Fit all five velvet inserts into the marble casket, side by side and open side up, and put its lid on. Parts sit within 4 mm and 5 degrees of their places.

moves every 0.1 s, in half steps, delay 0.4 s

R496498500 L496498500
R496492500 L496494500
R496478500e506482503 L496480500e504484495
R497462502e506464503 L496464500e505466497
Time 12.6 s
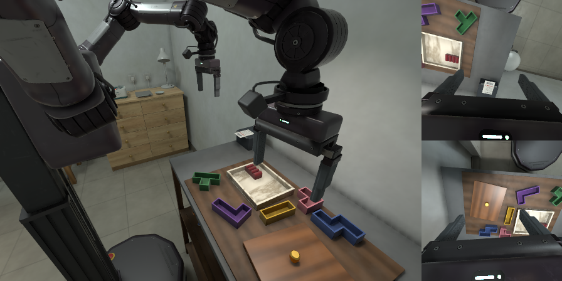C529 R530556314500600500444500583110e459474288 L495550441500600500444500583110e420476457

R497456502e506456503 L497456502e505460497
R496460500e508460502 L496460500e505462497
R497470499e507470501 L496470500e505470497
hold
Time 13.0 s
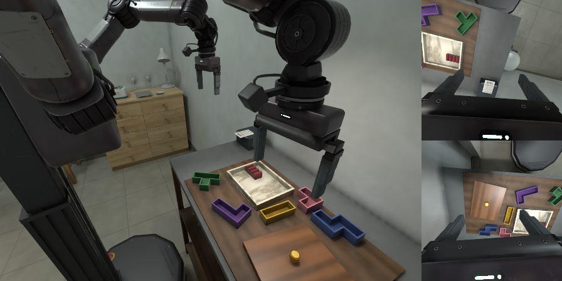C529 R530553314500600500444500583110e459473288 L495547441500600500444500583110e420474457

hold
hold
hold
hold
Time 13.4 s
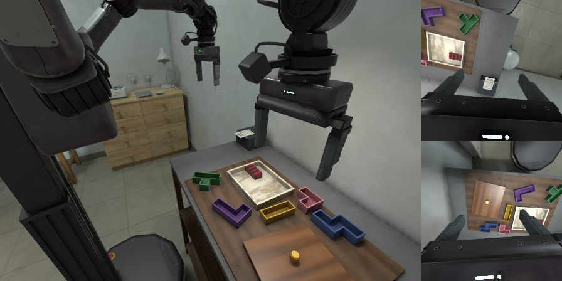C529 R530545314500600500444500583110e459464288 L495539441500600500444500583110e420466457

B500500501
B499499507
B497498517
B495497529
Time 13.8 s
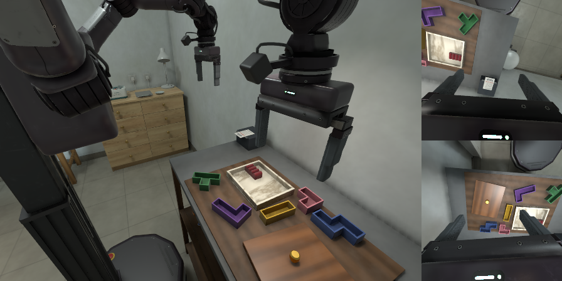C529 R530545314500600500444500583110e459464288 L495539441500600500444500583110e420466457

B493496540
R494496501 B492494550
B490493559
B489492566
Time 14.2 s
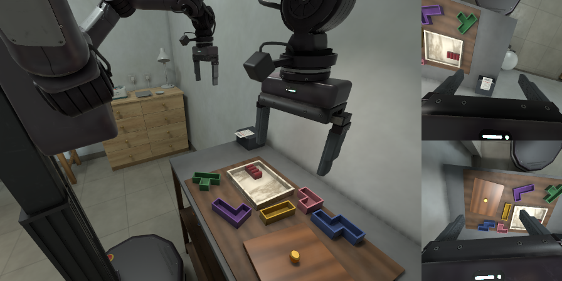C529 R533546319500600500440500580110e463464290 L491539445500600500440500580110e415466457

B488492571
B488491574
B488491576
B488491576
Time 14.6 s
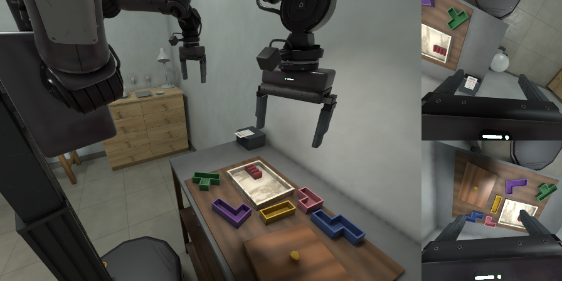C529 R537545337500600500428500570110e471464296 L478539455500600500428500570110e404465456

B488491574
B489492571
B490493565
B490493558
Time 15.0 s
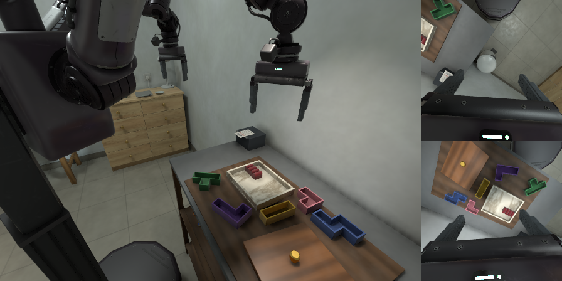C529 R539545370500600500413500549110e487464315 L452539468500600500413500549110e377466449

B491494550
B493496541
B495497530
B497498518
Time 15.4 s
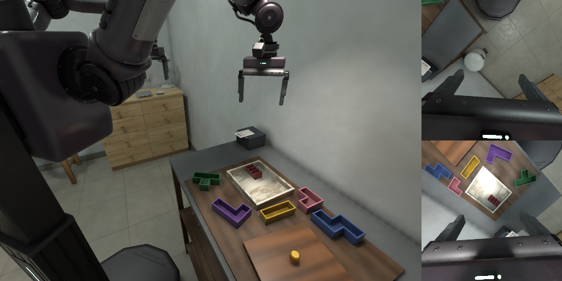C529 R535545395500600500405500530110e495464331 L429539474500600500405500530110e360466440

B499499507
hold
hold
hold
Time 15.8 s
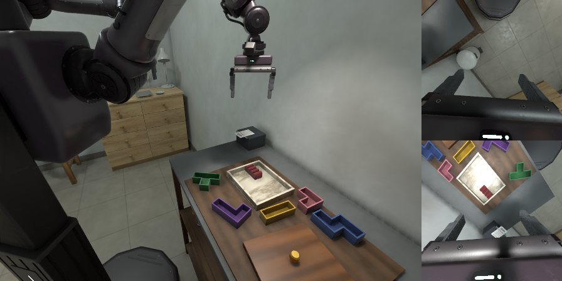C529 R531545406500600500402500521110e498464339 L418539474500600500402500521110e353466434

hold
hold
hold
hold
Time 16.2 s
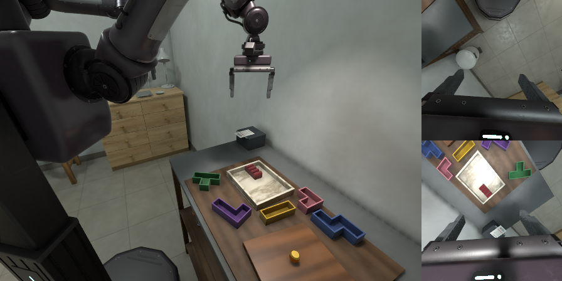C529 R531545407500600500402500521110e498464339 L418539474500600500402500521110e353466434

R492512486500502500464
R486526471500504500500
R480542456500508500500
R475556443500512500500
R469568433500516500500
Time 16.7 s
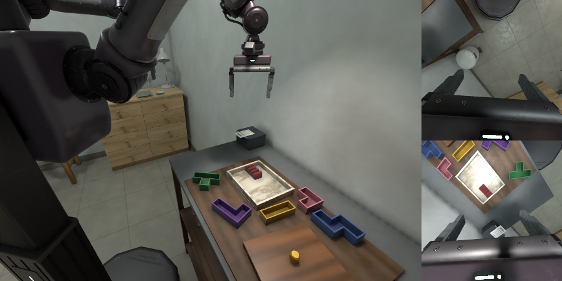C529 R531545407500600500402500521110e498464339 L418539474500600500402500521110e353466434

R466578427500520500500e489524444
R465582426499524498500e484518452
R465584426499524498500e483516459
R468586428500524500500e486514467
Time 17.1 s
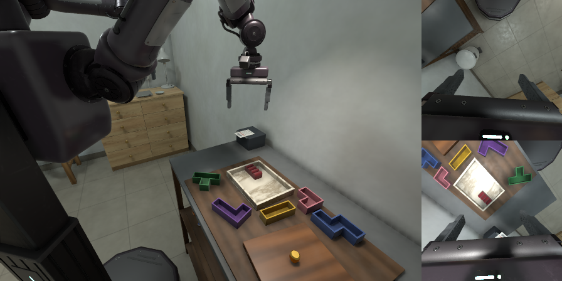C529 R527555398499600500404500526110e499469330 L418539474500600500402500521110e353466434

R470588432500526500500
R471590433500526500500
R470592434500526500500
R472594438500524500500
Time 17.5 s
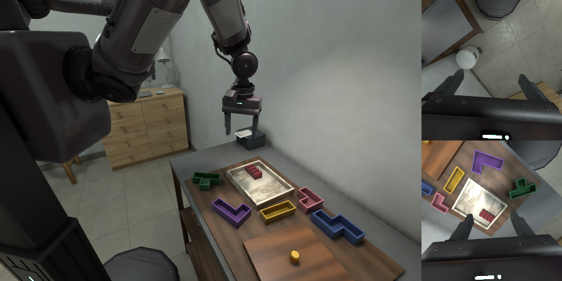C529 R519576380500600500410500544074e494474316 L418539474500600500402500521110e353466434

R472594442499520498500
R476584449499516498500
R480570456500512500500
R486552467500508500500
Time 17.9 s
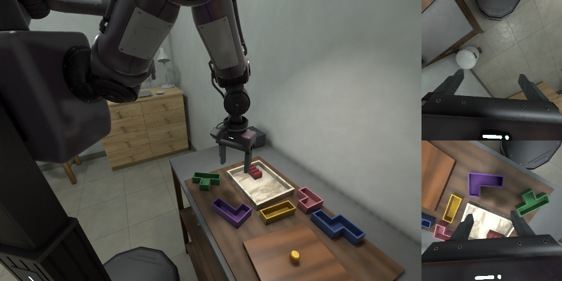C529 R514594368500600500420500559074e494477313 L418539474500600500402500521110e353466434

R490534478
R494514490500502500500
hold
R497498499
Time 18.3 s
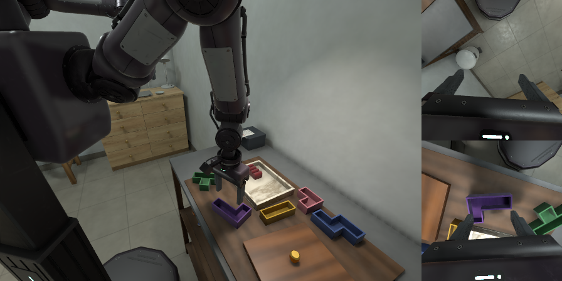C529 R509615356500600500428500570074e500483315 L418539474500600500402500521110e353466434

hold
hold
hold
hold
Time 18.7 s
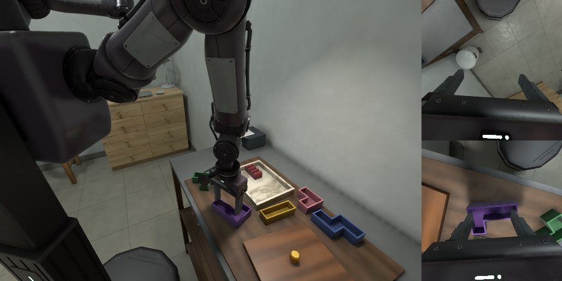C529 R508618354500600500430500571074e501484316 L418539474500600500402500521110e353466434

R496498498
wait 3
R497508499
R500522500
R500532500
R500534500
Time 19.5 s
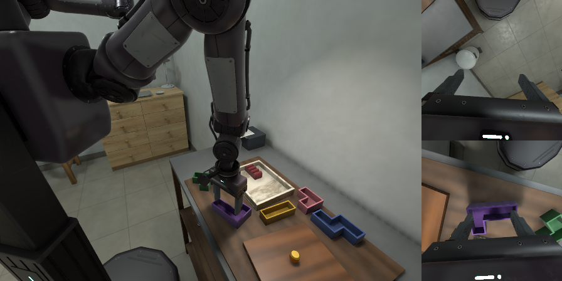C529 R508618354500600500429500571074e500484316 L418539474500600500402500521110e353466434

R498530501
R498520501501500497500
R497510499
hold
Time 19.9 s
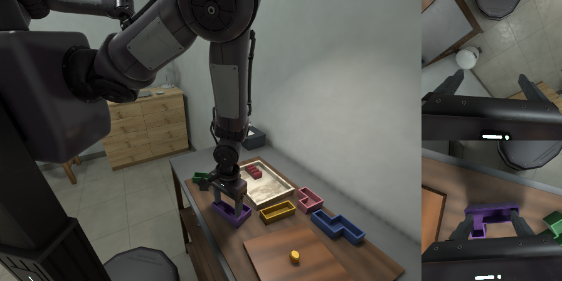C529 R508623354499600500429500571074e505488319 L418539474500600500402500521110e353466434

hold
hold
R499498498500500500514
hold
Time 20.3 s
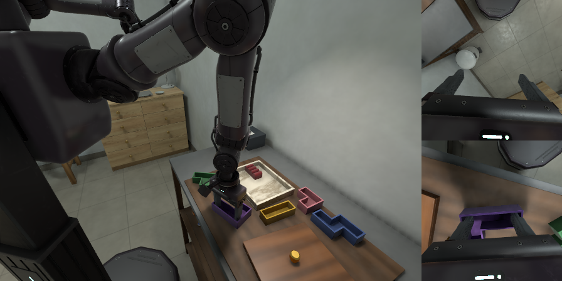C529 R508627355500600500430500571074e507490320 L418539474500600500402500521110e353466434

hold
hold
hold
hold
R497496499
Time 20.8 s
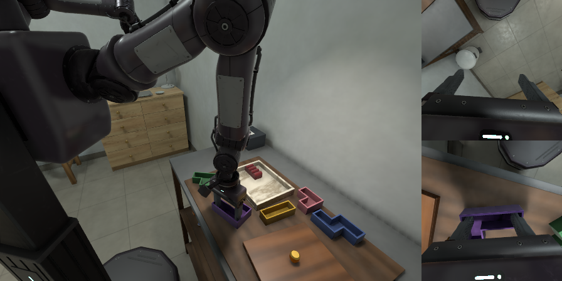C529 R508627355500600500430500571074e507490320 L418539474500600500402500521110e353466434

R497486499
R499474498
R499460498
R500450500500498500500e471472477
R522446510500484500500
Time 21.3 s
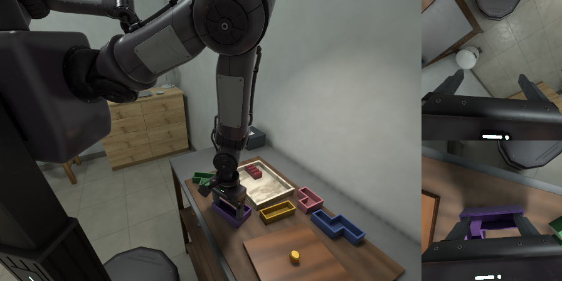C529 R508626355500600500430500571085e506490319 L418539474500600500402500521110e353466434

R547452522500468500500
R564472528500454500500
R572490533500444500500
R570498534500440500500
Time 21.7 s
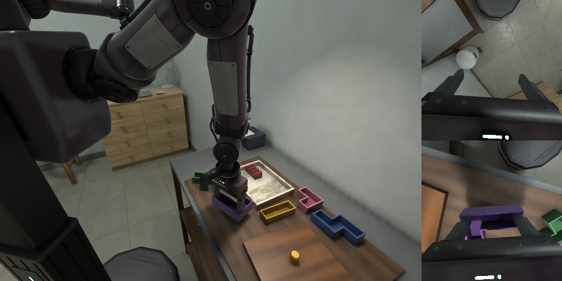C529 R510616356501600500426500567085e500484316 L418539474500600500402500521110e353466434

R565498530500440500500
R564498528500440500500
R564500528500438500500
R565502530499440498500
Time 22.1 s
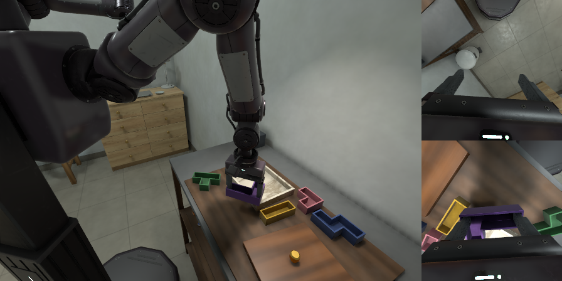C529 R526613363500600500405500533085e504484320 L418540474500600500402500521110e353466434

R568502530501444497500
R562506529500454500500
R552510523500466500500
R533512513502478499500
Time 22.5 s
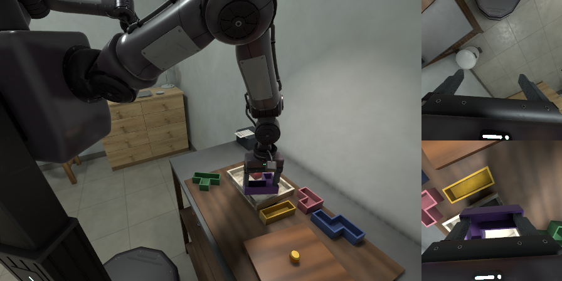C529 R541613370500600500401500487085e510488327 L418539474500600500402500521110e353466434

R517512506501486497500
R505508502
hold
R497498499500500500500
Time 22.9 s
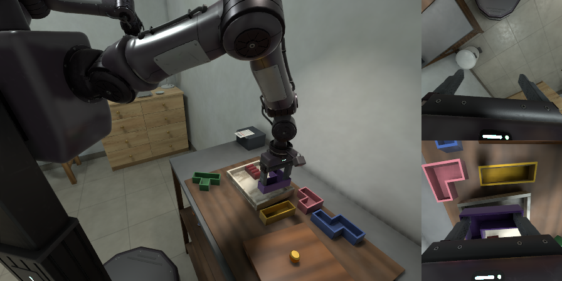C529 R553616375499600500408499460085e515494333 L418539474500600500402500521110e353466434

hold
hold
hold
R499500498
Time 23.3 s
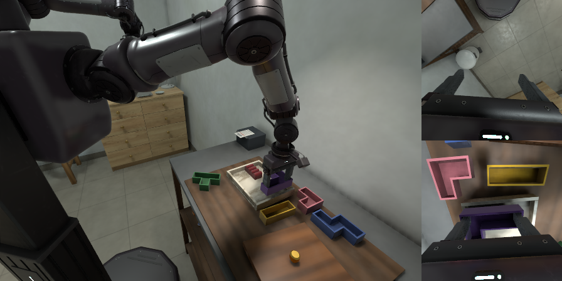C529 R554617375500600500410500457085e515496334 L418539474500600500402500521110e352466434

R499504498
R497506499
R497506499
R499508498
R499508498
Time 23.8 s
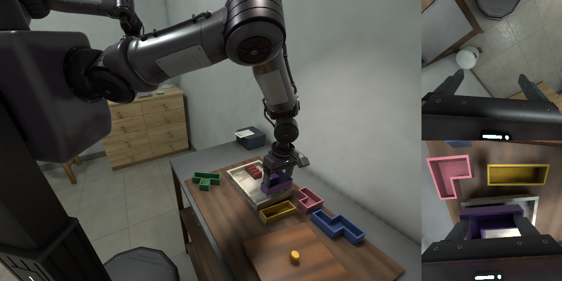C529 R554617375500600500410500457085e515496334 L418539474500600500402500521110e353466434

R497506499
R497506499
R497506499
R497508499
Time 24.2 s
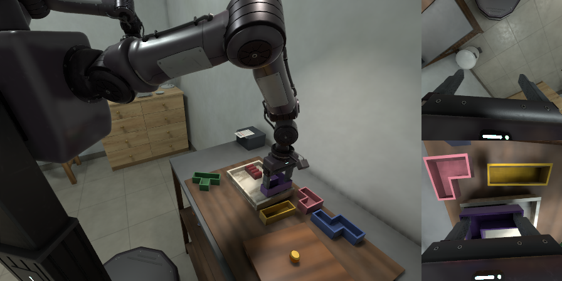C529 R554620376500600500410500457085e516498335 L418539474500600500402500521110e353466434

R496508498
R498506497
R499506498
R497508499
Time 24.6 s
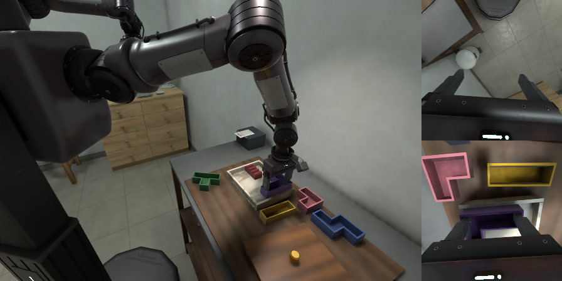C529 R554622376500600500410500457085e517499336 L418539474500600500402500521110e353466434

R496508498
R498506497
hold
hold
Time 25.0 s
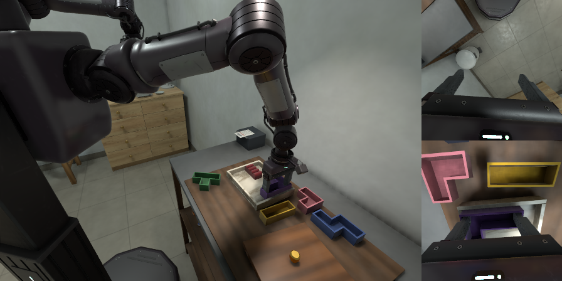C529 R554624376500600500410500457085e517500336 L418539474500600500402500521110e353466434

R497498499
hold
R497498499500500500490
R497498499500498500490
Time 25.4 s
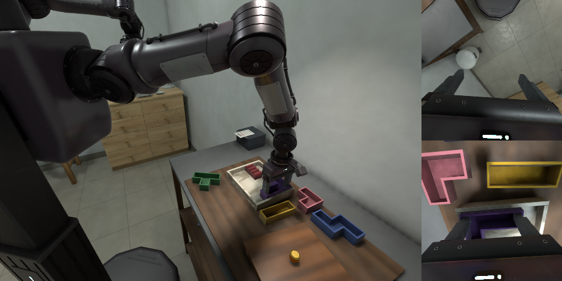C529 R554625376500600500409500457085e517501337 L418539474500600500402500521110e353466434

R497498499500498500490
hold
hold
R498498497500500500460
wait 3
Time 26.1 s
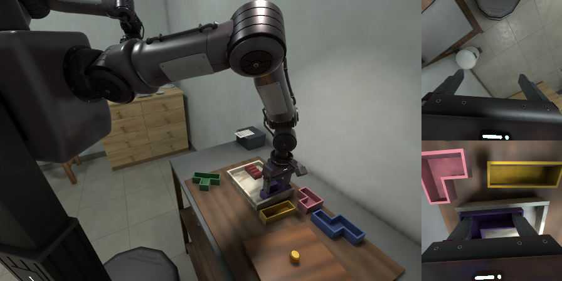C529 R554625376500600500410500457075e517501337 L418539474500600500402500521110e353466434

R497498499
hold
hold
R497496499
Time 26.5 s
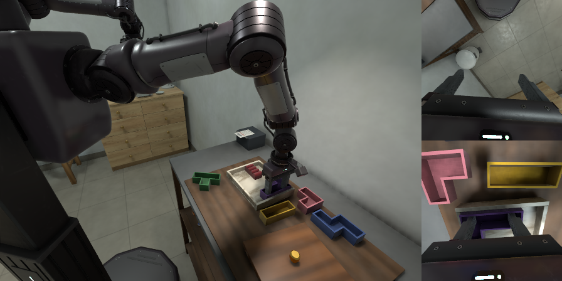C529 R554625375500600500410500457056e517501337 L418539474500600500402500521110e353466434

R497488499
R499476498
R498464497
R502456495
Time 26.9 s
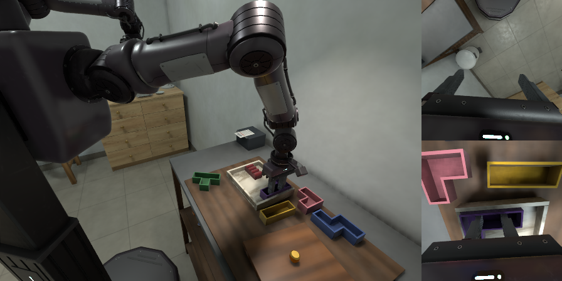C529 R554625376500600500410500457035e517501337 L418539474500600500402500521110e353466434

R525454472
R552460443500502500500
R570478421
R580492413500502500500
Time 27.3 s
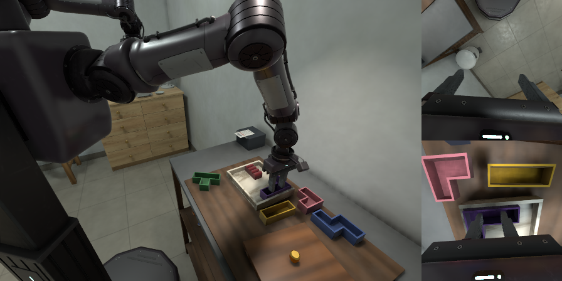C529 R554618375500600500410500457035e516497335 L418539474500600500402500521110e353466434

R581498412
R581500415
R571504423501502497500
R559508434
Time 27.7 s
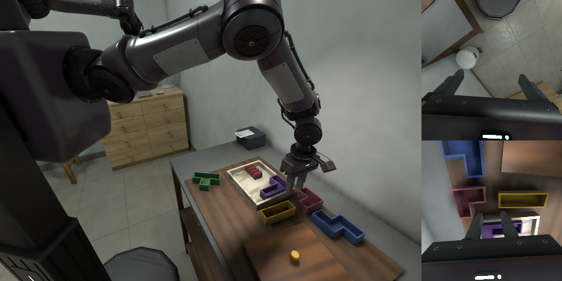C529 R569613360499600500409499458035e515495334 L418539474500600500402500521110e353466434

R538516453
R519520473
R507512489
hold
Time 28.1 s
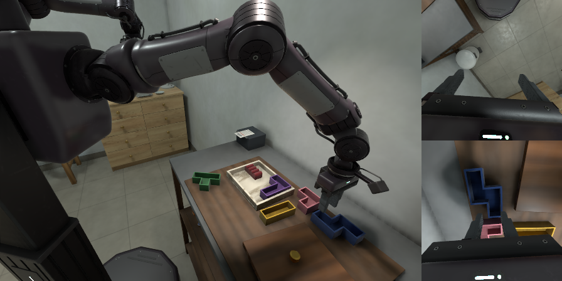C529 R585615343500600500409500459035e518503338 L418539474500600500402500521110e352466434

hold
hold
hold
hold
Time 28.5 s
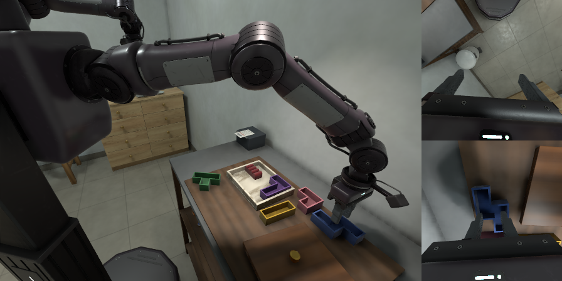C529 R589618340500600500409500459035e519507339 L418539474500600500402500521110e352466434

R496510498
R496522498
R496530498
R496532498500502500500
R496528498
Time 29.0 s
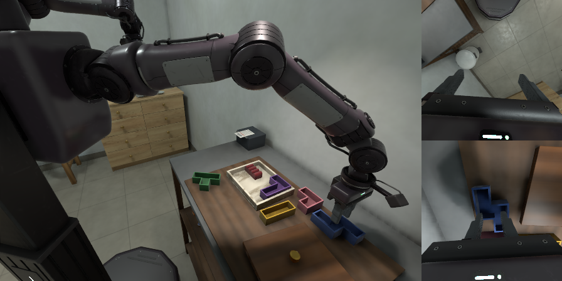C529 R589619340500600500409500459035e519508339 L418539474500600500402500521110e352466434

R496520498
R496508498
R495502498
hold
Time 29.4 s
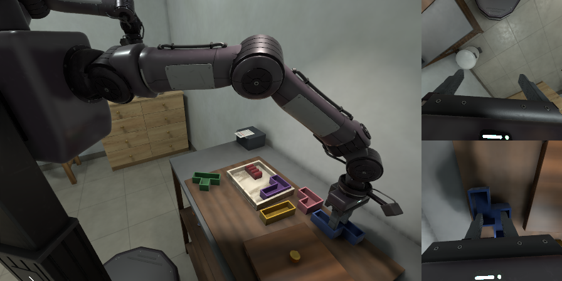C529 R588626340500600500408500460035e520513341 L418539474500600500402500521110e352466434

hold
R496498498500500500515
hold
hold
hold
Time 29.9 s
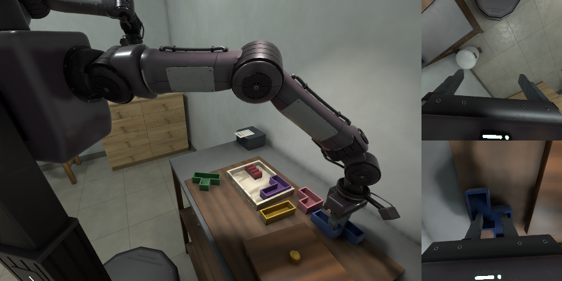C529 R588627340500600500408500460035e520514341 L418539474500600500402500521110e352466434

hold
hold
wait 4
R499494498
R499484498
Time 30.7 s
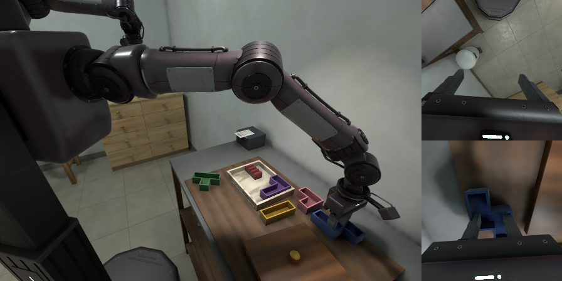C529 R588627340500600500408500460047e520514341 L418539474500600500402500521110e352466434

R496474498
R495458498
R492446502
R473444525
R448452550
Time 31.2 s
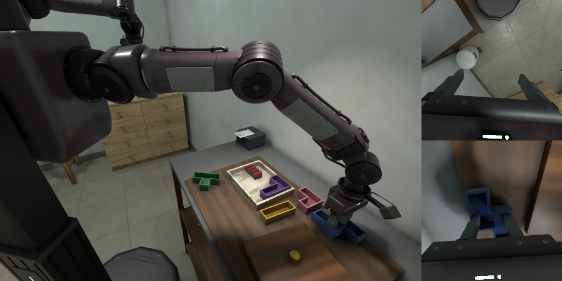C529 R589625340500600500408500460047e520512341 L418539474500600500402500521110e352466434

R433470568500498500500
R424490577
R420500582
R422500581e496498489
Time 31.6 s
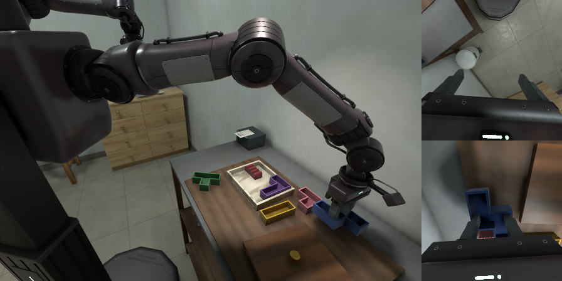C529 R586616342500600500408500460047e518504338 L418539474500600500402500521110e352466434

R422500581500498500500e499504494
R420500582
R421500579
R426500576501498502500
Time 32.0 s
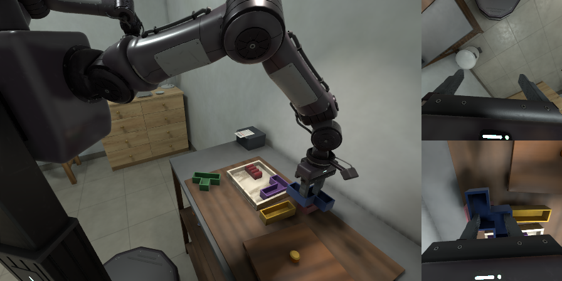C529 R571613359500600500409500459047e515495334 L418539474500600500402500521110e353466434

R435504567
R447506553
R462510535
R478512522
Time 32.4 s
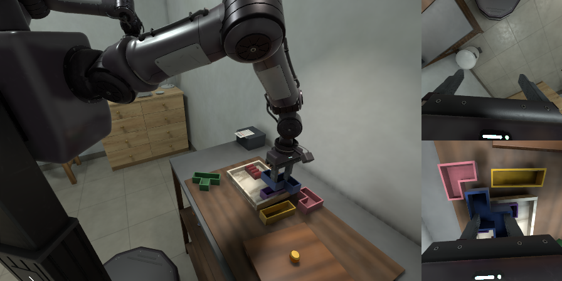C529 R552613379501600500409500458047e515496334 L418539474500600500402500521110e353466434

R488508507
R496502500
hold
hold
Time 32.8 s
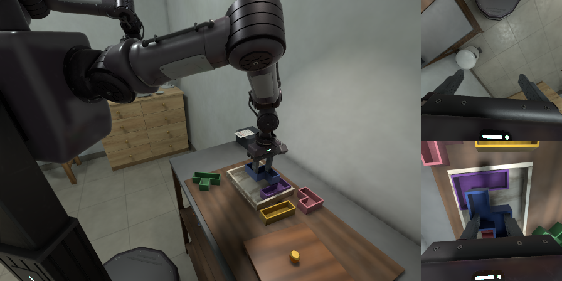C529 R543615389500600500410500457047e517499336 L418539474500600500402500521110e353466434

hold
R497500499
R499504498
R499508498
R498508497
R496508498
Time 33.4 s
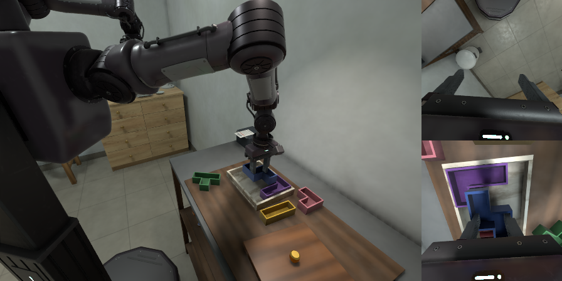C529 R541616391500600500410500457047e517501336 L418539474500600500402500521110e353466434

R497508499
R497508499
R497508499
R497508499
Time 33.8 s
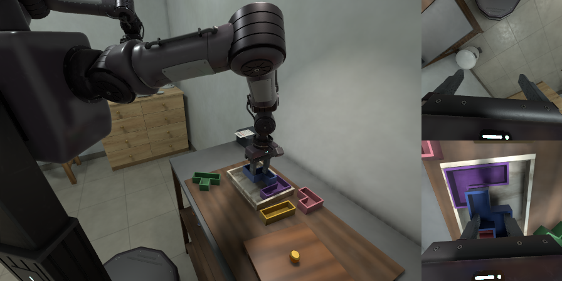C529 R541618391500600500410500457047e518502337 L418539474500600500402500521110e353466434

R499508498
R498508497
R498508497
R499508498
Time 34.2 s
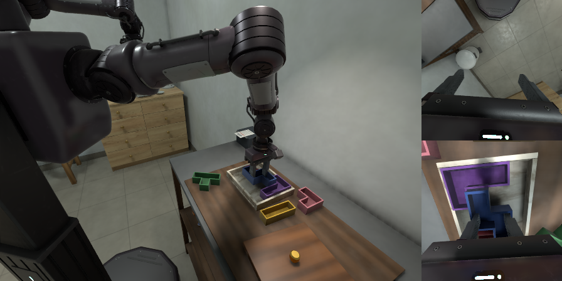C529 R541620391500600500410500457047e518503338 L418539474500600500402500521110e353466434

R497510499
R497510499
R497508499
hold
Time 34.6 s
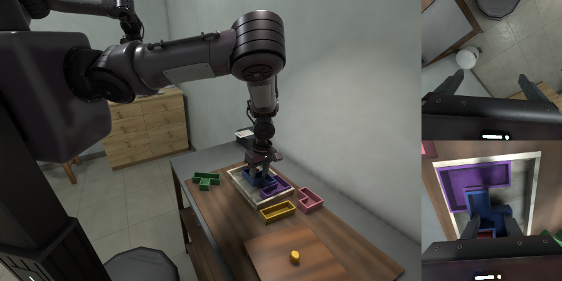C529 R541623391500600500410500457047e518505338 L418539474500600500402500521110e353466434

hold
hold
R496500498500500500490
hold
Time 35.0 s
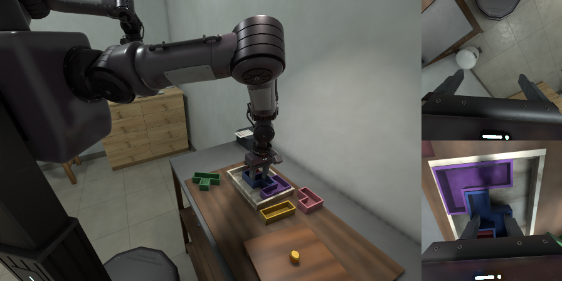C529 R541625391500600500410500457047e519506339 L418539474500600500402500521110e353466434

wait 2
R499498498
hold
R497492499
R497482499
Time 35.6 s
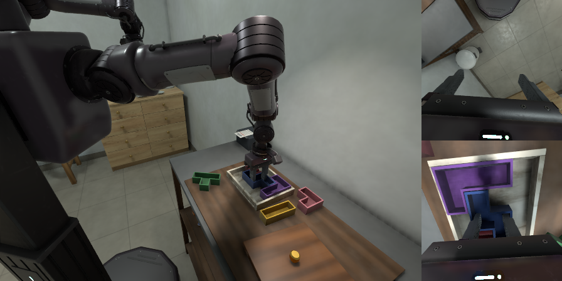C529 R541626391500600500410500457037e519506339 L418539474500600500402500521110e353466434

R499470498
R499458498
R501454481500502500500
R506458453500504500500
R511468427500504500500
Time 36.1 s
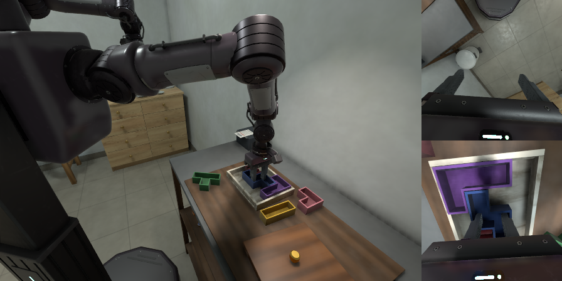C529 R541623391500600500410500457037e518504338 L418539474500600500402500521110e353466434

R516482410500504500500
R518496402502506499500
R518502402502508499500
R515504413500506500500
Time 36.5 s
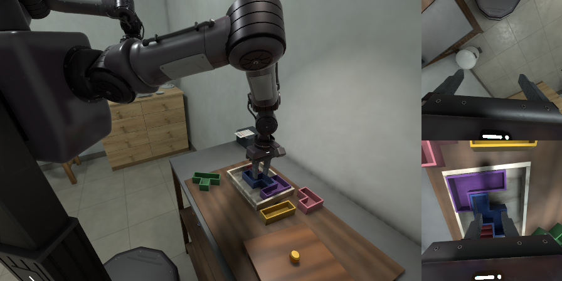C529 R542615386500600500409500459037e516497335 L418539474500600500402500521110e353466434

R512508429500504500500e493498488
R509514447
R505518468500502500500
R500514484
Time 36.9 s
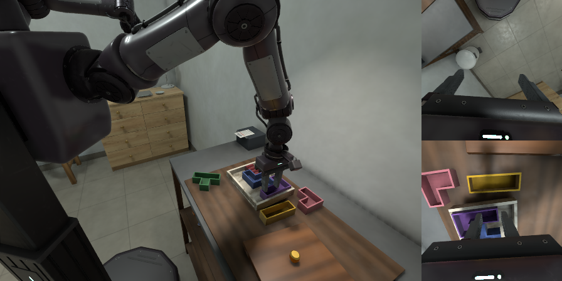C529 R547614363500600500407500464037e509486328 L418539474500600500402500521110e353466434

R499506494
hold
hold
hold
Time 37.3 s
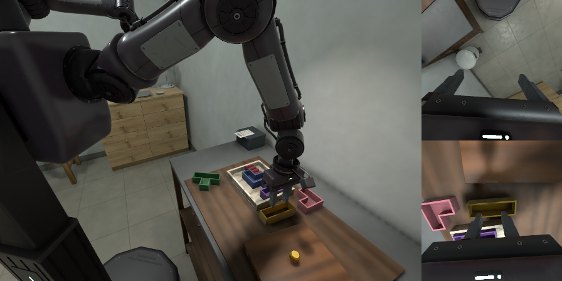C529 R549617353500600500406500465037e509487327 L418539474500600500402500521110e353466434

R497508499500500500537
R497522499
R499532498
R499534498
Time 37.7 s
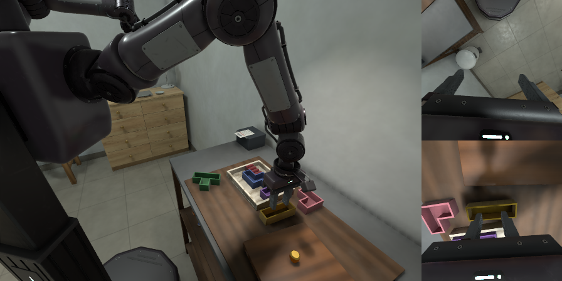C529 R549618353500600500406500465037e509488327 L418539474500600500402500521110e353466434

R497528499
R497520499
R497510499
hold
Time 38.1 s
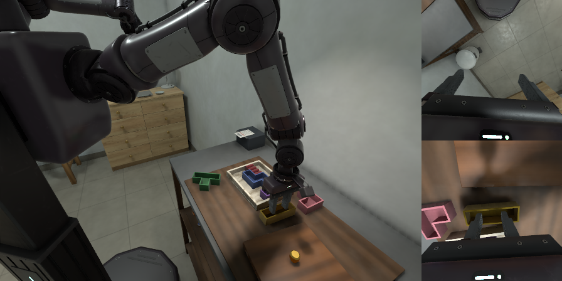C529 R549624353500600500406500465037e512492329 L418539474500600500402500521110e353466434

hold
hold
hold
hold
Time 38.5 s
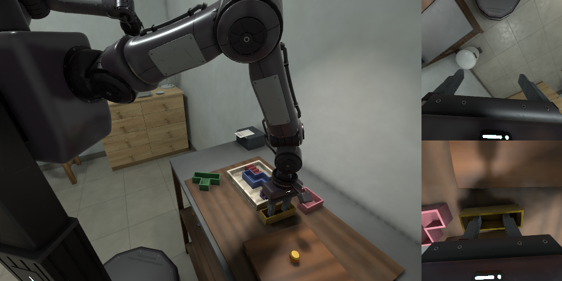C529 R549627353500600500406500465057e513494330 L418539474500600500402500521110e353466434

R497498499500500500514
hold
hold
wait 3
R498492497
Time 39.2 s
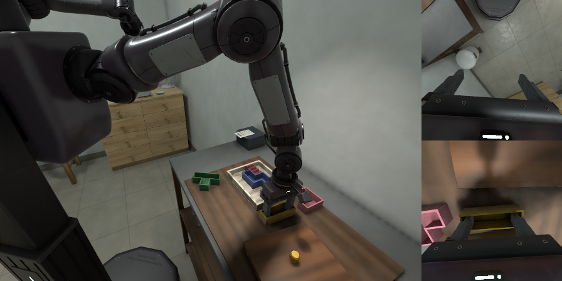C529 R549627353500600500406500465074e513494330 L418539474500600500402500521110e353466434

R498480497
R497466499
R497452499
R498446513499510498500
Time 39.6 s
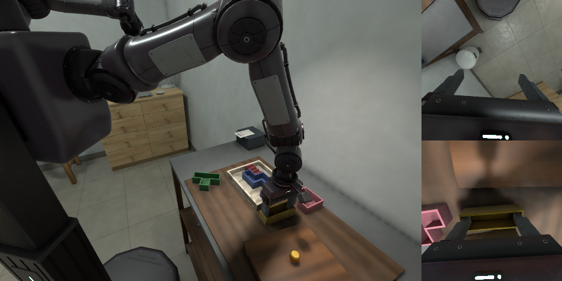C529 R549627353500600500406500465085e513494330 L418539474500600500402500521110e353466434

R497448536500526500500
R499460558500542500500
R500480569500554500500
R501494571500560500500
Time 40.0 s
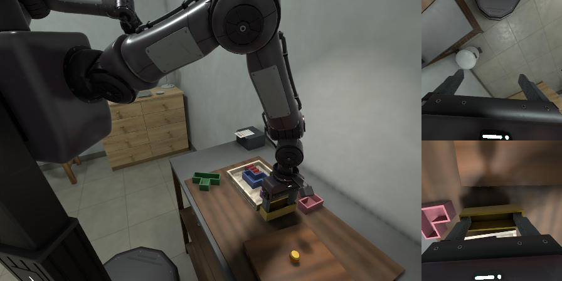C529 R549621353500600500406500465085e511489328 L418539474500600500402500521110e353466434

R501500566500560500500
R499500563500560500500
R498498561502560499500
R498498561502560499500
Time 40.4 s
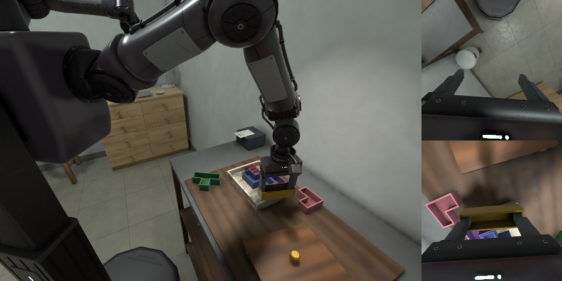C529 R549613365500600500400500494085e510489327 L418539474500600500402500521110e353466434

R499500563500560500500
R498500565500560500500
R499500567500558500500
R500502564500552500500
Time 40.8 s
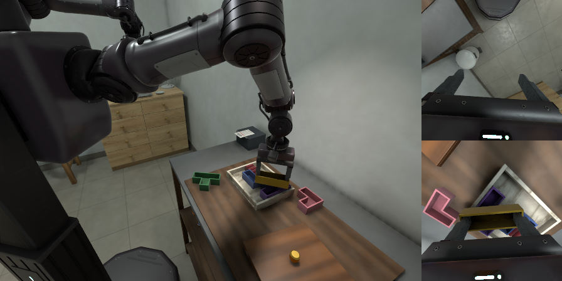C529 R550613381500600500411500545085e515499332 L418539474500600500402500521110e353466434

R499506558500542500500
R498508545502530499500
R498510529502520499500
R498508513500510500500
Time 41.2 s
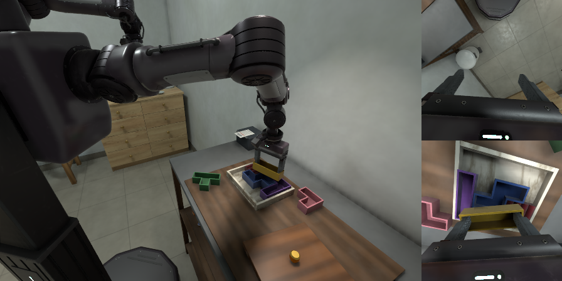C529 R550613396500600500439500579085e519510339 L418539474500600500402500521110e353466434

R498504504
hold
hold
R496498498
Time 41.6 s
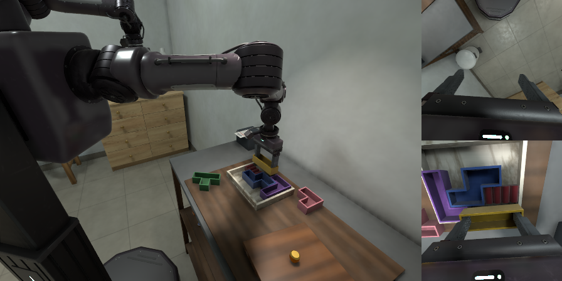C529 R550616405500600500457500590085e521516344 L418539474500600500402500521110e352466434

R496500498
R499504498
R499508498
R497508499
R496508498
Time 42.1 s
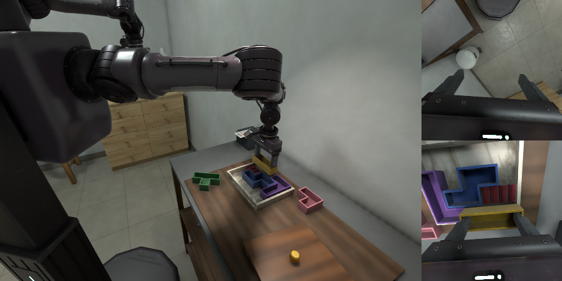C529 R550616405500600500457500590085e521516345 L418539474500600500402500521110e352466434

R496508498501502497500
R499508498
R499508498500500500500
R496508498
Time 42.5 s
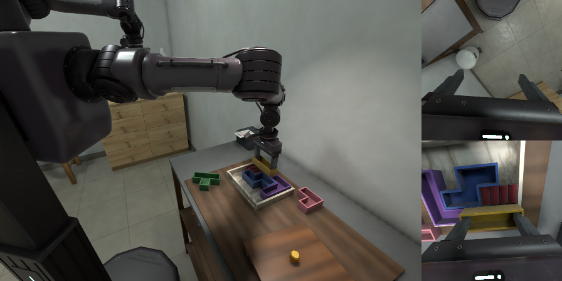C529 R550619406499600500457500590085e521517345 L418539474500600500402500521110e353466434

R496508498
R497508499
R497508499
R499508498
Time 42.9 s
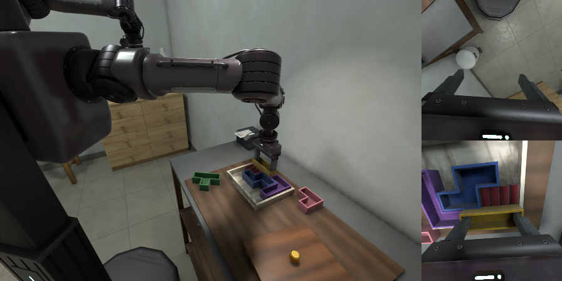C529 R550621405500600500458500591085e521518346 L418539474500600500402500521110e353466434

R499508498
R496508498
R496508498
hold
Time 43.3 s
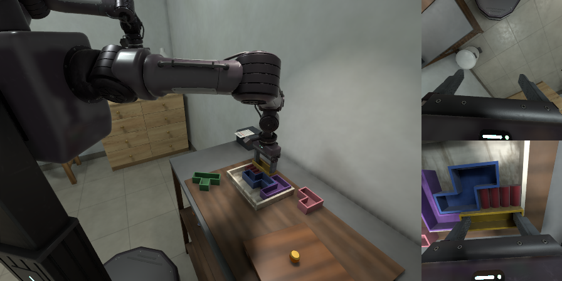C529 R550623406500600500458500591085e521518347 L418539474500600500402500521110e353466434

hold
hold
R499498498500500500490
R499498498500500500490
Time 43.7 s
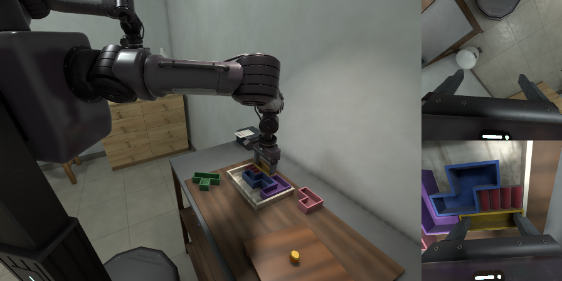C529 R550625405500600500458500591085e521519347 L418539474500600500402500521110e353466434

R499498498500500500490
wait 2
R496498498499500498460
hold
R497498499
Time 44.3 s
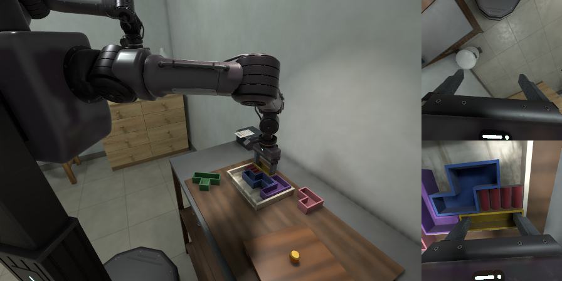C529 R550625405500600500457500590085e521520347 L418539474500600500402500521110e353466434

hold
hold
hold
hold
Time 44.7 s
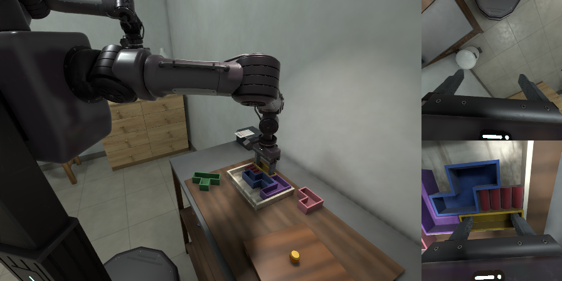C529 R550625405500600500457501590071e521520347 L418539474500600500402500521110e353466434

R496492498
R496482498
R499470498
R499458498
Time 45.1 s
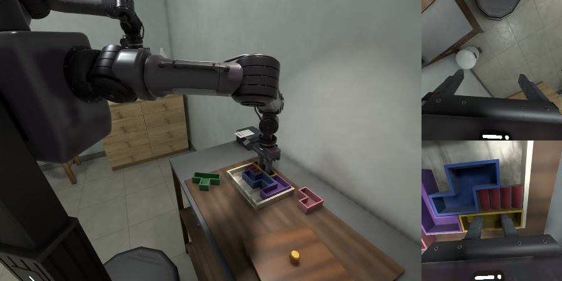C529 R550626406500600499457501591035e521520347 L418539474500600500402500521110e353466434

R511454482
R533456453
R554468428
R567484411501502502500
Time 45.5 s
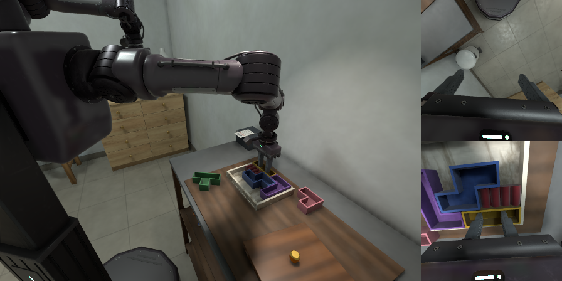C529 R550620406500600500457501590035e521517346 L418539474500600500402500521110e353466434

R576494406
R576498406
R568502413
R559508423499502498500
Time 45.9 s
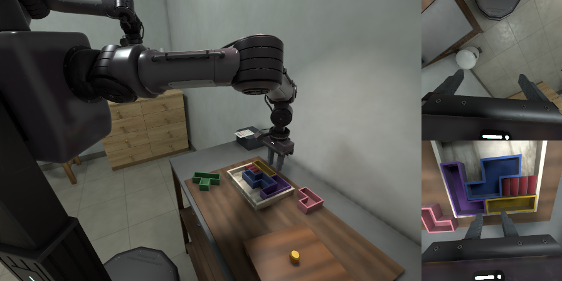C529 R562613392500600500458500591035e519510340 L418539474500600500402500521110e353466434

R545512442
R526518465
R511516480
R500508491
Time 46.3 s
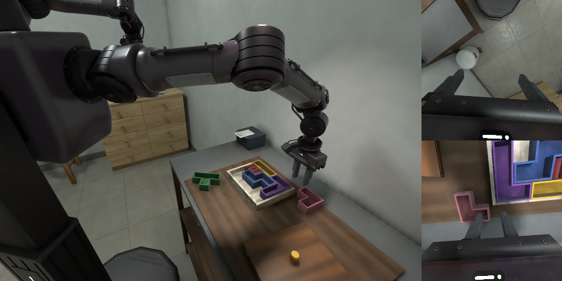C529 R578614373500600500459500591035e519509339 L418539474500600500402500521110e353466434

hold
hold
hold
hold
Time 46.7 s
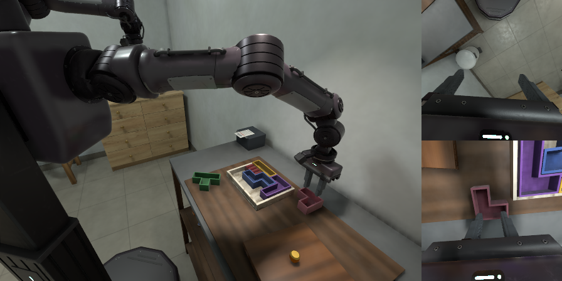C529 R582618368500600500459500591035e520512341 L418539474500600500402500521110e352466434

R497510499
R497522499
R496530498
R496532498
R496528498
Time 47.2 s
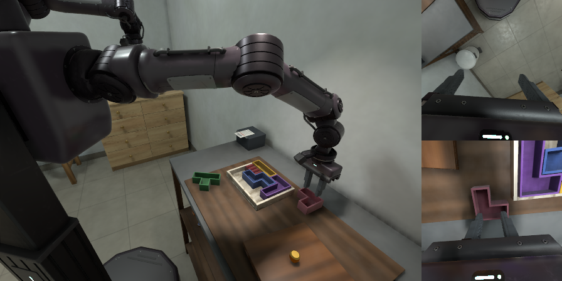C529 R582618368500600500459500591035e520512341 L418539474500600500402500521110e352466434

R495520498502500499500
R496508498
hold
hold
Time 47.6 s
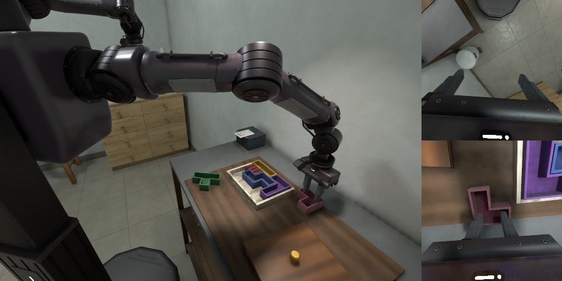C529 R582624368500600500459500591035e520516343 L418539474500600500402500521110e353466434

hold
hold
hold
R495498498
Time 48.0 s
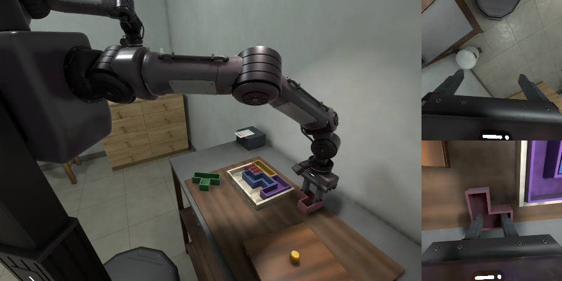C529 R582627368500600500459500591035e520517344 L418539474500600500402500521110e352466434

hold
hold
R496496498
hold
R496498498500500500515
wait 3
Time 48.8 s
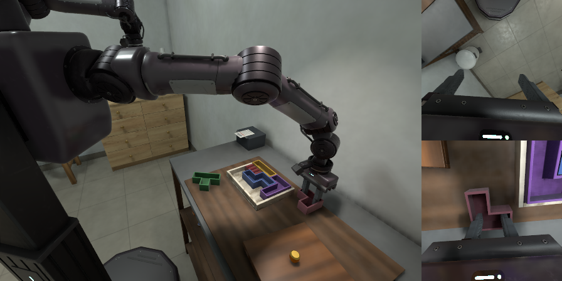C529 R581627368500600500459500591035e520517344 L418539474500600500402500521110e352466434

R496494498
R496484498
R497470499
R497460499
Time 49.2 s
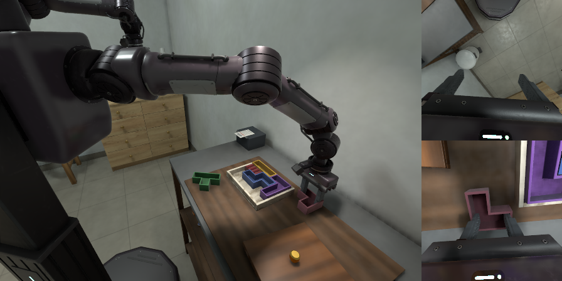C529 R581627368500600500459500591047e520517344 L418539474500600500402500521110e352466434

R495456498
R496460498
R495468498500498500500
R488472502500492500500
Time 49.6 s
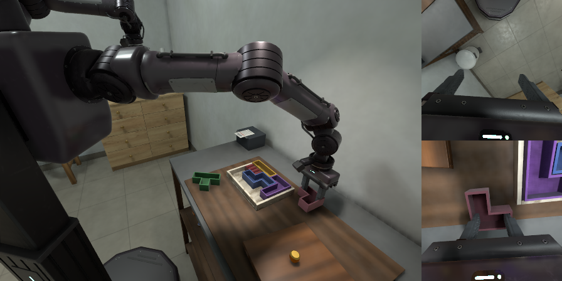C529 R582622368500600500459500591047e520514342 L418539474500600500402500521110e352466434

R477476508500482500500
R464482514500468500500e495486482
R454488519500454500500
R451492523500442500500
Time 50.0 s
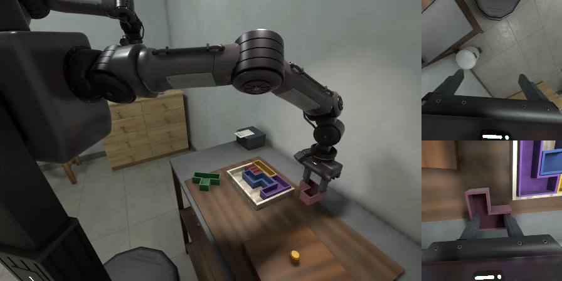C529 R581616368500600500458500591047e519510340 L418539474500600500402500521110e352466434

R450496521500434500500
R450498521500432500500
R454500519500432500500
R458498519500432500500
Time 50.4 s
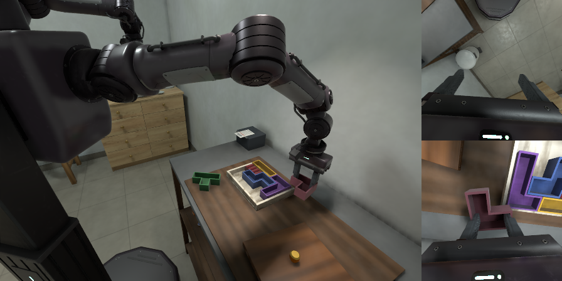C529 R572612372500600500429500571047e518504335 L418539474500600500402500521110e352465434

R459498517500432500500
R459498517500432500500
R459500517500432500500
R462500517500432500500
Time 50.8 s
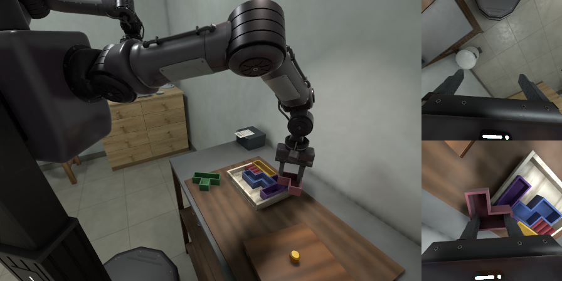C529 R563612377500600500405500532047e516501334 L418539474500600500402500521110e353466434

R463498516500434500500
R463498516500434500500
R462498517500432500500
R462498517500432500500
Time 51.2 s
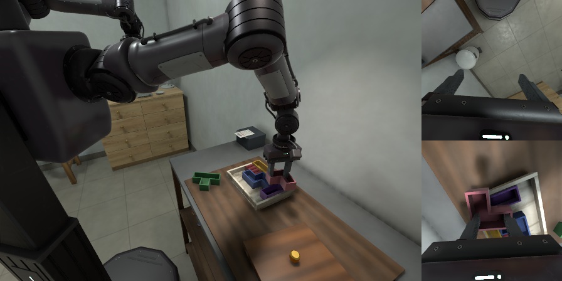C529 R554613381500600500404500473047e516497334 L418539474500600500402500521110e353465434

R462498517500432500500
R459498517500432500500
R457498517500432500500
R458500519500432500500
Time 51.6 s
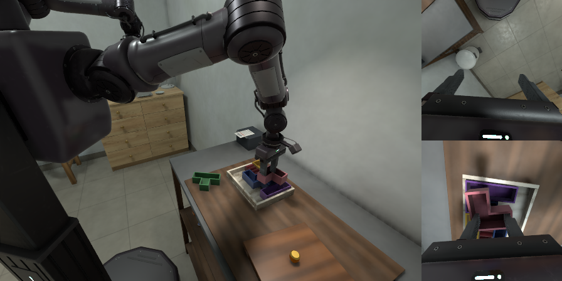C529 R546613386500600500430500429047e515495335 L418539474500600500402500521110e353465434

R455500518500432500500
R452500520500432500500e506514506
R450500521500434500500
R453502522500442500500
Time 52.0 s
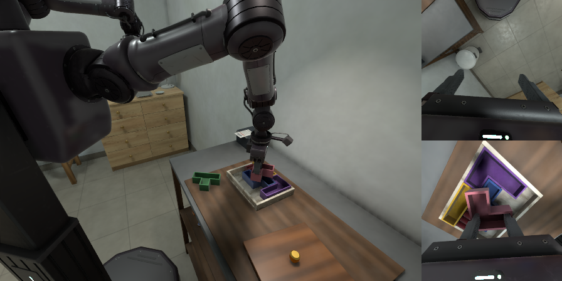C529 R537613390500600500475500403047e516494337 L418539474500600500402500521110e353465434

R455506518500450500500
R465510515500464500500
R480512509500478500500
R489508501500490500500
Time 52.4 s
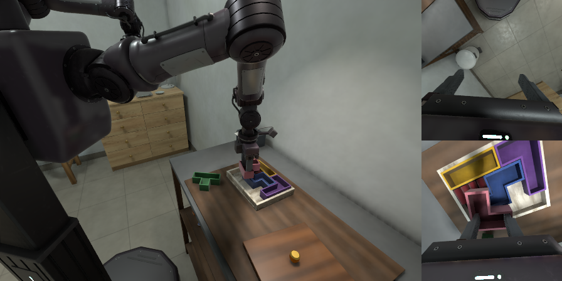C529 R527614395500600500524500403047e517496338 L418539474500600500402500521110e353465434

R495502498
R496498498500500500500
hold
hold
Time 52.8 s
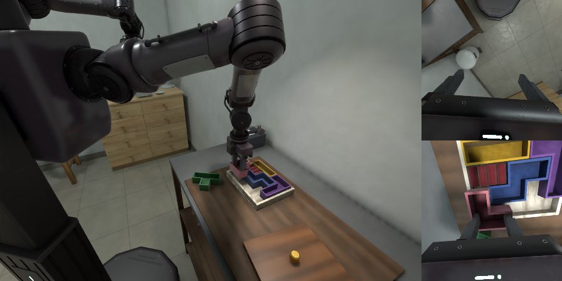C529 R522616398500600500542500409047e518499339 L418539474500600500402500521110e353465434

hold
R500500500
R502504499
R499508498
R496508498
R496508498
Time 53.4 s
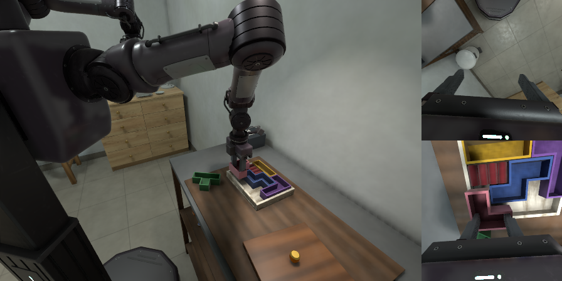C529 R522616397500600500542500409047e518500340 L418539474500600500402500521110e353465434

R499508498
R499510498
R499510498
R497508499
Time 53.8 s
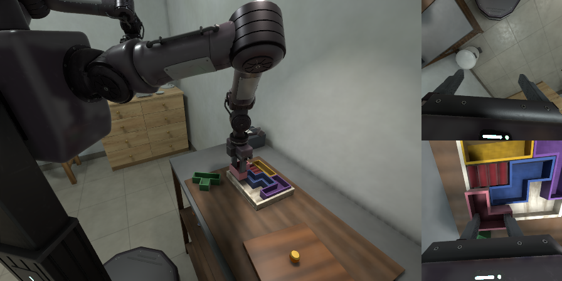C529 R522618398500600500542500409047e518501340 L418539474500600500402500521110e353465434

R497508499
R497508499
R499508498
R499508498
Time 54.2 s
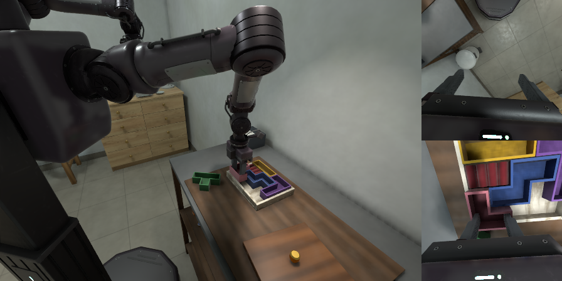C529 R522621398500600500542500409047e519503341 L418539474500600500402500521110e353465434

R496508498
R496508498
R499508498
hold
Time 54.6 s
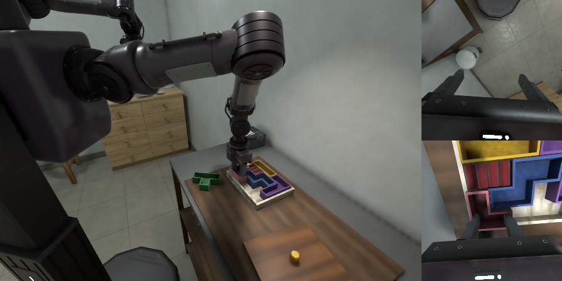C529 R523623398500600500542500409047e519505341 L418539474500600500402500521110e353465434

R497498499
hold
hold
hold
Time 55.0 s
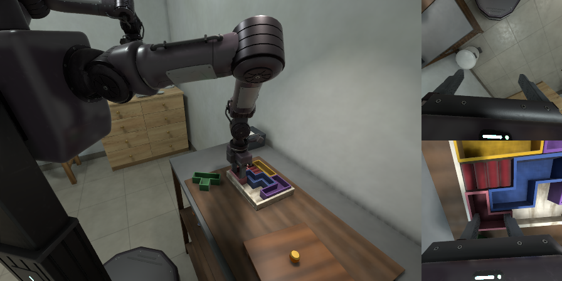C529 R522625398500600500542500409047e519506342 L418539474500600500402500521110e353465434

hold
hold
R499498498500500500488
hold
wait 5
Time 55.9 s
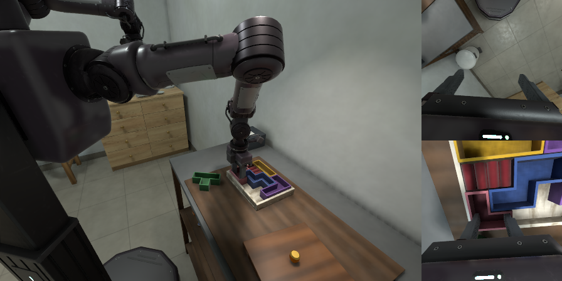C529 R522625398500600500542500409047e519506342 L418539474500600500402500521110e353465434

R496492498
R496482498
R497468499
R497458499
R482456496500508500500
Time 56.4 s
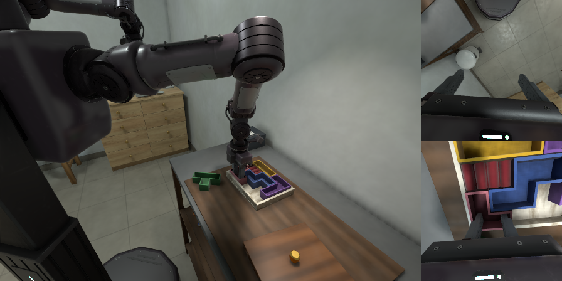C529 R522625398500600500542500409035e519505342 L418539474500600500402500521110e353465434

R454460492500520500500
R430472489500534500500
R417486487500544500500
R417498487500546500500
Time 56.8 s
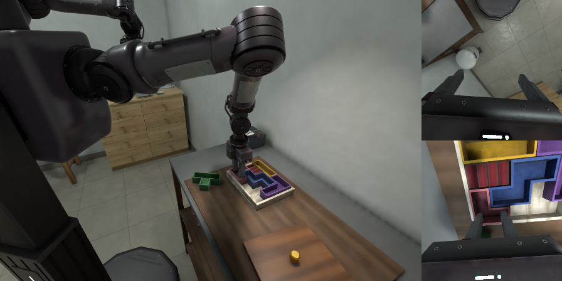C529 R522619398500600500542500409035e518501340 L418539474500600500402500521110e353465434

R418502489500546500500
R425506490500540500500
R435510491500532500500
R454516492500522500500
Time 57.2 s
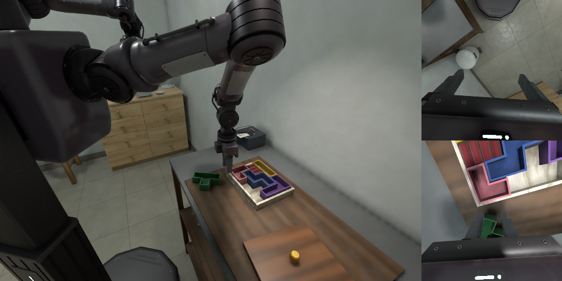C529 R507613396500600500515500401035e517498338 L418539474500600500402500521110e353465434

R471518493500514500500
R484514495
hold
hold
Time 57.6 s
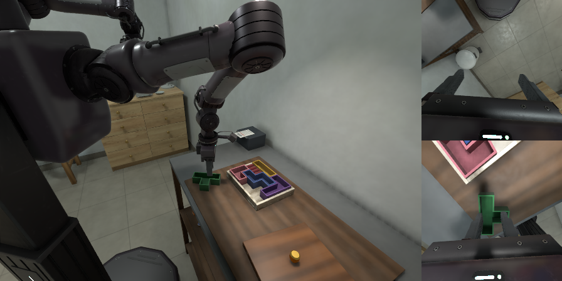C529 R492615394500600500488500401035e519503340 L418539474500600500402500521110e353465434

hold
hold
hold
R500500500
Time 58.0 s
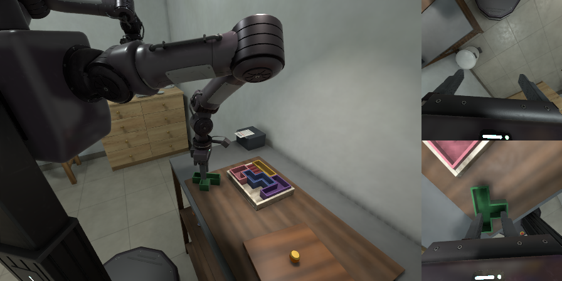C529 R489618393500600500484500401035e519505341 L418539474500600500402500521110e353465434

hold
R499498498
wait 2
R499510498
R499522498
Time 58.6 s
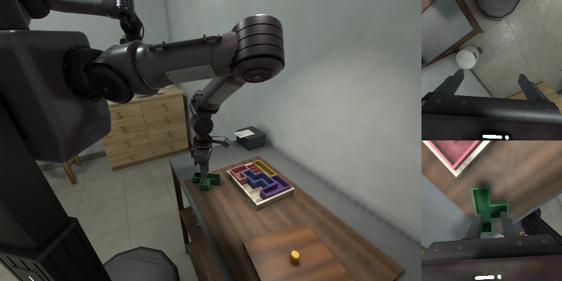C529 R489618393500600500484500401035e519505341 L418539474500600500402500521110e353465434

R498532497
R499534498
R497528499
R497520499
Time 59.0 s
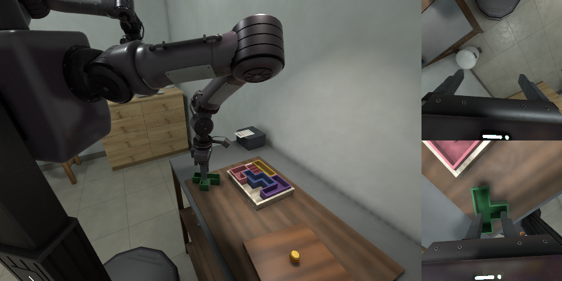C529 R490619393500600500484500401035e519506341 L418539474500600500402500521110e353465434

R499510498
hold
hold
R497498499502500499515
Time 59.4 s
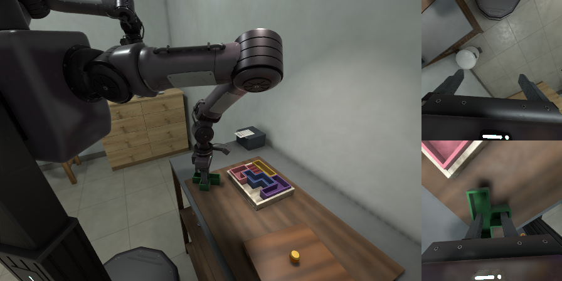C529 R489627393500600500484500401035e520512343 L418539474500600500402500521110e353465434

hold
hold
hold
R499496498
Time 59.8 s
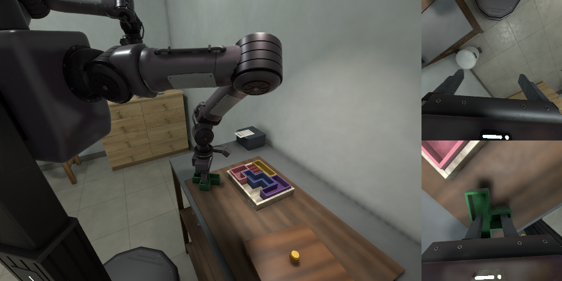C529 R490628393500600500484500401035e520512343 L418539474500600500402500521110e353465434

R499486498
R497474499
R496460498
R500450496500496500500
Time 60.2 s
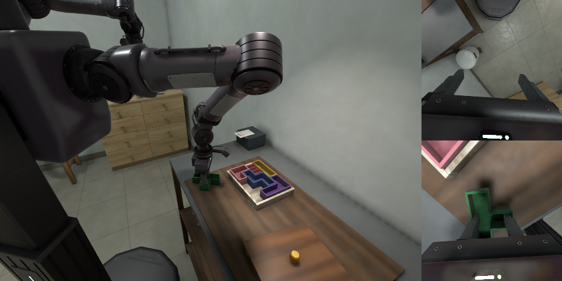C529 R490627393501600500484500401047e520511343 L418539474500600500402500521110e353465434

R518446492500478500500
R539452487500456500500
R547470482500444500500
R549488481500438500500
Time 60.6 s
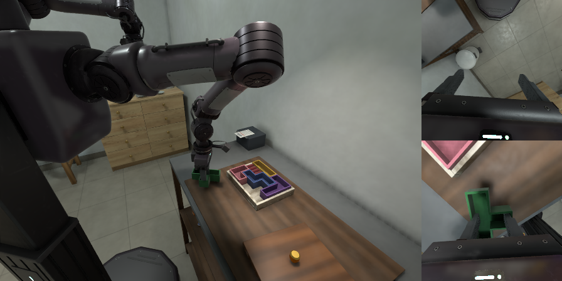C529 R490620393500600500485500401047e519505341 L418539474500600500402500521110e353465434

R547496482500436500500
R546498483500434500500
R542498485500434500500e494488497
R540498486499436498500
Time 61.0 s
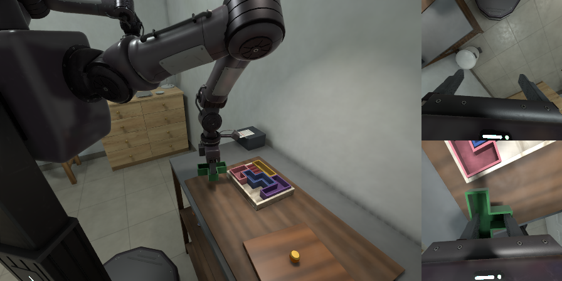C529 R498613390500600500518500402047e516494338 L418539474500600500402500521110e353465434

R539498484500436500500
R538500483500434500500
R539500484500434500500
R539498487500436500500
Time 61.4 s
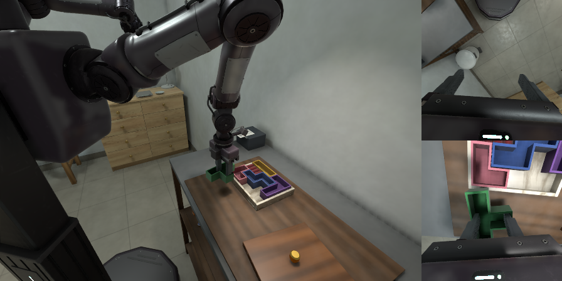C529 R510613387500600500568500426047e513488336 L418539474500600500402500521110e353465434

R540498486502436499500
R544498484502434499500
R545500482500436500500
R545502482499438498500
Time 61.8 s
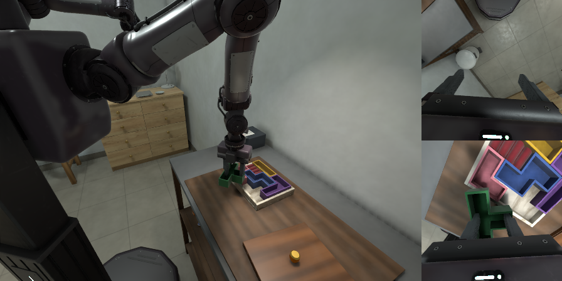C529 R519613384500600500595500468047e512484338 L418539474500600500402500521110e353465434

R546504483499446498500
R542506485500454500500
R530508488500466500500
R517510490500480500500
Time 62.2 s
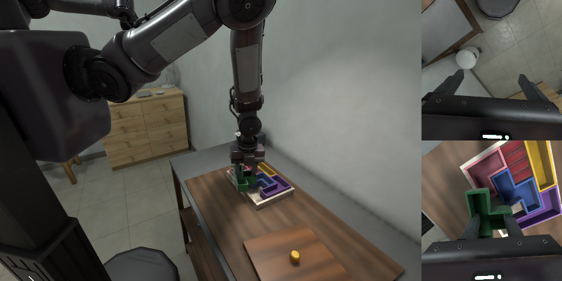C529 R529614380500600500599500516047e512482340 L418539474500600500402500521110e353465434

R506506494502490499500
hold
R497498499
hold
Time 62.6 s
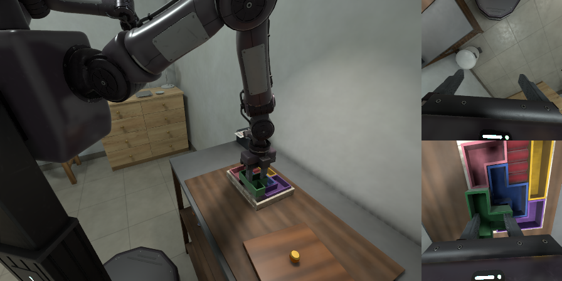C529 R537616378500600500591500541047e513483342 L418539474500600500402500521110e353465434

hold
hold
R497500499
R497502499
R497504499
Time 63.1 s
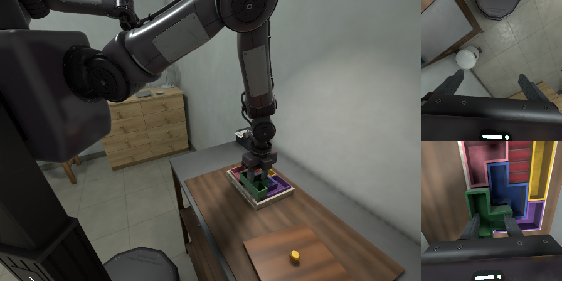C529 R537616378500600501590500543047e513483342 L418539474500600500402500521110e353465434

R497508499
R499508498
R499508498
R497508499
R497510499
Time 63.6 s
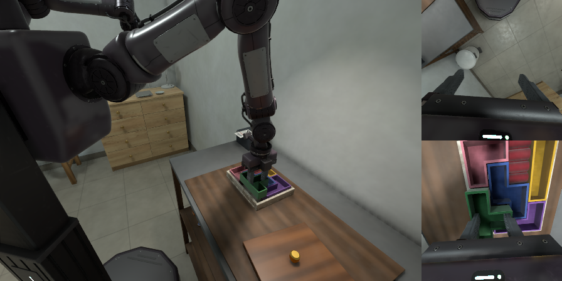C529 R537617378500600501590500543047e513484342 L418539474500600500402500521110e353465434

R499508498
R496508498
R496508498
R499510498
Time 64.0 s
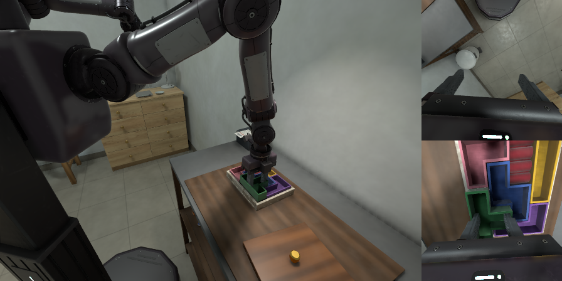C529 R537620378500600501590500543047e514487343 L418539474500600500402500521110e353465434

R499508498
R497508499
R497508499
R496508498
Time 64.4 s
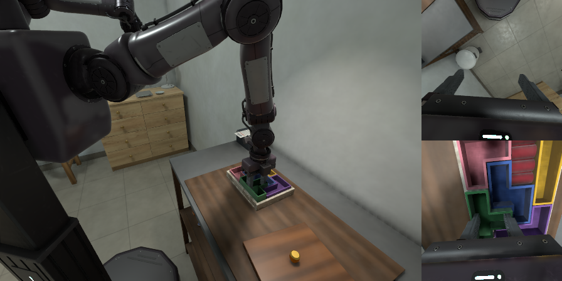C529 R537622378500600501590500543047e515489343 L418539474500600500402500521110e353465434

R498506497
R499502498
hold
hold
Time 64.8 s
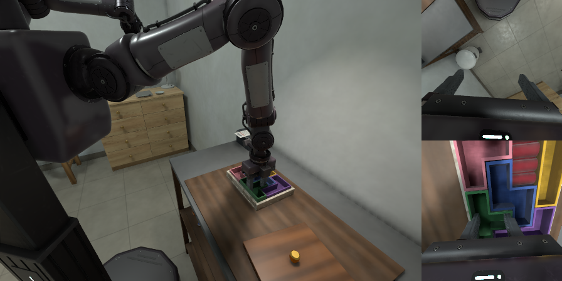C529 R537625378500600501591500543047e516491343 L418539474500600500402500521110e353465434

R497500499500500500490
hold
hold
hold
R499498498
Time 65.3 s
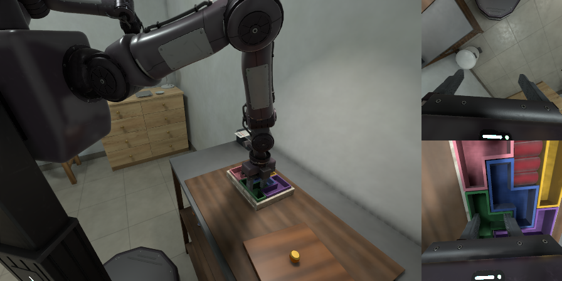C529 R537626378500600500590500543047e516491343 L418539474500600500402500521110e353465434

hold
R499496498
R496488498
R496476498
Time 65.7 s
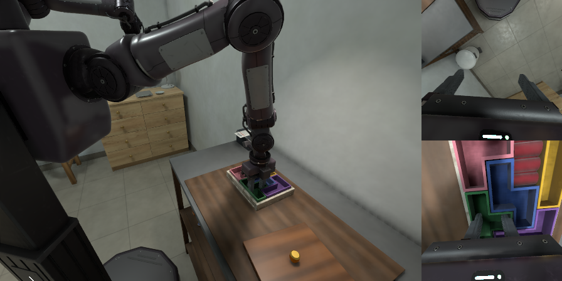C529 R537626378500600500590500543037e516491343 L418539474500600500402500521110e353465434

R497464499
R498456492
R505454460499502498500
R512458424500504500500
R517474396500506500500e475464480
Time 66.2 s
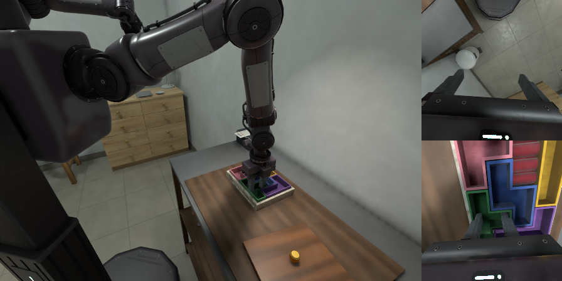C529 R537622378500600500590500543037e515487343 L418539474500600500402500521110e353465434

R519492383500510500500
R519500379500510500500
R520498378500510500500
R519498379500510500500
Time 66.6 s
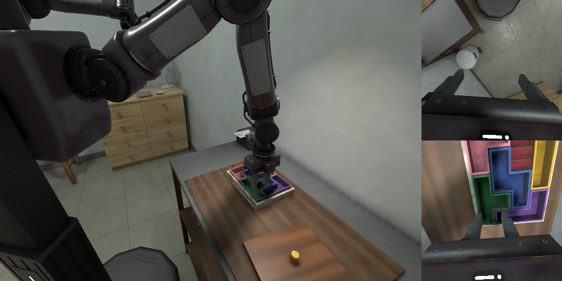C529 R538614370500600500591500541037e510479342 L418539474500600500402500521110e353465434

R518500382500508500500
R516504394500506500500
R514510411500506500500e510526481
R509516439
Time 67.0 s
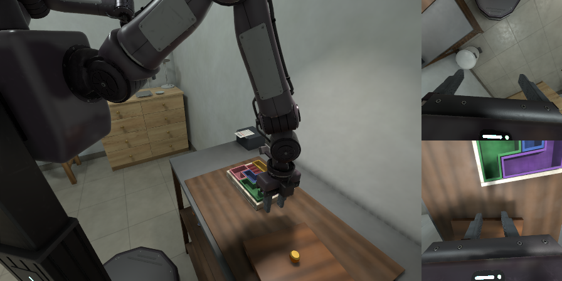C529 R544613340500600500594500533037e507476337 L418539474500600500402500521110e353465434

R504520466499502498500
R500514484
hold
R497498499500500500500
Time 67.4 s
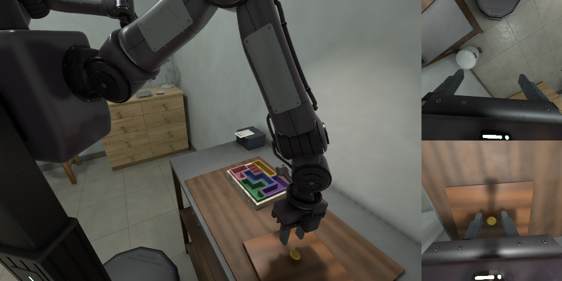C529 R547615319500600500596500529037e509480333 L418539474500600500402500521110e353465434

hold
R498500497500500500511
R498508497
R497516499
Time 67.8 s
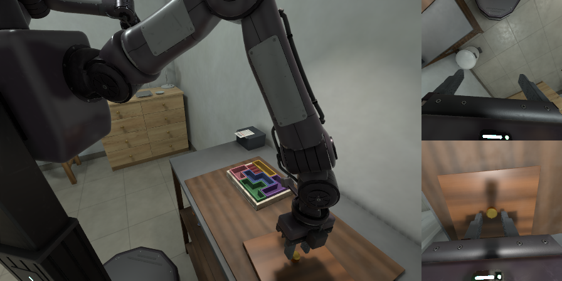C529 R548618316500600500596500528037e510482333 L418539474500600500402500521110e353465434

R498524501
R497526499
R497522499
R497514499
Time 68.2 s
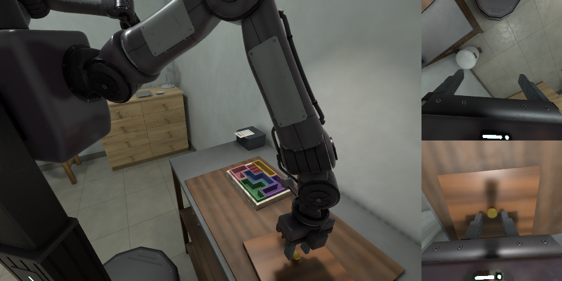C529 R548619316500600500596500528037e510483333 L418539474500600500402500521110e353465434

R497506499
R499500498
hold
hold
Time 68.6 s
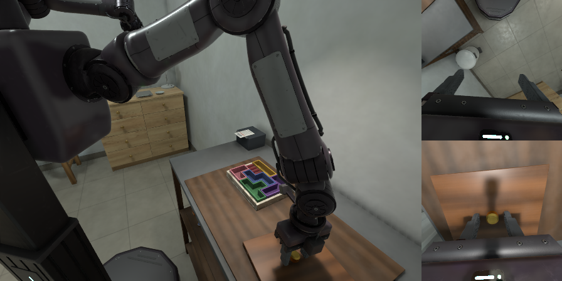C529 R548625316500600500596500528048e512488333 L418539474500600500402500521110e353465434

R497498499500500500460
R497498499500500500460
R497498499500500500460
R499498498500500500460
R498498497500500500472
hold
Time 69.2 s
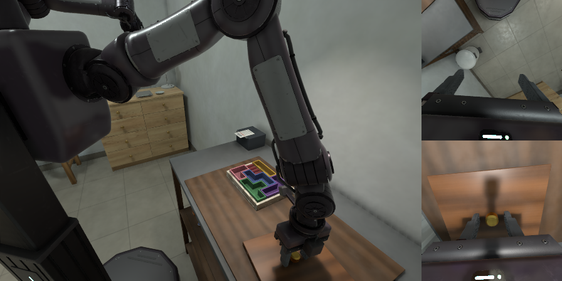C529 R548625316500600500596500528048e512488333 L418539474500600500402500521110e353465434

hold
R497488499
R497478499
R499464498
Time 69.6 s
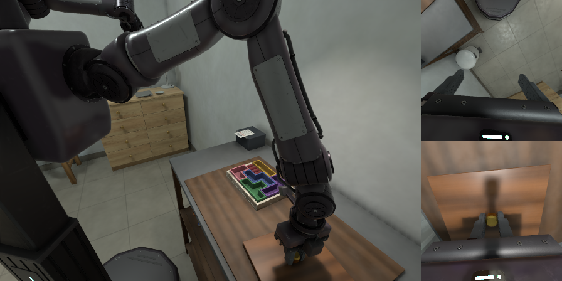C529 R548625316500600500596500528023e513488333 L418539474500600500402500521110e353465434

R498452504502504499500
R495442528502514499500
R492442555500528500500
R491462581500540500500e477468497
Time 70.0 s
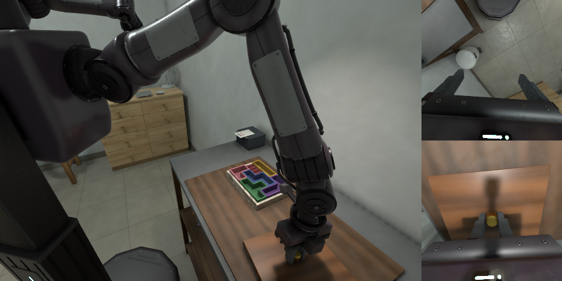C529 R548621316500600500596500528023e511485333 L418539474500600500402500521110e353465434

R490484595500550500500e489490493
R490496600500556500500e501504493
R489500598500558500500
R489500598502560499500
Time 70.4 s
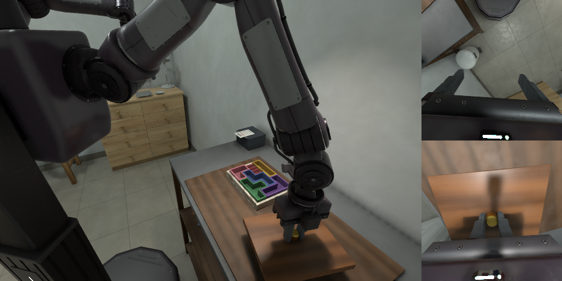C529 R547611327500600500600500508023e505475333 L418539474500600500402500521110e353466434

R488498596502562499500
R490498595502562499500
R489498598503560501500
R488498601501558502500
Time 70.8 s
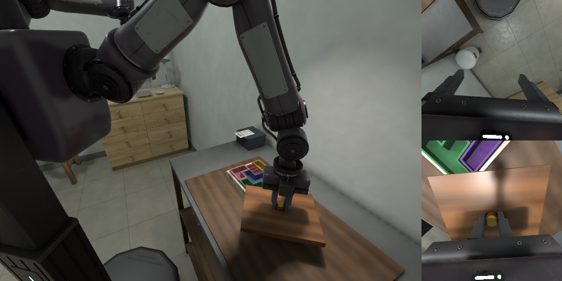C529 R545611347500600499595500470023e505476332 L418539474500600500402500521110e353465434

R489500598500554500500
R490502588500544500500
R491504577502534499500
R492506555502522499500
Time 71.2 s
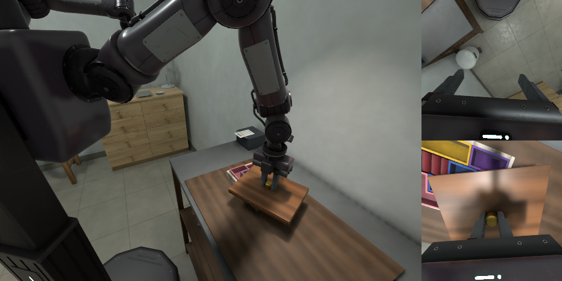C529 R543611372500600500567500426023e510484333 L418539474500600500402500521110e352465434

R494508531500512500500
R495504512500506500500
R498500504
hold
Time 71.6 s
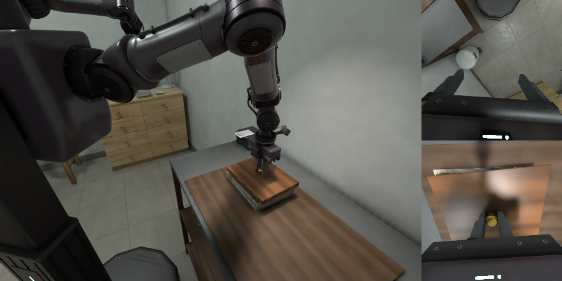C529 R542612388500600500546500411023e515492336 L418539474500600500402500521110e352465434

hold
hold
R496500498
R498504497
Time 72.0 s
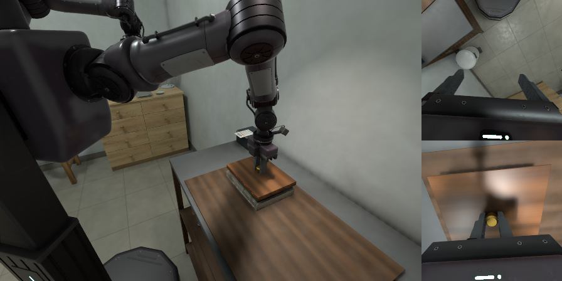C529 R542614391500600500543500410023e517496337 L418539474500600500402500521110e352465434

R498506497
R496506498
R496506498
R497506499
R497506499
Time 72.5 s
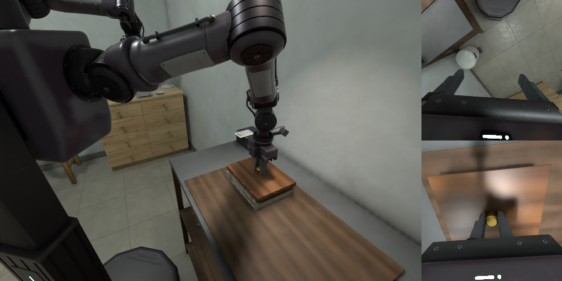C529 R542615391500600500543500410023e517497338 L418539474500600500402500521110e352465434

R497506499
hold
hold
R499500498500502500539
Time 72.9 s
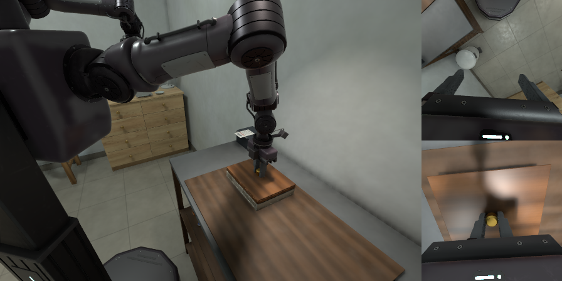C529 R541617391500600500543500410023e517498338 L418539474500600500402500521110e352465434

hold
hold
hold
hold
R496496498
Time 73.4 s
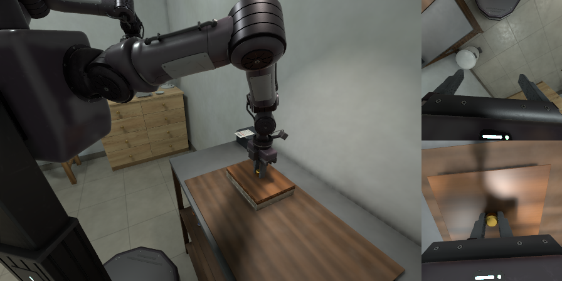C529 R541618391500600500543500410023e517499338 L418539474500600500402500521110e352465434

R496494498
R497480499
R497462499
R494442497
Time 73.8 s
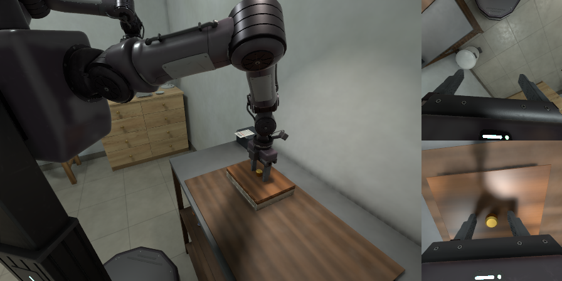C529 R542618391500600500542500409062e517499338 L418539474500600500402500521110e352465434

R484428493e483466478
R464422486e474458466
R447424480
R442434478
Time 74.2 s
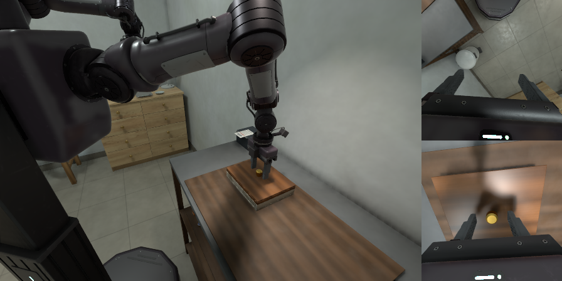C529 R541612391500600500542500409062e516494336 L418539474500600500402500521110e352465434

R444450479
R458466483
R471476489
R485486495
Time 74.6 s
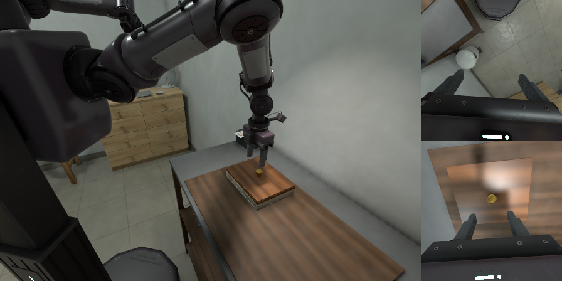C529 R535598388500600500542500409062e510486330 L418539474500600500402500521110e352465434

R494496497
hold
hold
hold
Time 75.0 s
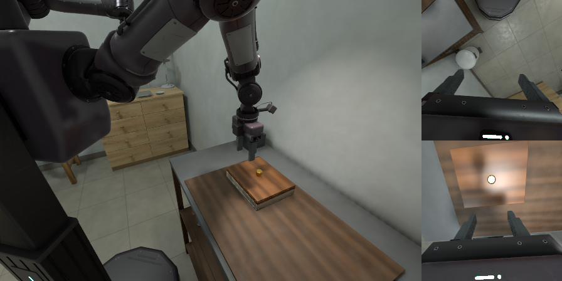C529 R525589385500600500542500409062e504479324 L418539474500600500402500521110e353465434

hold
hold
hold
hold
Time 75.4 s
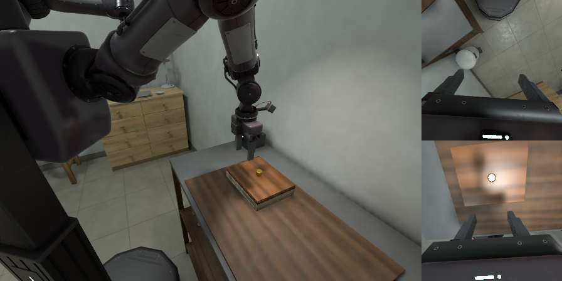C529 R525589385500600500542500409062e504479324 L418539474500600500402500521110e353465434

hold
hold
hold
hold
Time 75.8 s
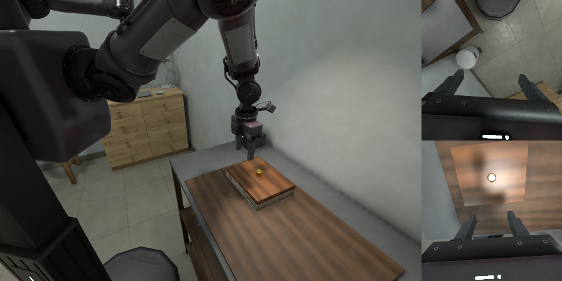C529 R525589385500600500542500409062e504479324 L418539474500600500402500521110e353465434

done
